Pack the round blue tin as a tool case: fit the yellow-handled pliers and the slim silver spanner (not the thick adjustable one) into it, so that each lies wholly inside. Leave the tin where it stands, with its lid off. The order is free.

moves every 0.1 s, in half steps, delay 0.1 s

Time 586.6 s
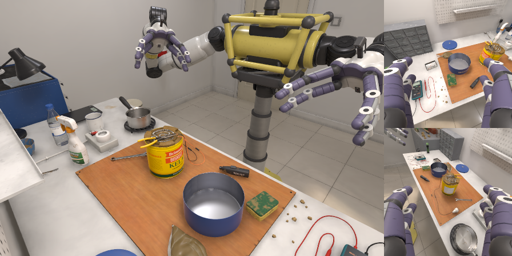C530 R463566518513553416404485475202t529383735i529616735m471616735r471384735e425611660 L586572391423548458454505589202t529617735i529383734m471383734r471617734e766553432

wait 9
L499500499t500499500i500501500m500501500r500499500
L487498493507496504500t500488500i500512500m500512500r500488500
L471496490516490507500i500512500m500512500r500488500
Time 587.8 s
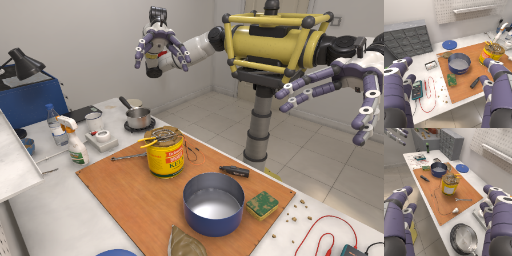C530 R463566518513553416404485475202t529383735i529616735m471616735r471384735e425611660 L586572391423548458454505589202t529617735i529383735m471383735r471617735e766554432

L456496492526486510500t500490500i500511500m500511500r500489500
L443498496532480513500t500494500i500511500m500511500r500489500
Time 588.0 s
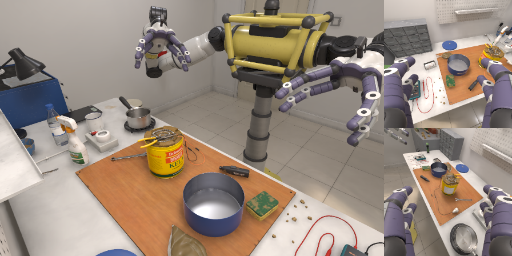C530 R463565518513553416404485475202t529383735i529616735m471616735r471384735e425611660 L583571390423549458451499587187t529607735i529394735m471394735r471606735e762557428

L431498504539476517500t500495500i500511500m500511500r500489500
L421502511543472521500t500494500i500511500m500511500r500489500
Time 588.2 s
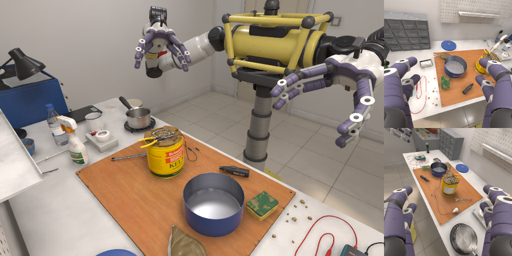C530 R463565518513553416404485475202t529383735i529616735m471616735r471384735e425611660 L577571390424550459446485583178t529602735i529399735m471399735r471601735e754563421

L417506524549468524500t500493500i500511500m500511500r500489500
L418508538552464524500t500492500i500511500m500511500r500489500
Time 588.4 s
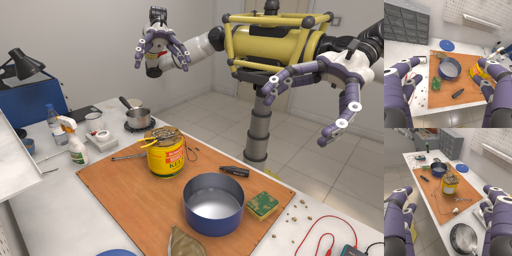C530 R463566518513553416404485475202t529383735i529616735m471616735r471384735e425611660 L569571391424552460440467573167t529599735i529406735m471406735r471593735e742571413

L417510545555464524500t500492500i500511500m500511500r500489500e366554444
L418514547555464524500t500492500i500511500m500511500r500489500e366548456
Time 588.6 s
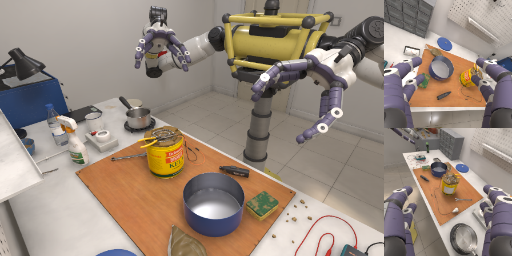C530 R463566518513553416404485475202t529383735i529616735m471616735r471384735e425611660 L560572395425553461435448555154t529593735i529413735m471413735r471586735e728578406

L421512547553464522500t500491500i500512500m500512500r500489500e369548465
L422512545553462522500t500491500i500512500m500512500r500488500e367546472
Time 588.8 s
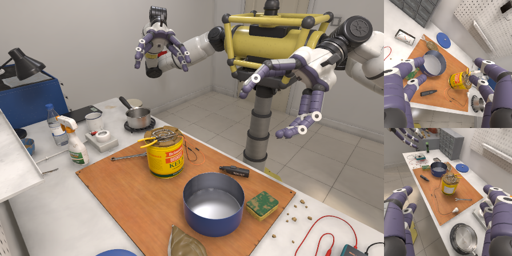C530 R463566518513553416404485475202t529383735i529616735m471616735r471384735e425611660 L551574400425555462434433533142t529588735i529420735m471420735r471580735e714583401

L422514542553462522500t500491500i500512500m500512500r500488500
L422512539552462521500t500490500i500512500m500512500r500488500
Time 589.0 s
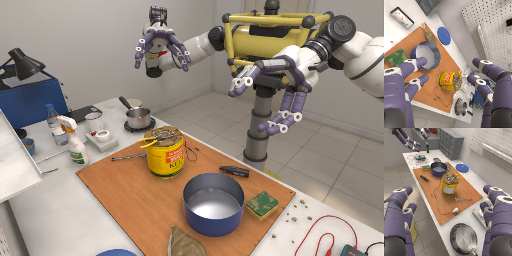C530 R463566518513553416404485475202t529383735i529616735m471616735r471384735e425611660 L543575405426556463437423507129t529582735i529428735m471428735r471573735e699588398

L423508538552462521500t500490500i500512500m500512500r500488500
L421508538552462521500t500490500i500512500m500512500r500488500
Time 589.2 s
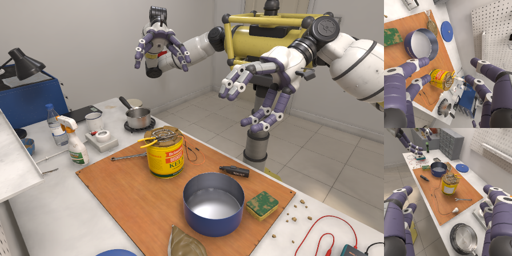C530 R463566518513553416404485475202t529383735i529616735m471616735r471384735e425611659 L535577409427558464445419482116t529576735i529435735m471435735r471565735e684593396

L419510534553460522500t500489500i500512500m500512500r500488500
L419510531550460522500t500489500i500512494m500512494r500488494
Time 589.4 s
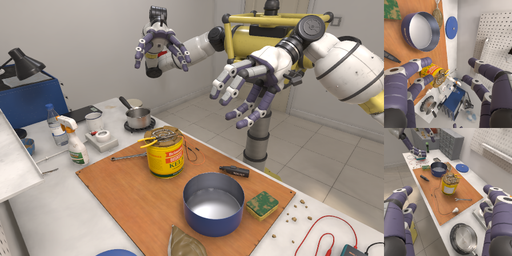C530 R463566518513553416404485475202t529383735i529616735m471616735r471384735e425611659 L526577413428560465456421457102t529570735i529442735m471442735r471558735e670598397

L419512531549460521500t500488500i500512486m500512486r500488486
L418514530550458520500t500488500i500513477m500513477r500488479
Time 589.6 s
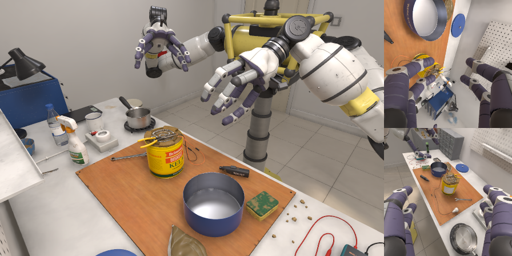C530 R463566518513553416404485475202t529383735i529616735m471616735r471384735e425611660 L517579417428561466470429436086t529562735i529450733m471450733r471550733e657602400

L417516527550458520500t500488494i500511482m500511482r500489482e401526536
L415518527552456521500t500487486i500510490m500510490r500489490e420506527
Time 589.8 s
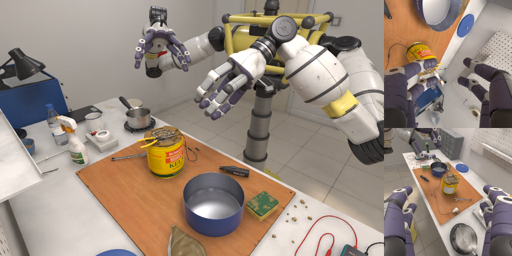C530 R463566518513553416404485475202t529383735i529616735m471616735r471384735e425611659 L508580420429563467486442419069t529554735i529460720m471460720r471541721e644607404

L409522527547458520500t500489482i500508498m500508498r500491497e433490519
L399528526547458520500t500488483i500505500m500505500e425504531
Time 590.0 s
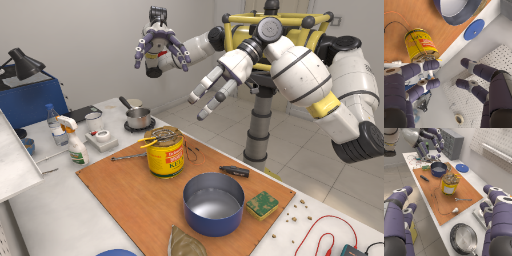C530 R463566518513553416404485475202t529383735i529616735m471616735r471384735e425611660 L499582423430564468505460408054t529545728i529466711m471466711r471534711e634608407

L392538522542464517500t500491489i500503500m500503500e425518539
L394546516534472513500t500492495e440508532
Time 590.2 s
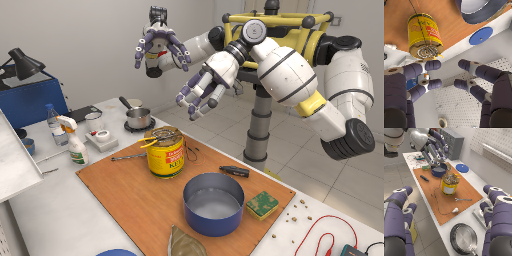C530 R463566518513553416404485475202t529383735i529616735m471616735r471384735e425611660 L488585426431566469523479405041t529537716i529471711m471471711r471529711e625607411

L405552507523480511500t500504502i500502499m500502499r500498499e458506524
L419556499512490508500t500497498i500509496m500509496r500491496
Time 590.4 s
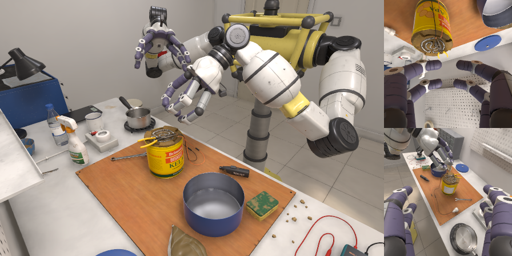C530 R463566518513553416404485475202t529383735i529616735m471616735r471384735e425611660 L477590428433568470534493406035t529532711i529471711m471471711r471528711e617608415

L442558492503498506500t500497498i500503499m500503499r500497499
L458552486502500504500t500491496i500506498m500506498r500494498
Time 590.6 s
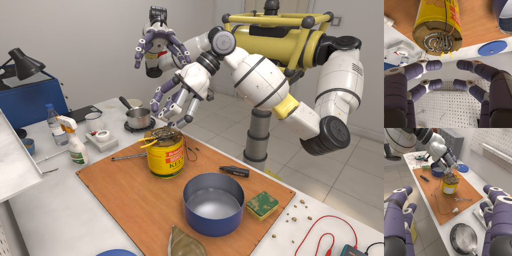C530 R463566518513553416404485475202t529383735i529616735m471616735r471384735e425611660 L467596428433568471539499408034t529534712i529474709m471474709r471525710e612609418

L473540488t500497500i500495502m500495502r500505502
L481528491
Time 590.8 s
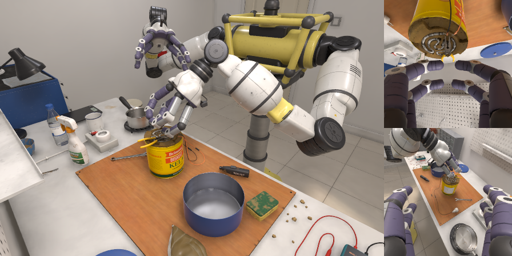C530 R463566518513553416404485475202t529383735i529616735m471616735r471384735e425611660 L462602427433568471540500408026t529528710i529477708m471477708r471523709e611611420

L493516493i500495502m500495502
hold
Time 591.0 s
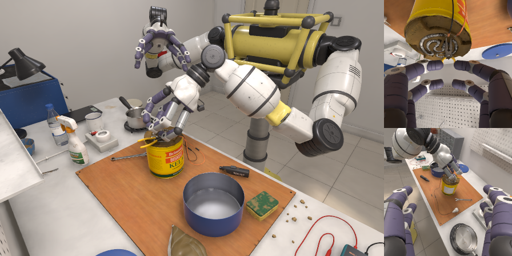C530 R463566518513553416404485475202t529383735i529616735m471616735r471384735e425611660 L460605426433568471540501408027t529527710i529474709m471474709r471525710e611613421

L503500497
hold
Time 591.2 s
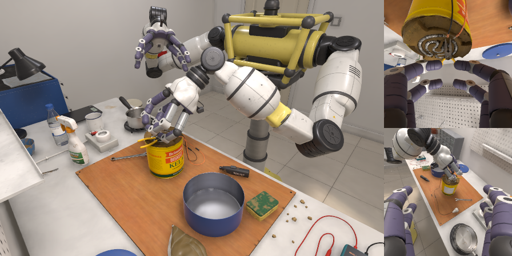C530 R463566518513553416404485475202t529383735i529616735m471616735r471384735e425611660 L460606426432567471540500408029t529527710i529473710m471473710r471527710e612613421

hold
L500504500499500501500
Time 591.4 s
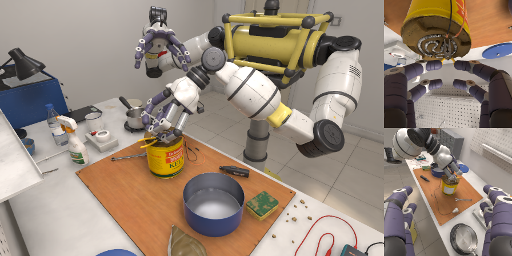C530 R463566518513553416404485475202t529383735i529616735m471616735r471384735e425611660 L460606426432567471539500408029t529527710i529472710m471473710r471527710e612613420

L500508500
L499510499
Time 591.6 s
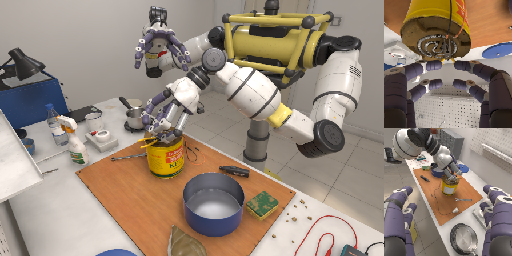C530 R463566518513553416404485475202t529383735i529616735m471616735r471384735e425611660 L460606426432567471540500408029t529527710i529472710m471473710r471527710e612614420

L499510499
L500510500
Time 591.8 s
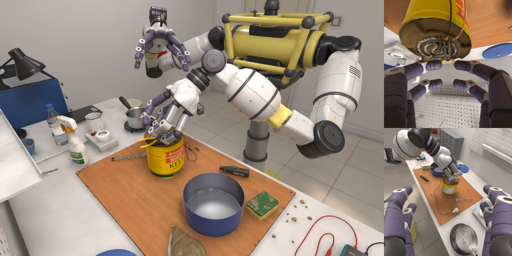C530 R463566518513553416404485475202t529383735i529616735m471616735r471384735e425611660 L460607425431567471540500408029t529527710i529472710m471473710r471527710e612614421

L503510500
L501510499
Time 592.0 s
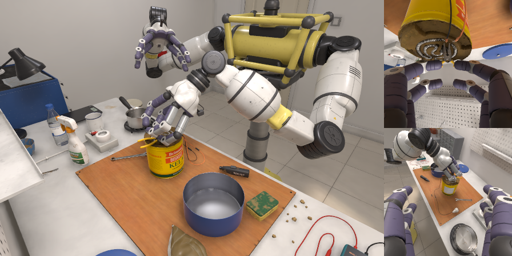C530 R463566518513553416404485475202t529383735i529616735m471616735r471384735e425611660 L460608425431567471539500408029t529527710i529472710m471473710r471527710e613615421

L500510500
L500510500
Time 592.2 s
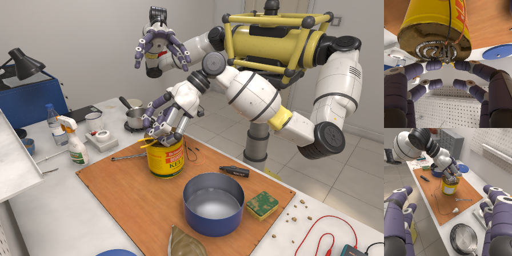C530 R463566518513553416404485475202t529383735i529616735m471616735r471384735e425611660 L460610425431567471540500408029t529527710i529472710m471473710r471527710e613616421

L500500500
Lt500501501
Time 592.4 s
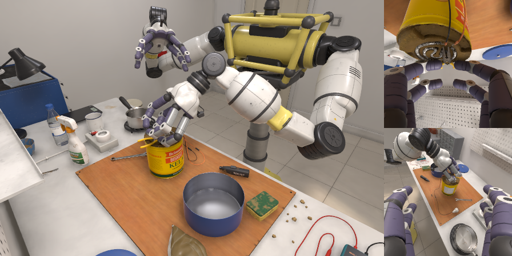C530 R463565518513553416404485475202t529383735i529616735m471616735r471384735e425611660 L460610425431567470539500408029t529527710i529472710m471473710r471527710e614616421

hold
hold
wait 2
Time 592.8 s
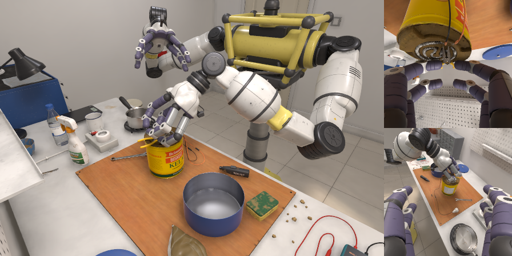C530 R463566518513553416404485475202t529383735i529616735m471616735r471384735e425611660 L460610425432567471540500408030t529528710i529472710m471473710r471527710e613616421

Lt500498500i500502500m500502500r500498500
Lt500495500i500505500m500505500r500495500
hold
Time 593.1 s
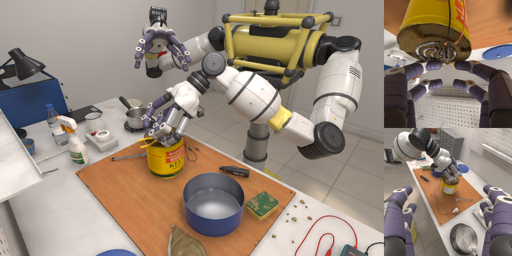C530 R463566518513553416404485475202t529383735i529616735m471616735r471384735e425611660 L460610425432567471540500408028t529527710i529473710m471473710r471526710e613616421

Lt500496500i500505500m500505500r500495500
Lt500497500i500505500m500505500r500495500
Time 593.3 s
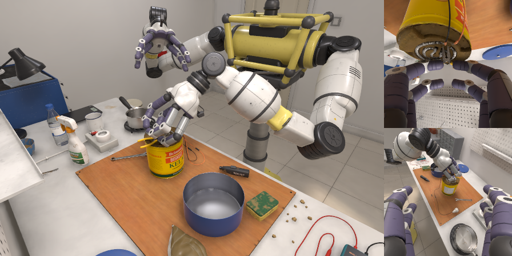C530 R463566518513553416404485475202t529383735i529616735m471616735r471384735e425611660 L460610425432567471539500408021t529523710i529477710m471477710r471523710e613616421

Lt500497500i500505500r500495500
Lt500497500i500505500m500505500r500495500
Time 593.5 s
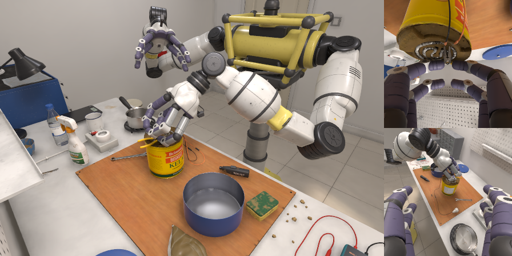C530 R463566518513553416404485475202t529383735i529616735m471616735r471384735e425611660 L460610425432567471539500408016t529521710i529480710m471480710r471520710e613616421

Lt500496500i500505500m500505500r500495500
Lt500501500i500499500r500495500
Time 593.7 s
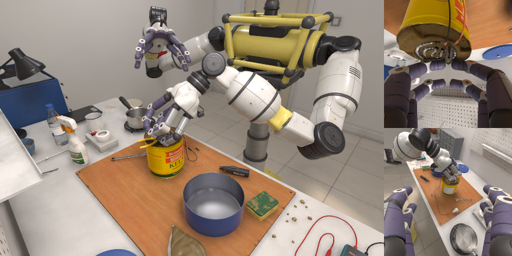C530 R463566518513553416404485475202t529383735i529616735m471616735r471384735e425611660 L460610425432567471540500408013t529520711i529482711m471482710r471517710e613616421

Li500499500m500505501r500495501
Lm500505500r500495500
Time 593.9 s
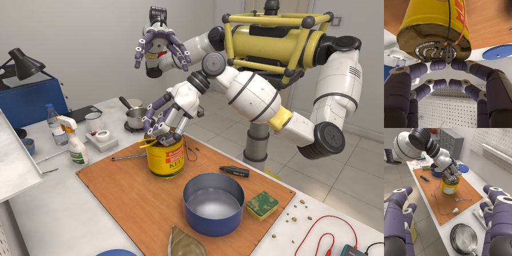C530 R463566518513553416404485475202t529383735i529616735m471616735r471384735e425611660 L460610425432567471539500408013t529520711i529482711m471485710r471514710e613616421

Lm500505500r500496500
Lt500495498i500506497m500505497r500495497
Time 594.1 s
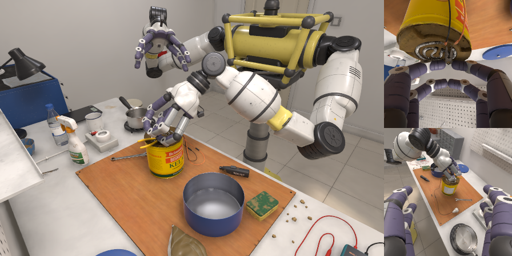C530 R463566518513553416404485475202t529383735i529616735m471616735r471384735e425611660 L460610425432567471540500408014t529521710i529481711m471488711r471511711e613616421

Lt500489495i500515492m500513491r500486491
Lt500485492i500522487m500520486r500480486
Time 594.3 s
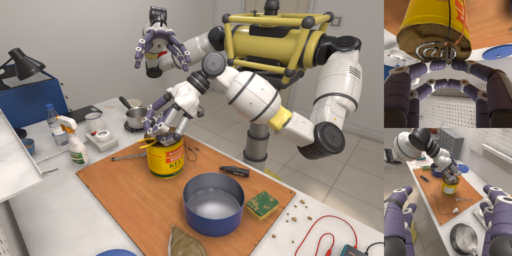C530 R463566518513553416404485475202t529383735i529616735m471616735r471384735e425611660 L460610425432567471540500408011t529519710i529483710m471489710r471511710e613616421

Li500521488m500519488r500481488
Lt500486492i500522488m500519489r500481489
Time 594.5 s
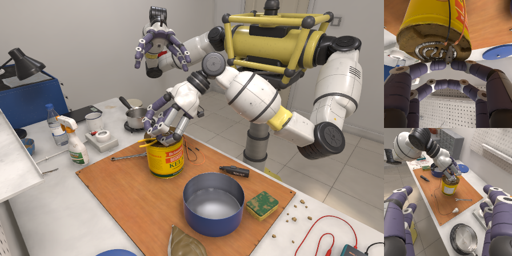C530 R463566518513553416404485475202t529383735i529616735m471616735r471384735e425611660 L460610425431567471540500408010t529519710i529483710m471490709r471509709e613616421

Lt500485492m500520489
Lt500485491i500522487r500480488
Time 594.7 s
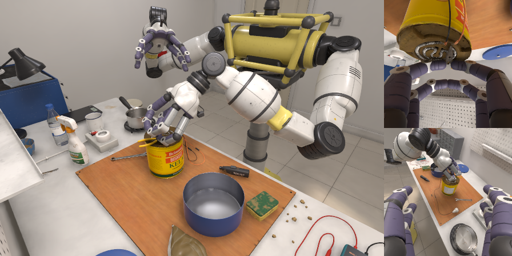C530 R463566518513553416404485475202t529383735i529616735m471616735r471384735e425611660 L460610425431567471540500408010t529519711i529483710m471490709r471509709e613616421

Lt500484491i500523487m500520488
Lt500484490i500524486m500521487r500479487
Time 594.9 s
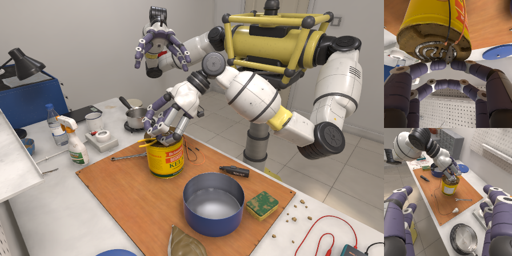C530 R463566518513553416404485475202t529383735i529616735m471616735r471384735e425611660 L460610425431567471540500408010t529518711i529483711m471490709r471509709e613616421

hold
Li500524485
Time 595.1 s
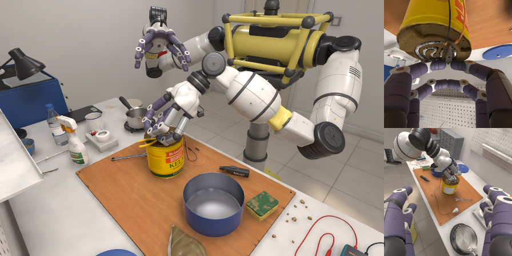C530 R463566518513553416404485475202t529383735i529616735m471616735r471384735e425611660 L460610425432567471540500408010t529518711i529483711m471490709r471509709e613616421

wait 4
Lm500520487r500480487
hold
Lm500519487
Lm500520487
L500498500i500525485r500479487
L500496500
L500492500m500521487
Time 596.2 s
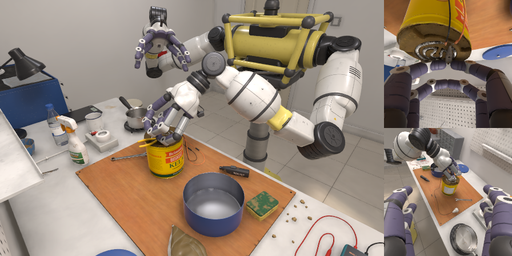C530 R463566518513553416404485475202t529383735i529616735m471616735r471384735e425611660 L460610425432567471540500408010t529518711i529483711m471490709r471509709e613616421

L500486500m500520487r500480487
L503478497500498500500m500521487r500479487
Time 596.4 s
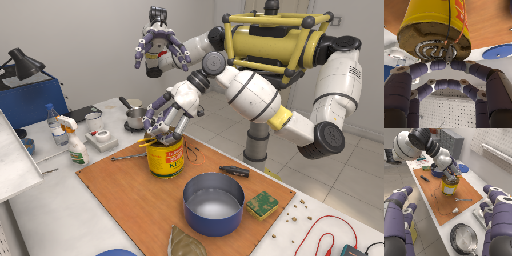C530 R463566518513553416404485475202t529383735i529616735m471616735r471384735e425611660 L460609425431567471540500408010t529518711i529483711m471490709r471509709e613615421

L507468493
L519462482500496497500
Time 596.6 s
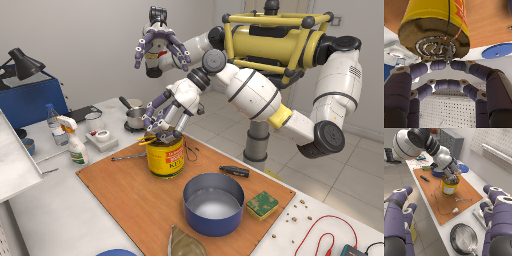C530 R463566518513553416404485475202t529383735i529616735m471616735r471384735e425611660 L460606425432567470540500408010t529518711i529483711m471490709r471509709e613614420

L536458465500492497500
L551464446503488497500
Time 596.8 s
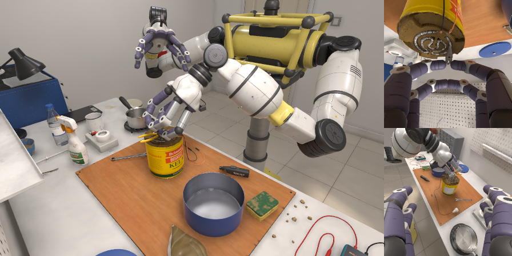C530 R463566518513553416404485475202t529383735i529616735m471616735r471384735e425611660 L463602422433567469542499409010t529518711i529483711m471490709r471509709e612612419

L566474430505486494500
L571486421504486493500
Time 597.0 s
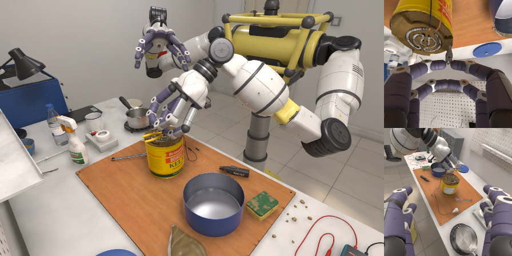C530 R463566518514553416404485475202t529383735i529616735m471616735r471384735e425611660 L469598416435568466546500411010t529518711i529483711m471490709r471509709e615610417

L575492420504486493500
L574500421505486491500e562464457
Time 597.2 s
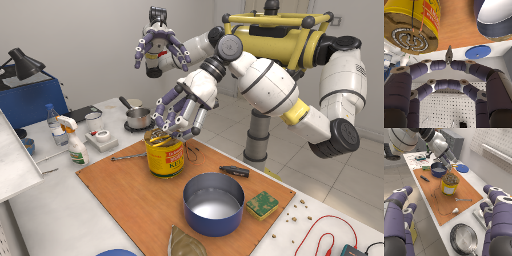C530 R463566518514553416404485475202t529383735i529616735m471616735r471384735e425611660 L477597407438570464551500414010t529518711i529483711m471490709r471509709e619609414

L575506420504486490500e569454452
L575512417505486489500e562474465
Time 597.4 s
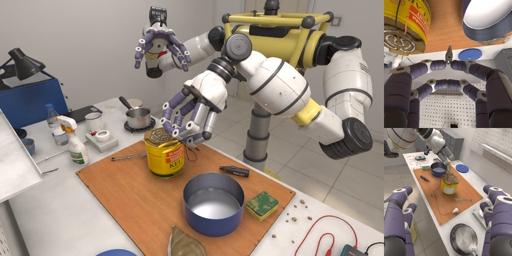C530 R463566518514553416404485475202t529383735i529616735m471616735r471384735e425611660 L485597399442572462555500416010t529518711i529483711m471490709r471509709e626606410

L575526420508486488500e550492478
L565540427509486487500e541498486
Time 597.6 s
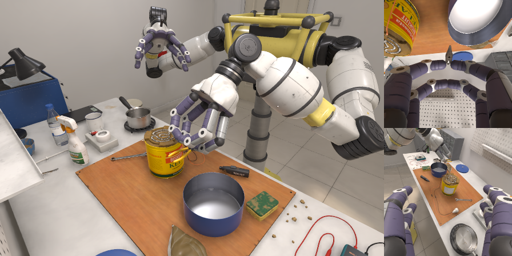C530 R463566518513553416404485475202t529383735i529616735m471616735r471384735e425611660 L494599390446575461559501419010t529518711i529483711m471490709r471509709e633603406

L559554432509488484500
L548560443509490484500
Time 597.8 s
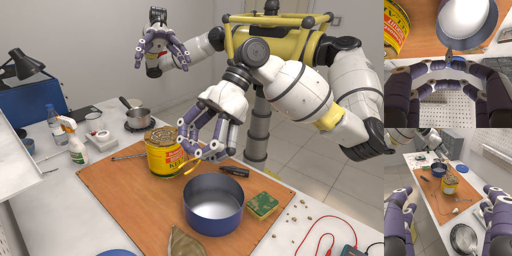C530 R463565518513553416404485475202t529383735i529616735m471616735r471384735e425611660 L501604382451579462563501422010t529518711i529483711m471490709r471509709e638603404

L534560458509492487500
L520550475507494490500
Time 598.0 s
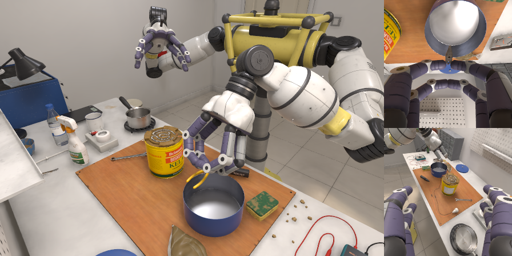C530 R463566518513553416404485475202t529383735i529616735m471616735r471384735e425611660 L506611377457583464565500424010t529518711i529483711m471490709r471509709e642604403

L511534485504496493500
L505520494503498494500
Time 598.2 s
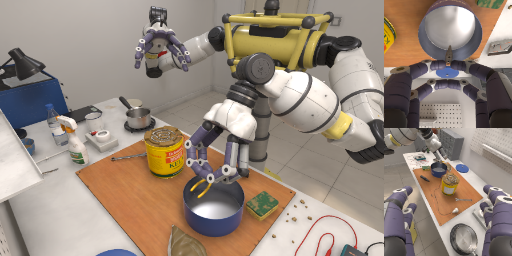C530 R463565518513553416404485475202t529383735i529616735m471616735r471384735e425611660 L508616374460585465566500425010t529518711i529483711m471490709r471509709e643605404

hold
hold
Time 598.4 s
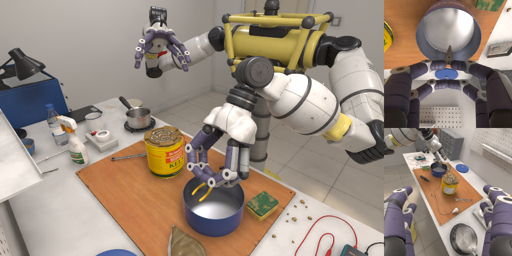C530 R463566518513553416404485475202t529383735i529616735m471616735r471384735e425611660 L508618374461586466566500425010t529518711i529483711m471490709r471509709e643606404

hold
L499514499501498499500
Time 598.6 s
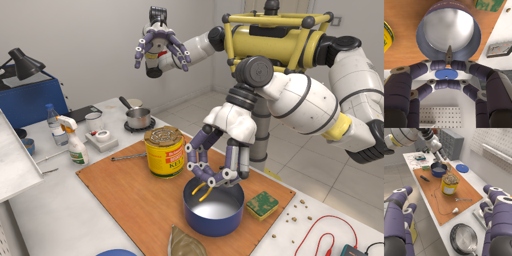C530 R463565518513553416404485475202t529383735i529616735m471616735r471384735e425611660 L508618374461586466566500425010t529518711i529483711m471490709r471509709e643605404

L500528497504498496500
L498544496505500491500
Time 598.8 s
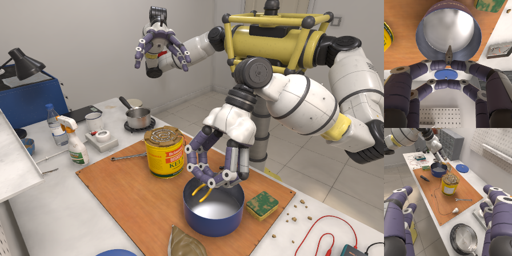C530 R463565518513553416404485475202t529383735i529616735m471616735r471384735e425611660 L508620374462586466567500426010t529518711i529483711m471490709r471509709e642606404

L498552496507500490500
L497560497510500490500
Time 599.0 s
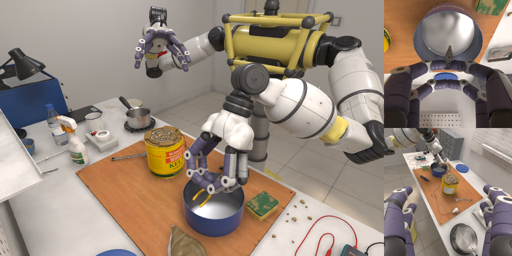C530 R463566518513553416404485475202t529383735i529616735m471616735r471384735e425611660 L508625373465588468567499426010t529518711i529483711m471490709r471509709e642606404

L497564497508500491500
L497556497505500494500
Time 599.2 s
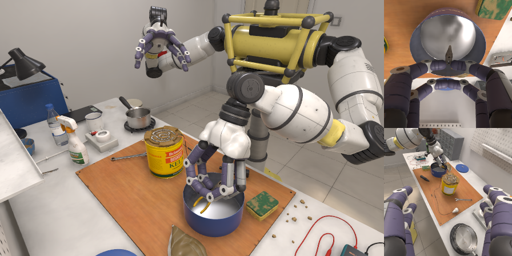C530 R463566518513553416404485475202t529383735i529616735m471616735r471384735e425611660 L508632373469591472567500426010t529518711i529483711m471490709r471509709e640607405

L499546499503500497500
L501538499
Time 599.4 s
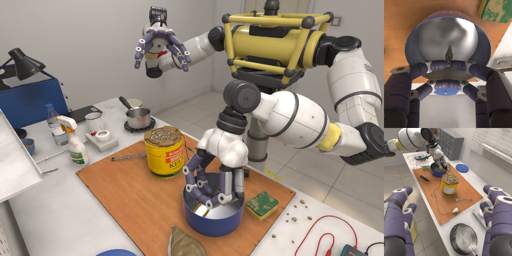C530 R463566518513553416404485475202t529383735i529616735m471616735r471384735e425611660 L508638373471592474567500426010t529518711i529483711m471490709r471509709e639609406

L503534500
L501526501
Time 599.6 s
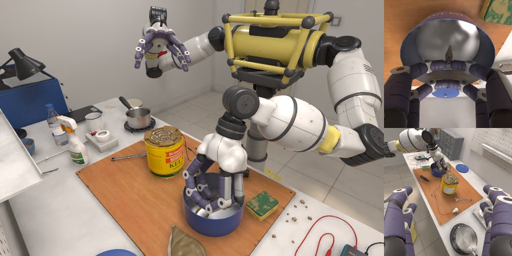C530 R463566518513553416404485475202t529383735i529616735m471616735r471384735e425611660 L508642373471592474567500425010t529518711i529483711m471490709r471509709e640611407

L500518500
hold
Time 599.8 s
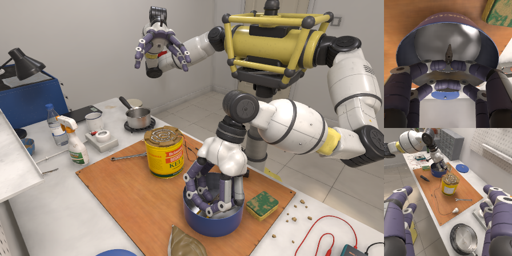C530 R463566518513553416404485475202t529383735i529616735m471616735r471384735e425611660 L508645373471592474567500425010t529518711i529483711m471490709r471509709e641613407

hold
hold
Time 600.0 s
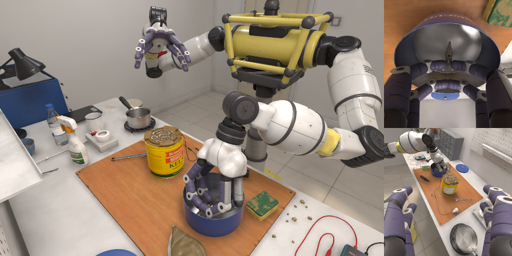C530 R463566518513553416404485475202t529383735i529616735m471616735r471384735e425611660 L508645373471592473567500426010t529518711i529483711m471490709r471509709e641613407

hold
Lt500487492i500519489m500517490r500483490
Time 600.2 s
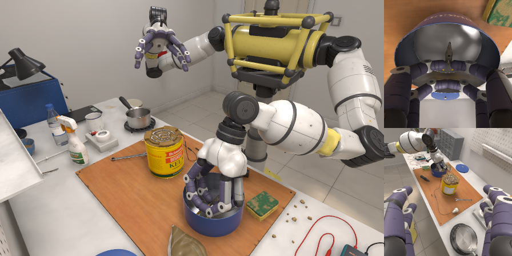C530 R463566518513553416404485475202t529383735i529616735m471616735r471384735e425611660 L508645373471592473567500426010t529518711i529483711m471490709r471509709e641613407

L500500500t500496497i500507497m500506497r500494497
Lt500501500i500499500m500499500r500501500
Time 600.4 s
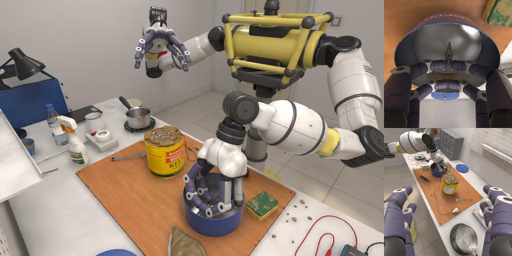C530 R463566518513553416404485475202t529383735i529616735m471616735r471384735e425611660 L508645373471592473567500426010t529518711i529483711m471490709r471509709e641613407

Lt500504500i500497500m500497500r500503500
Lt500506500i500494500m500496500r500504500
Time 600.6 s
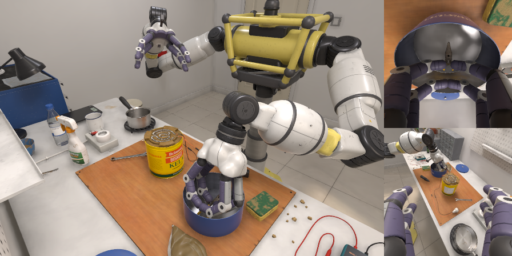C530 R463566518513553416404485475202t529383735i529616735m471616735r471384735e425611660 L508645373471592473567500426011t529519711i529482711m471489710r471511710e641613407

Lt500504499m500492500r500508500
Lt500501500i500499500m500493501r500508501
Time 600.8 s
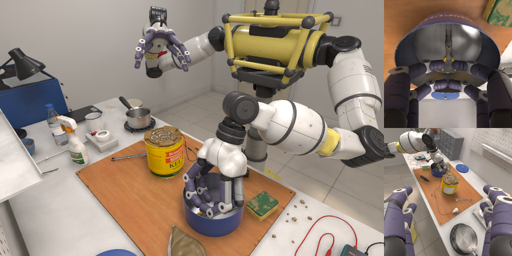C530 R463566518513553416404485475202t529383735i529616735m471616735r471384735e425611660 L508645373471592473567500425018t529523711i529479711m471486709r471513709e641613407

Li500501499
Lt500499500m500498501
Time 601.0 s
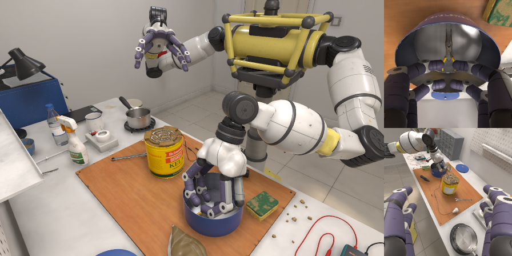C530 R463566518513553416404485475202t529383735i529616735m471616735r471384735e425611660 L508645373471592473567499426019t529523710i529478711m471481710r471519710e641613407

Lt500499500
Lt500499500m500499500
Lm500499500
Lt500499500
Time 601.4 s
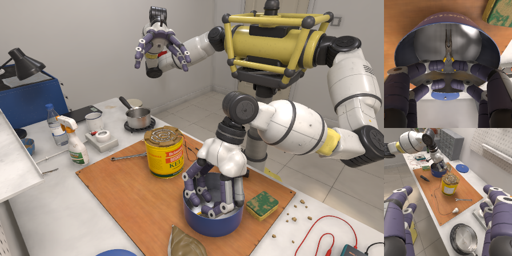C530 R463566518513553416404485475202t529383735i529616735m471616735r471384735e425611660 L508645373471592473567499426017t529522711i529479710m471480710r471520710e641613407

R499500499t500506500i500494500m500494500r500506500 L500498500
R491502486507506496500t500512500i500488500m500488500r500512500 L500480500
R479504472515512492500t500511500i500489500m500489500r500511500e478470450 L500458500
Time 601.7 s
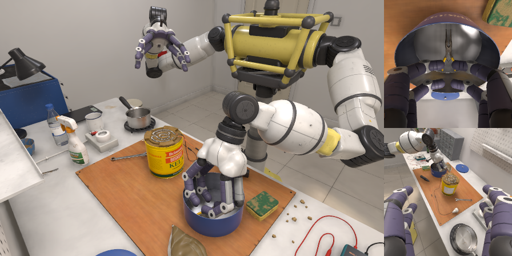C530 R463566517513553416404486476199t529387735i529612735m471612735r471388735e425611660 L508645373471592474567500426017t529521711i529479710m471479710r471520710e641613407

R472506457522518491500t500509500i500489500m500489500r500511500e476464412 L500436500
R469510449528522488500t500506500i500489500m500489500r500511500e475454392 L501424499
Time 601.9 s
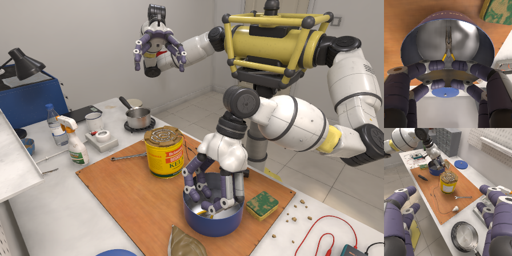C530 R460567514511558420402491480183t529396735i529604735m471604735r471396735e423608655 L508639373471592473567500426016t529521711i529479710m471479710r471520710e640611407

R463514440532530486500t500505500i500489500m500489500r500511500e475442386 L507416498500500500500
R458518434535534486500t500506499i500490499m500490499r500510499 L516418501499500501500
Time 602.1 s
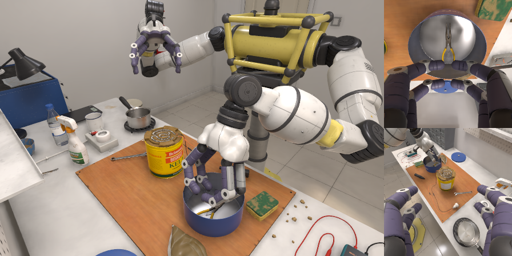C530 R456568508508567426401498488171t529400735i529597735m471597735r471403735e420604643 L508630373471592473567499426016t529521711i529479710m471479710r471520710e638607406

R454526424536540487500t500507500i500489500m500489500r500511500 L530416500496500504500e532446472
R447536413539550487500t500508500i500489500m500489500r500511500 L544414503495500509500e555444467
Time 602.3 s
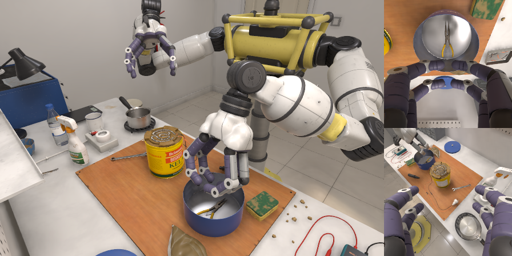C530 R451571501503576435400505502161t529404735i529590735m471590735r471410735e418597631 L510621373470591472567499426016t529521711i529479710m471479710r471520710e638603404

R444548407541558489500t500509500i500488500m500488500r500512500 L558414502493502510500e566466474
R446560408538558492500t500509500i500488500m500488500r500512500e513438384 L565424503493504513500
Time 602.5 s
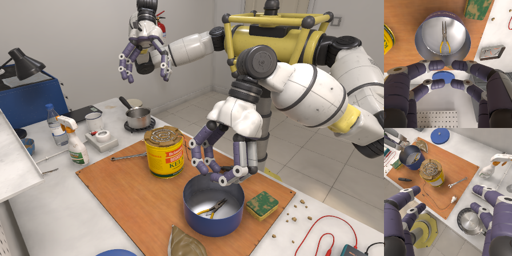C530 R444576492497585448403510522149t529409735i529583735m471583735r471417735e418591617 L516611373467589469567499426016t529521711i529479710m471479710r471520710e643597400

R450568413530558495500t500509500i500488500m500488500r500512500e509428420 L569432505493502513500
R453576418524560498500t500509500i500488500m500488500r500512500e502408448 L578430507492502512500
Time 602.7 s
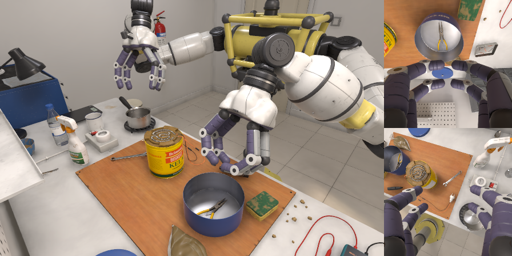C530 R438584483491592462410509543135t529415735i529576735m471576735r471424735e419584603 L523603373463586466566500425016t529521711i529479710m471479710r471520710e651595398

R456586424520560499500t500509500i500488500m500488500r500512500e504408457 L582434506491502513500
R458596428513560501500t500510500i500488500m500488500r500512500e507414463 L586440504491502513500
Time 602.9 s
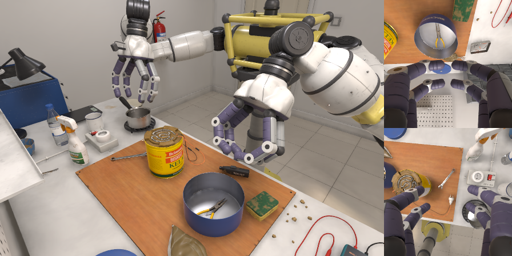C530 R433592475485596475423505563122t529421735i529568735m471568735r471432735e420574596 L531595374458583463566500425016t529521711i529479710m471479710r471520710e659594397

R464602436506556500500t500510500i500488500m500488500r500512500e510434466 L589444504491502513500
R468606446500552500500t500511500i500488500m500488500r500512500e516484463 L588446505489502515500
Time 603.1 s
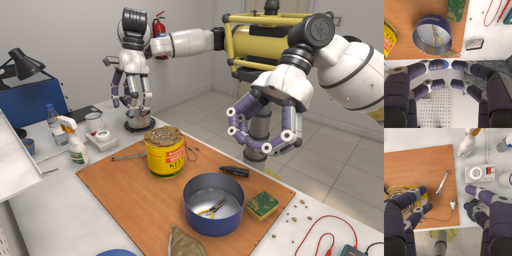C530 R429603467481597485439500579108t529427735i529561735m471561735r471439735e422564590 L540589374454579459566500425016t529521711i529479710m471479710r471520710e670594396

R474608454497544500500t500511500i500488496m500488496r500512497e519528463 L588448505489502515500e605494508
R480614457496536502500t500512500i500488489m500488489r500512489 L589448504489502515500
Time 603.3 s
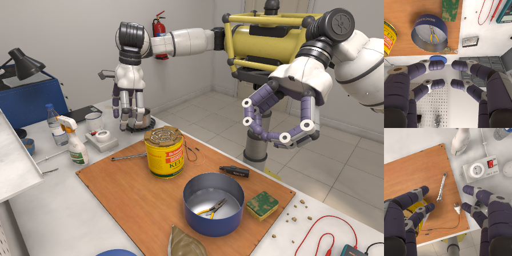C530 R425615462480597491456499590094t529434735i529554735m471554735r471446735e424561584 L550582375449573455566500425016t529521711i529479710m471479710r471520710e681594397

R485618464497526503500t500512500i500488482m500488482r500511484 L586458504489502512500
R490606469496516504500t500512498i500488481m500488481r500512480 L575456502490500510500
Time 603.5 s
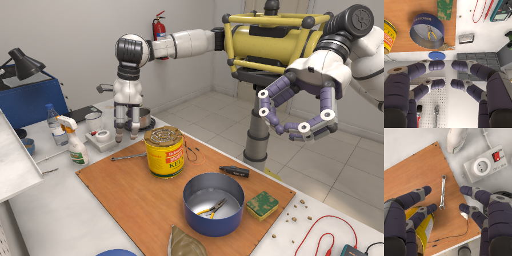C530 R423627458479597494468499595076t529442735i529544727m471544727r471456727e427566579 L559577375445568453565500424016t529521711i529479710m471479710r471520710e693593398

R494596478494508503500t500512490i500489487m500489487r500511486 L564464505493500510500
R497580483t500511484i500490494m500490494r500510493 L545476504496502507500
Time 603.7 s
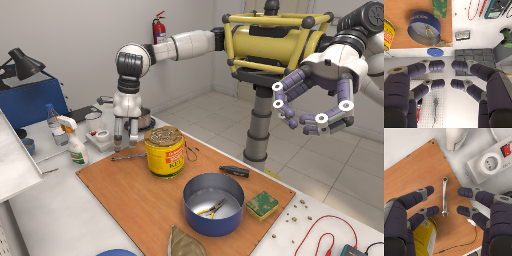C530 R422638455477597495473498596060t529450733i529536714m471536714r471464714e429571576 L567572376442564450565500424016t529521711i529479710m471479710r471520710e704592400

R498562487t500511481i500491498m500491498r500509498 L527486500497502503500
R500546492t500511486i500495500m500495500r500505500 L511494500499500501500
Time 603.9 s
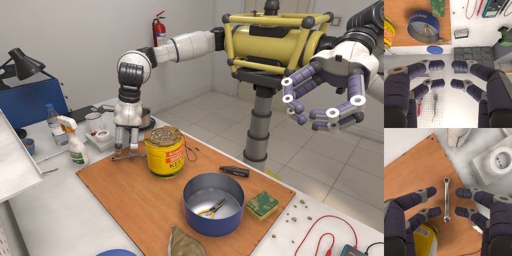C530 R421646453477597495474499597046t529458721i529530711m471530711r471469711e430575575 L571569376440562449565500424016t529521711i529479710m471479710r471520710e712591402

R498528496t500509492i500497500m500497500r500504500
Rt500507497
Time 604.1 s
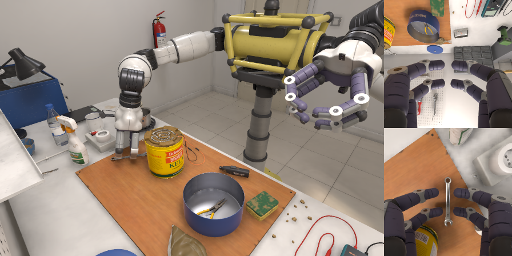C530 R421650453477597494473500596035t529466712i529527711m471527711r471473710e430577575 L572569376440561449565500424016t529521711i529479710m471479710r471520710e714591402

Rt500507499r500501500
R500498500500500500500t500499499i500497499m500497499r500503499
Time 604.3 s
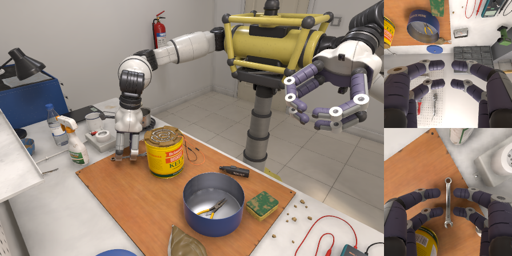C530 R421651453477597494473500596030t529470710i529526711m471526711r471474710e430578575 L572569376440561449565500424016t529521711i529479710m471479710r471520710e714591402

Rt500503500i500499500m500499500r500500501
Rt500502500i500497499m500497499r500503499
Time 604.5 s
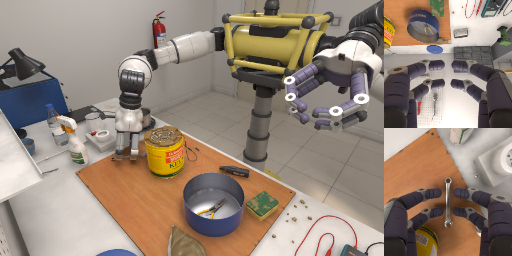C530 R421651452477597494473500596028t529471710i529525710m471525710r471475710e430578575 L572569376440561449565500424016t529521711i529479710m471479710r471520710e714591402

Ri500501500m500501500r500499500
R500500500r500499500
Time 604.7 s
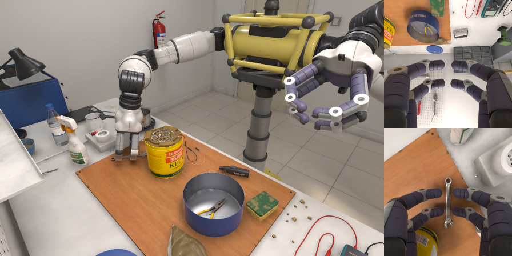C530 R421651453477597494473500596025t529474710i529524710m471524710r471476710e430578575 L572569376440561449565500424016t529521711i529479710m471479710r471520710e714591402

R500504500
R501510501500502500500
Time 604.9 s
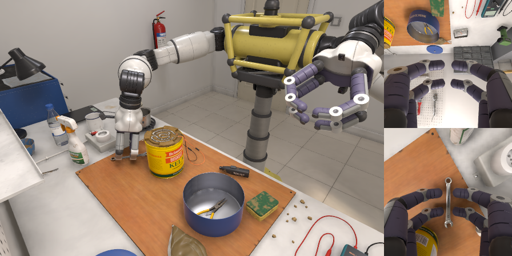C530 R421651452477597494473500596026t529474710i529525710m471525710r471475710e430578575 L572569376440561449565500424016t529521711i529479710m471479710r471520710e714591402

R500512503
R500510503
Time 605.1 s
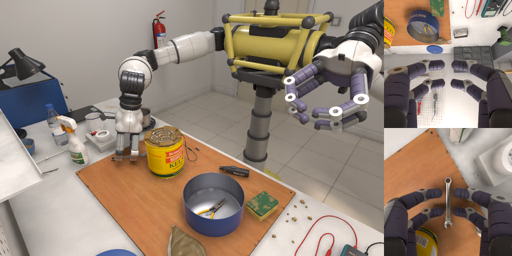C530 R421652453477597494474500597026t529474710i529525710m471525710r471475710e430579575 L572569376440561449565500424016t529521711i529479710m471479710r471520710e714591402

R499510501
R500510500
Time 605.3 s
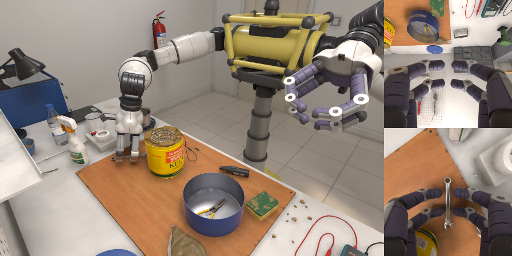C530 R421653453477597494474500597026t529474710i529525710m471525710r471475710e430579575 L572569376440561449565500424016t529521711i529479710m471479710r471520710e714591402

R500512500500502500500
R500510500
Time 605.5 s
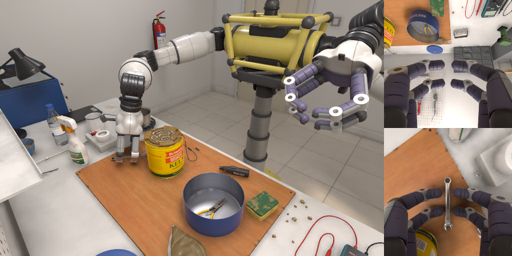C530 R421655453477597494474500597026t529474710i529525710m471525710r471475710e430580575 L572569376440561449565500424016t529521711i529479710m471479710r471520710e714591402

R500510500
R500512500
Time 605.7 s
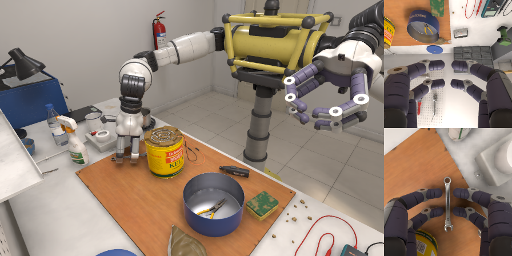C530 R421656453477597494475500597026t529474710i529525710m471525710r471475710e431580575 L572569376440561449565500424016t529521711i529479710m471479710r471520710e714591402

R500500500
Rm500501501r500499501
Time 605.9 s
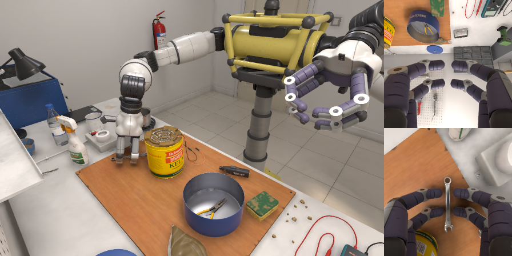C530 R421656453477597494475500597026t529474710i529525710m471525710r471475710e431581575 L572569376440561449565500424016t529521711i529479710m471479710r471520710e714591402

hold
hold
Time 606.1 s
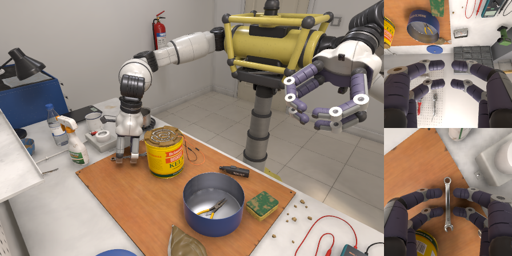C530 R421656453477597494475500597026t529474710i529525710m471526710r471474710e431580575 L572569376440561449565500424016t529521711i529479710m471479710r471520710e714591402

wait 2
Rt500505500i500495500m500495500r500505500
R501500501
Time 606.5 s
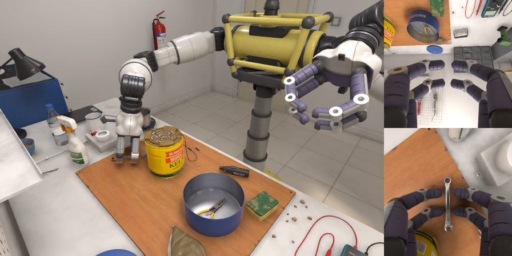C530 R421656453477597494475500597026t529474710i529525710m471526710r471474710e431580575 L572569376440561449565500424016t529521711i529479710m471479710r471520710e714591402

Rt500504500m500495500r500505500
Rt500503500i500495500m500495500r500505500
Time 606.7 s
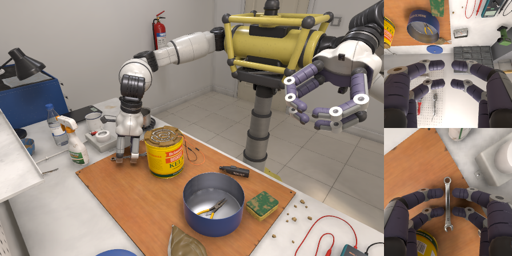C530 R421656453477597494475500597019t529478710i529522710m471523710r471478710e431580575 L572569376440561449565500424016t529521711i529479710m471479710r471520710e714591402

Rt500503500m500495500r500505500
Rt500503500i500495500m500495500r500505500
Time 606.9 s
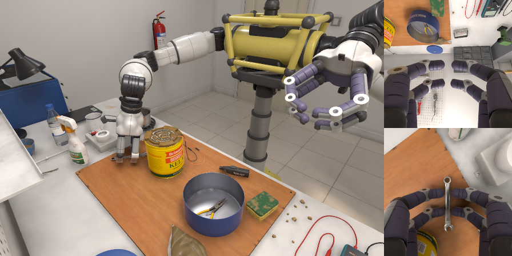C530 R421656453477597494475500597015t529479710i529520710m471520710r471480710e430580575 L572569376440561449565500424016t529521711i529479710m471479710r471520710e714591402

Rt500503500i500495500m500495500r500505500
Rt500504500i500495500m500495500r500505500
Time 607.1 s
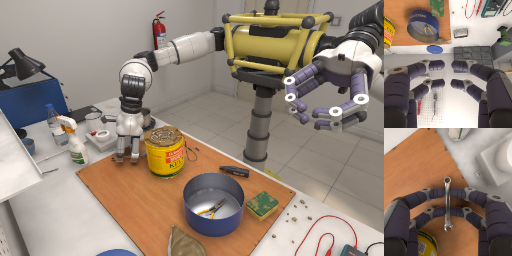C530 R421656453477597494475500597010t529482710i529517710m471517710r471483710e430580575 L572569376440561449565500424016t529521711i529479710m471479710r471520710e714591402

Rt500504500i500495500m500499500r500501500
Rt500504500i500495500m500500499r500500499
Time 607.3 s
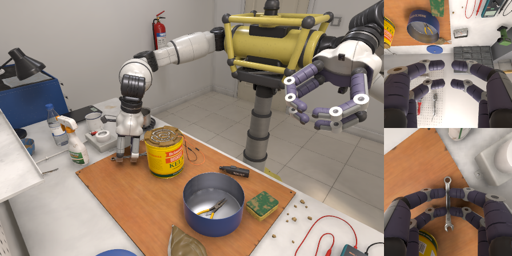C530 R421655453477597494475500597005t529484710i529514710m471516711r471484711e430580575 L572569376440561449565500424016t529521711i529479710m471479710r471520710e714591402

Rt500504500m500500499r500500499
Rt500504500
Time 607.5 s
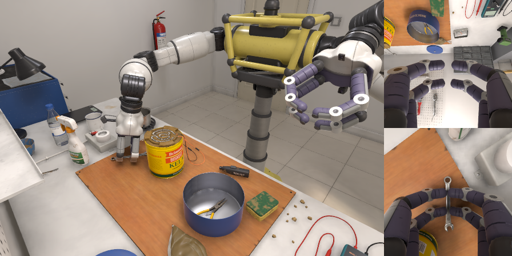C530 R421655453477597494475500597000t529486710i529511710m471516711r471484711e430580575 L572569376440561449565500424016t529521711i529479710m471479710r471520710e714591402

Rt500499500i500499500m500499500r500501500
Rt500500499i500497499m500497499r500503499
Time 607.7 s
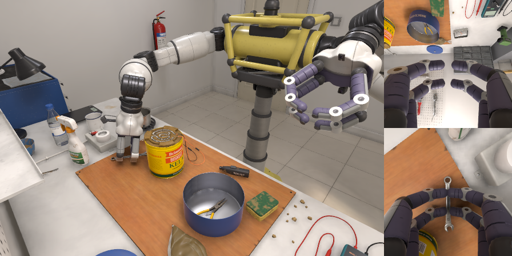C530 R421656453477597494475500597000t529487711i529511711m471516711r471484711e430580575 L572569376440561449565500424016t529521711i529479710m471479710r471520710e714591402

Ri500497498
Rt500504497i500494496m500493496r500507496
Rt500501499i500498498m500497498r500503498
hold
R500498500
R500494500
R500490500
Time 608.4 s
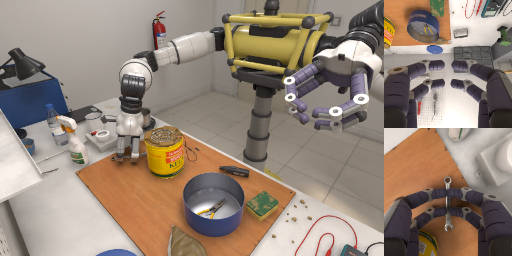C530 R421656453477597494475500597000t529487710i529510710m471516711r471484711e430580575 L572569376440561449565500424016t529521711i529479710m471479710r471520710e714591402

R500484500
R500474500
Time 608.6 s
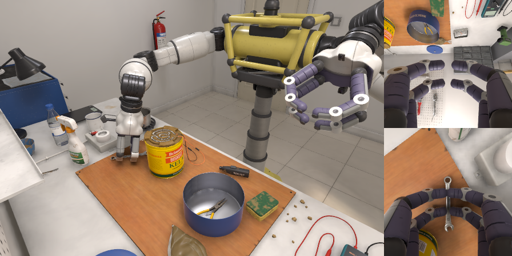C530 R421655453477597494475500597000t529487710i529510710m471516711r471484711e430580575 L572569376440561449565500424016t529521711i529479710m471479710r471520710e714591402

R501462499500498500500
R503444497500496500500
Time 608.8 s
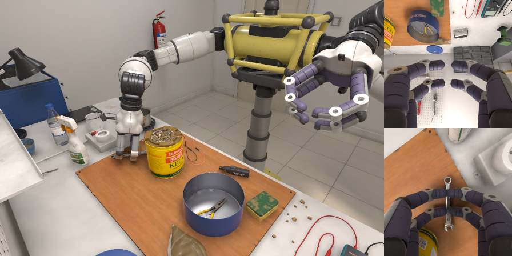C530 R421652453477597494475500597000t529487710i529510710m471516711r471484711e430579575 L572569376440561449565500424016t529521711i529479710m471479710r471520710e714591402

R504428496500496500500
R510410493500494500500
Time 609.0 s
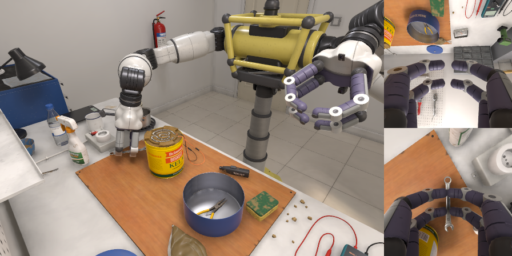C530 R422647453476597493473500596000t529487710i529510710m471516711r471484711e430576575 L572569376440561449565500424016t529521711i529479710m471479710r471520710e714591402

R514398488500492500500
R521392481499490501500
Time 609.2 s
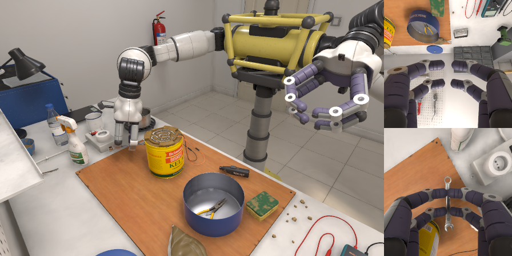C530 R423637452476597492471501596000t529487710i529510710m471516711r471484711e430571575 L572569376440561449565500424016t529521711i529479710m471479710r471520710e714591402

R529398478499488501500
R541406467499484501500
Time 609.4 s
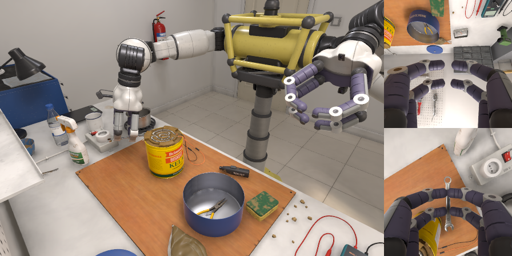C530 R425625450476597491468501595000t529487710i529510710m471516711r471484711e430565573 L572569376440561449565500424016t529521711i529479710m471479710r471520710e714591402

R550412459497480503500
R561424450496478504500
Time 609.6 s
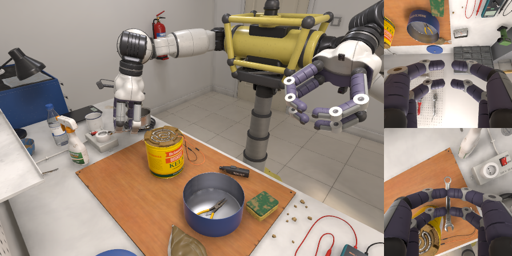C530 R429615447476596488462502593000t529487710i529510710m471516711r471484711e432560570 L572569376440561449565500424016t529521711i529479710m471479710r471520710e714591402

R567436445495476506500
R573450440495474506500
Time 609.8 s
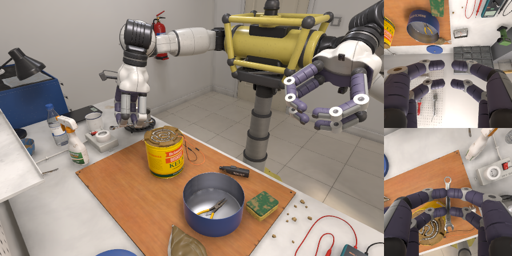C530 R435606441476596485454503589000t529487710i529510710m471516711r471484711e434555566 L572569376440561449565500424016t529521711i529479710m471479710r471520710e714591402

R577460438493474507500
R580472435492474506500
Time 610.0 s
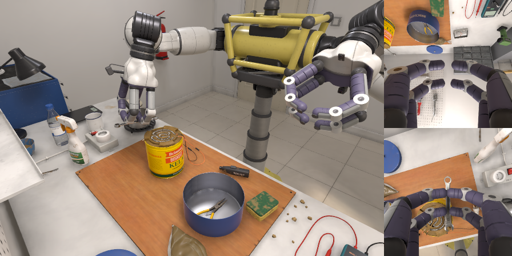C530 R443600435476595481445503584000t529487710i529510710m471516711r471484711e438552561 L572569376440562449565500424016t529521711i529479710m471479710r471520710e713591402

R583482432492472506500e534498461
R583492432492470506500e534502461
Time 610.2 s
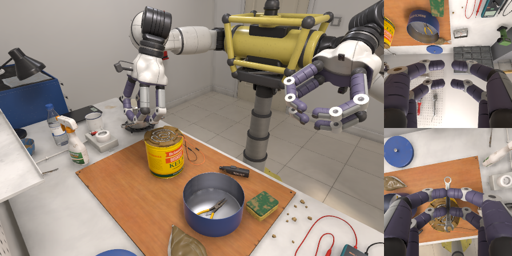C530 R452597427475594476437503578000t529487710i529510710m471516711r471484711e442550556 L572569376440562449565500424016t529521711i529479710m471479710r471520710e713591402

R584498431490470505500e534506461
R583498432489472506500
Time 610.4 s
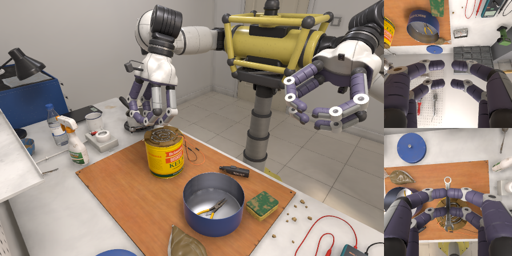C530 R461596419476593472429503570000t529487710i529510710m471516711r471484711e447549551 L572569376440562449565500424016t529521711i529479710m471479710r471520710e713591402

R583500432489472506500
R585506432489470506500
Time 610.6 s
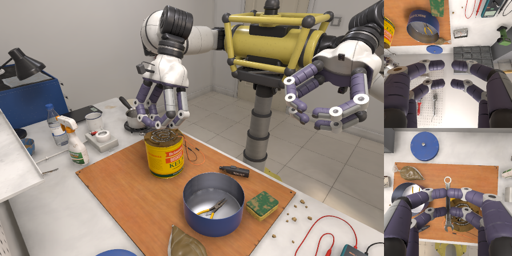C530 R470595412477592467422503562000t529487710i529510710m471516711r471484711e451549547 L572569376440562449565500424016t529521711i529479710m471479710r471520710e714590402

R584510431490470505500
R581516434490470505500
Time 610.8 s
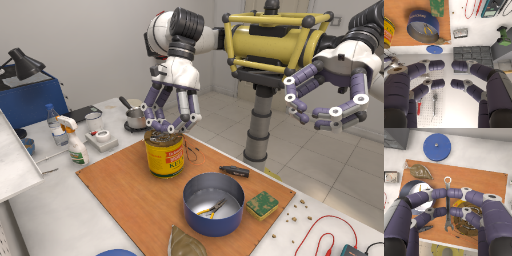C530 R480595404479590462415503553000t529487710i529510710m471516711r471484711e456549542 L572569376440562449565500424016t529521711i529479710m471479710r471520710e714590402

R581522434490470505500
R578530434490470505500
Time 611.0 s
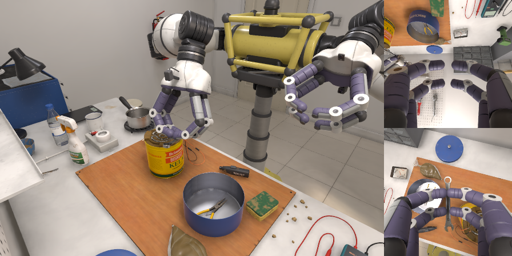C530 R489597396482589458410502543000t529487710i529510710m471516711r471484711e461550538 L572569376440562449565500424016t529521711i529479710m471479710r471520710e714590402

R577538435492470503500
R570552440493472502500e539542470
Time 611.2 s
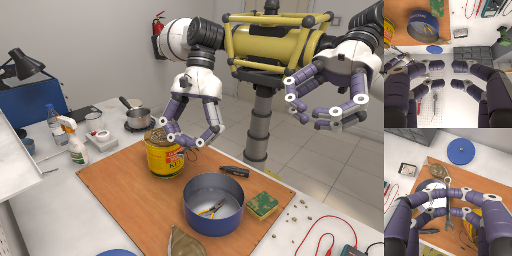C530 R497600389485588454406501533000t529487710i529510710m471516711r471484711e466552534 L572569376440562449565500424016t529521711i529479710m471479710r471520710e714590402

R560562447494476503500 Le500504500
R545564460494480503500
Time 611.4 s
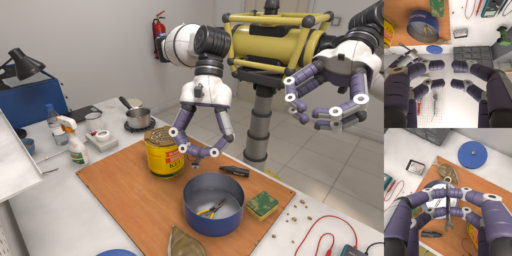C530 R506605382489587452403500523000t529487710i529510710m471516711r471484711e472555530 L572569376440562449565500424016t529521711i529479710m471479710r471520710e714590403

R534564472496484502500
R516548482496490499500
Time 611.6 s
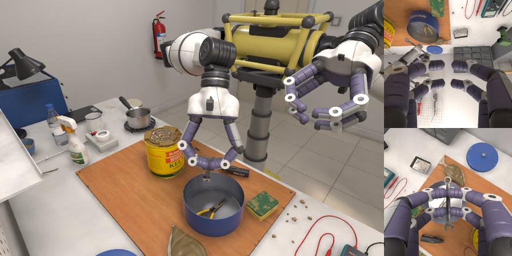C530 R511612377492587451401499515000t529487710i529510710m471516711r471484711e477559527 L572570376440562449565500424016t529521711i529479710m471479710r471520710e713591402

R507534493497494497500
R503518497
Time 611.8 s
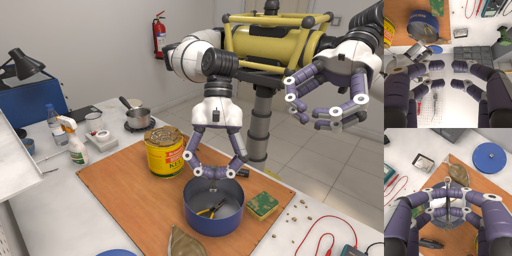C530 R514617375494587451401499511000t529487710i529510710m471516711r471484711e478562526 L572569376440562449565500424016t529521711i529479710m471479710r471520710e713591402

R500508500
hold
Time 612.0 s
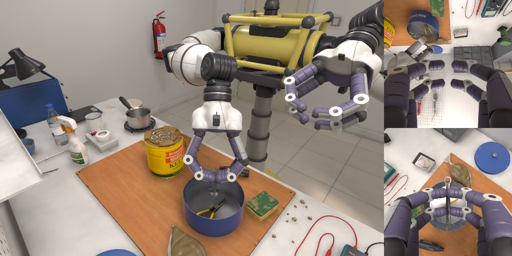C530 R515620375495586450400500510000t529487710i529510710m471516711r471484711e478564526 L572569376440562449565500424016t529521711i529479710m471479710r471520710e714591402

R497500500500500500500
hold
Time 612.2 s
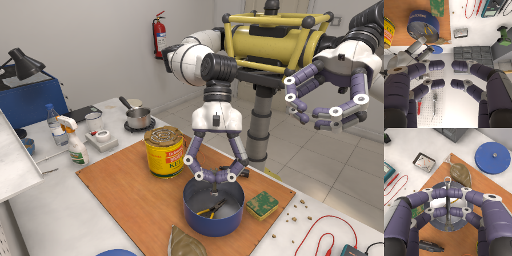C530 R515620375495586450400500510000t529487710i529510710m471516711r471484711e478564526 L572569376440561449565500424016t529521711i529479710m471479710r471520710e714591402

R500500500
hold
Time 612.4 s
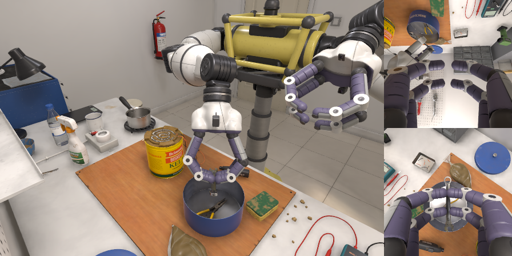C530 R514620374495586450400500509000t529487710i529510710m471516711r471484711e478564526 L572569376440561449565500424016t529521711i529479710m471479710r471520710e714591402

hold
R499514499503500500500
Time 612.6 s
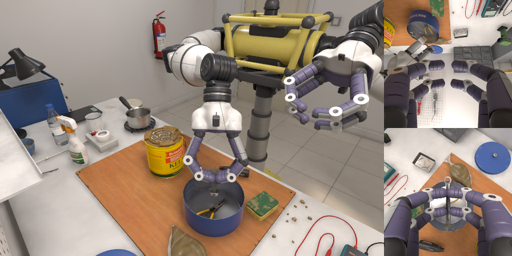C530 R514620375495586450400500509000t529487710i529510710m471516711r471484711e478564526 L572569376440561449565500424016t529521711i529479710m471479710r471520710e714591402

R499530499
R499550499506500500500
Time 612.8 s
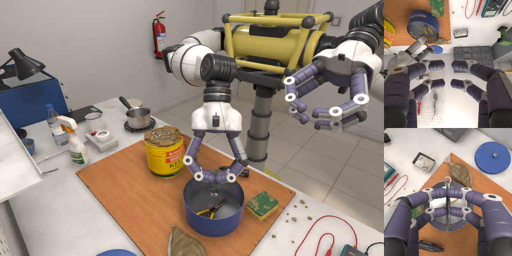C530 R514621375495587450400500509000t529487710i529510710m471516711r471484711e478564526 L572569376440561449565500424016t529521711i529479710m471479710r471520710e714591402

R499562499506500500500
R500564497506500500500
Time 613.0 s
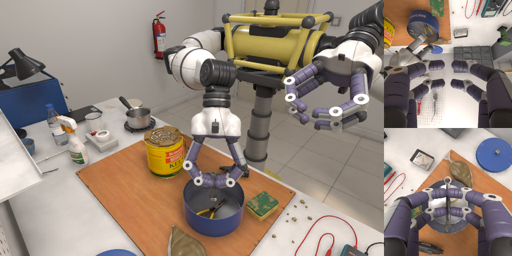C530 R514626374495588452400500509000t529487710i529510710m471516711r471484711e479566525 L572569376440561449565500424016t529521711i529479710m471479710r471520710e714591402

R499556499
R499544501503502500500
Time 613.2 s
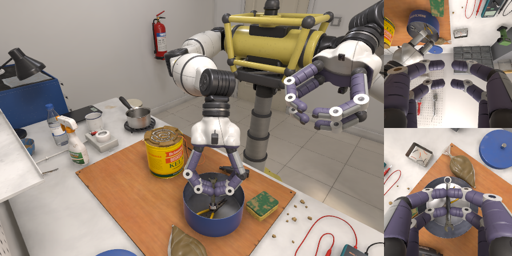C530 R514633374496589454400500509000t529487710i529510710m471516711r471484711e482569525 L572569376440562449565500424016t529521711i529479710m471479710r471520710e714591402

R501538501
R501530499500500500500
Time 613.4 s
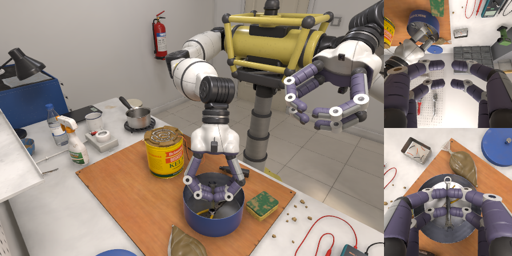C530 R514638374495589455400500510000t529487710i529510710m471516711r471484711e482571524 L572569376440561449565500424016t529521711i529479710m471479710r471520710e714591402

R500522500
R499510501
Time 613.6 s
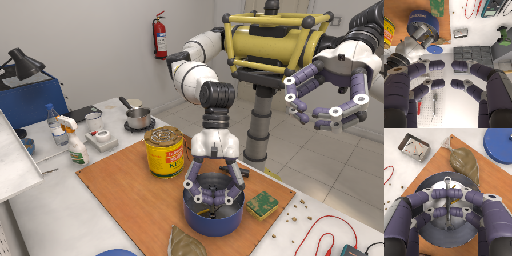C530 R514642374496589455400500510000t529487710i529510710m471516711r471484711e483573524 L572569376440561449565500424016t529521711i529479710m471479710r471520710e714591402

hold
hold
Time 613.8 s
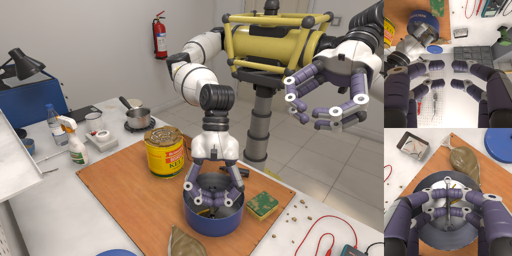C530 R514643374495589455400500510000t529487710i529510710m471516711r471484711e483574525 L572569376440561449565500424016t529521711i529479710m471479710r471520710e714591402

Rt500499500i500500499r500502499
Rt500497500i500504500m500500499r500500499
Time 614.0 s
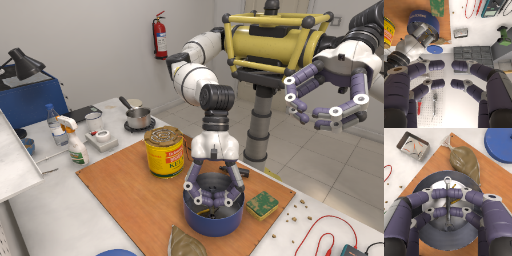C530 R514643374495589455400500510000t529487710i529510710m471516711r471484711e482574525 L572569376440561449565500424016t529521711i529479710m471479710r471520710e714591402

Rt500495501i500508501m500502500r500498500
Rt500495501i500509501m500503500r500497500
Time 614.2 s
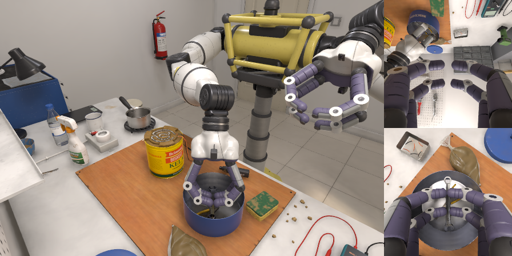C530 R514643374495589455400500510001t529485710i529512710m471516710r471484710e482574525 L572569376440561449565500424016t529521711i529479710m471479710r471520710e714591402

Rt500497500r500497500
Ri500503500
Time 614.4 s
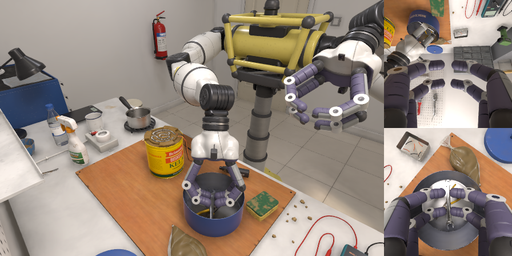C530 R514643374495589455400500510011t529482711i529518711m471518710r471482711e482574525 L572569376440561449565500424016t529521711i529479710m471479710r471520710e714591402

hold
hold
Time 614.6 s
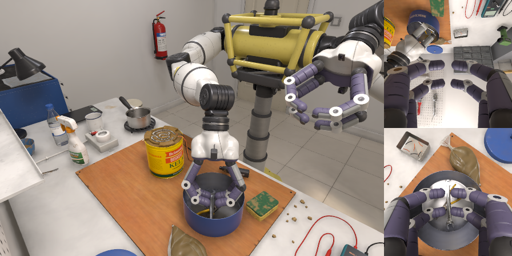C530 R514643374495589455400500510013t529481710i529519711m471518710r471481710e483574525 L572569376440561449565500424016t529521711i529479710m471479710r471520710e714591402

hold
hold
R500480500t500488500i500511500m500514500r500488500 Lt500512500i500488500m500488500r500513500
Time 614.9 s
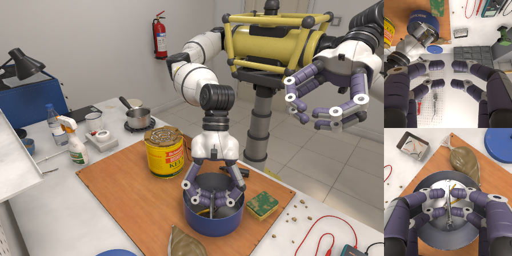C530 R514643374495589455400500510013t529481710i529519711m471519710r471481710e483574525 L572569376440561449565500424016t529521711i529479710m471479710r471520710e714591402

R500454500t500480506i500523512m500530512r500476512 Lt500517506i500478512m500478512r500523512
R500426500t500479512m500524512 Lt500519512r500520512
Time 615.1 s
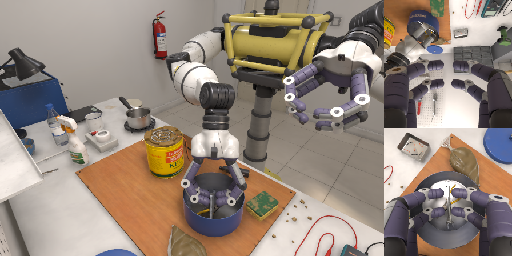C530 R514640374495589455400500510025t529474711i529525711m471526711r471475711e482573525 L572569376440561449565500424029t529528711i529473711m471473711r471527711e714591402

R500410503t500488510i500513509m500512509 Li500489509
R502398510497500500500t500493506m500500502 Lt500509507
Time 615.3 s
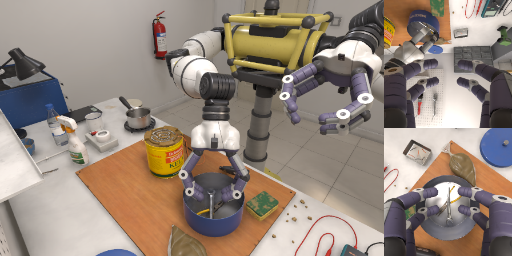C530 R514632374495589455400500510055t529460720i529540722m471544722r471459721e482569524 L572569376440561449565500424056t529540720i529459721m471459721r471541721e714591402

R504396520493500502500t500498502 Lt500502501
R503398535487500502500t500500501
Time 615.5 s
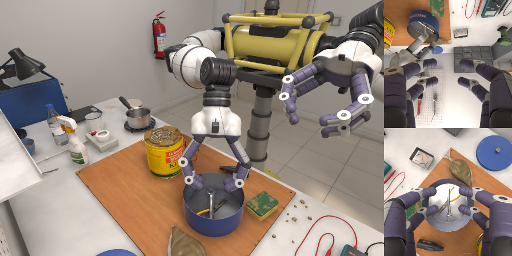C530 R514620376495588453400500510060t529457723i529542723m471544722r471458722e480564525 L572569376440561449565501424062t529545724i529457723m471458722r471542722e714591402

R504404548483500501500t500500501e426478544 Lt500500501
R503412561477500501500t500501499e414492557 Lt500498499
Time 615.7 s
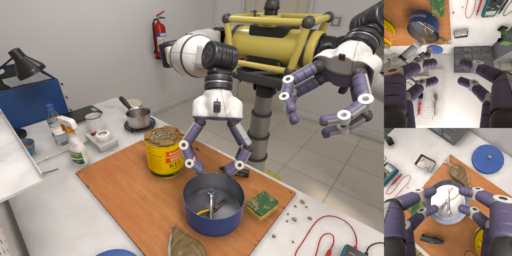C530 R515609380493585448401499510060t529457723i529542723m471543722r471458722e474559528 L572569376440561449565501424061t529544723i529457723m471458722r471542722e714591403

R505420568475498501500 Lt500499499
R507434569476498499500
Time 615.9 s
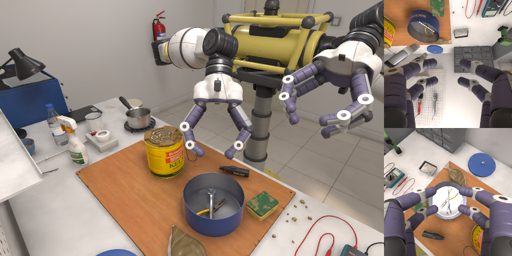C530 R515599387492579439401499511059t529457723i529542723m471543722r471457722e465558535 L572569376439561449565501424060t529543723i529457723m471458722r471542722e714591403

R507448566479498499500
R506464552482498499500
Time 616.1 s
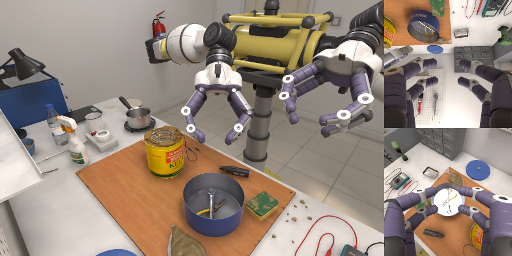C530 R516592394492573432401499511059t529458722i529542723m471543722r471457722e456557542 L572569376439561449565501424060t529543722i529457723m471458722r471542722e714591403

R503476535489498500500
R502492515496498499500
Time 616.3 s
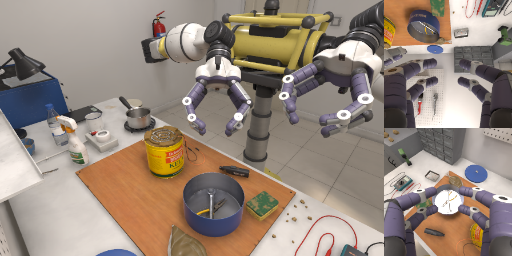C530 R516588399492567426401500510059t529458722i529542723m471543722r471457722e450558547 L572569376439561449565501424060t529543722i529457723m471458722r471542722e714591403

R502500504
R500502500
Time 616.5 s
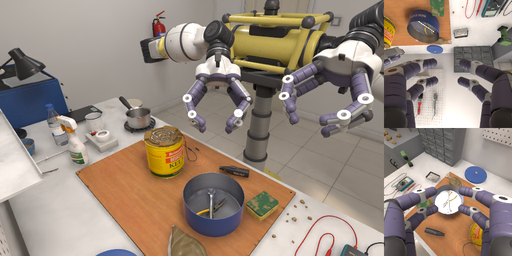C530 R517587400493566425400500510059t529458722i529542723m471543722r471457722e448559550 L572569376440561449565501424060t529543722i529457723m471458722r471542722e714591402

hold
hold
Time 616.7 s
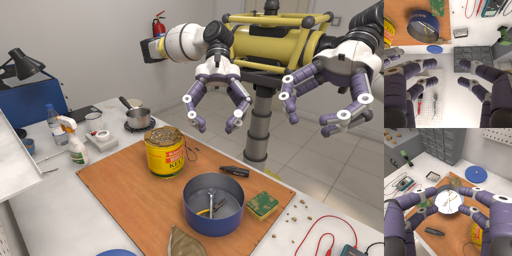C530 R516587400493567426400500510059t529458722i529542723m471543722r471457722e448559550 L572569376440561449565500424060t529543722i529457723m471458722r471542722e714591402

hold
hold
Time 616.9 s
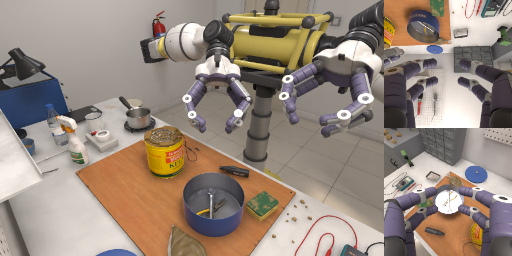C530 R517587400493567426400500509059t529458722i529542723m471543722r471457722e448559550 L572569376440561449565500424060t529543722i529457723m471458722r471542722e714591402

hold
hold
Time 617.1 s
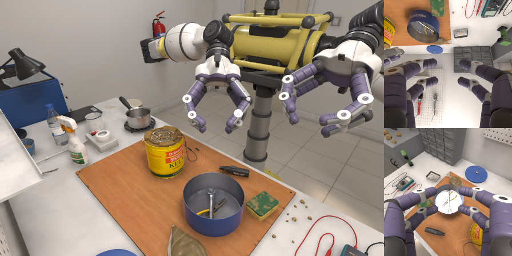C530 R517587400493567426400500509059t529458722i529542723m471543722r471457722e448559549 L572569376440561449565500424060t529543722i529457723m471458722r471542722e714591402

hold
hold
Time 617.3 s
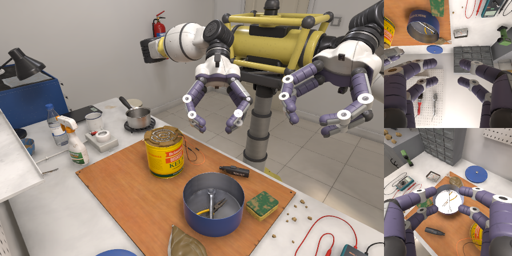C530 R517587400493567426400500509059t529458722i529542723m471543722r471457722e448559549 L572569376440561449565500424060t529543722i529457723m471458722r471542722e714591402

hold
hold
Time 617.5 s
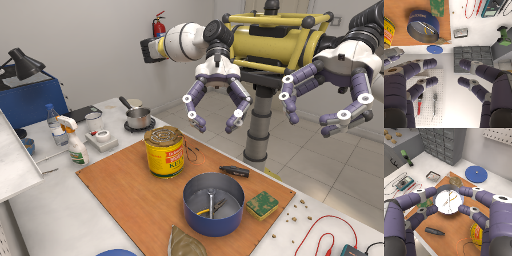C530 R517587400493567426400500509059t529458722i529542723m471543722r471457722e448559549 L572569376440561449565500424060t529543722i529457723m471458722r471542722e714591402

done
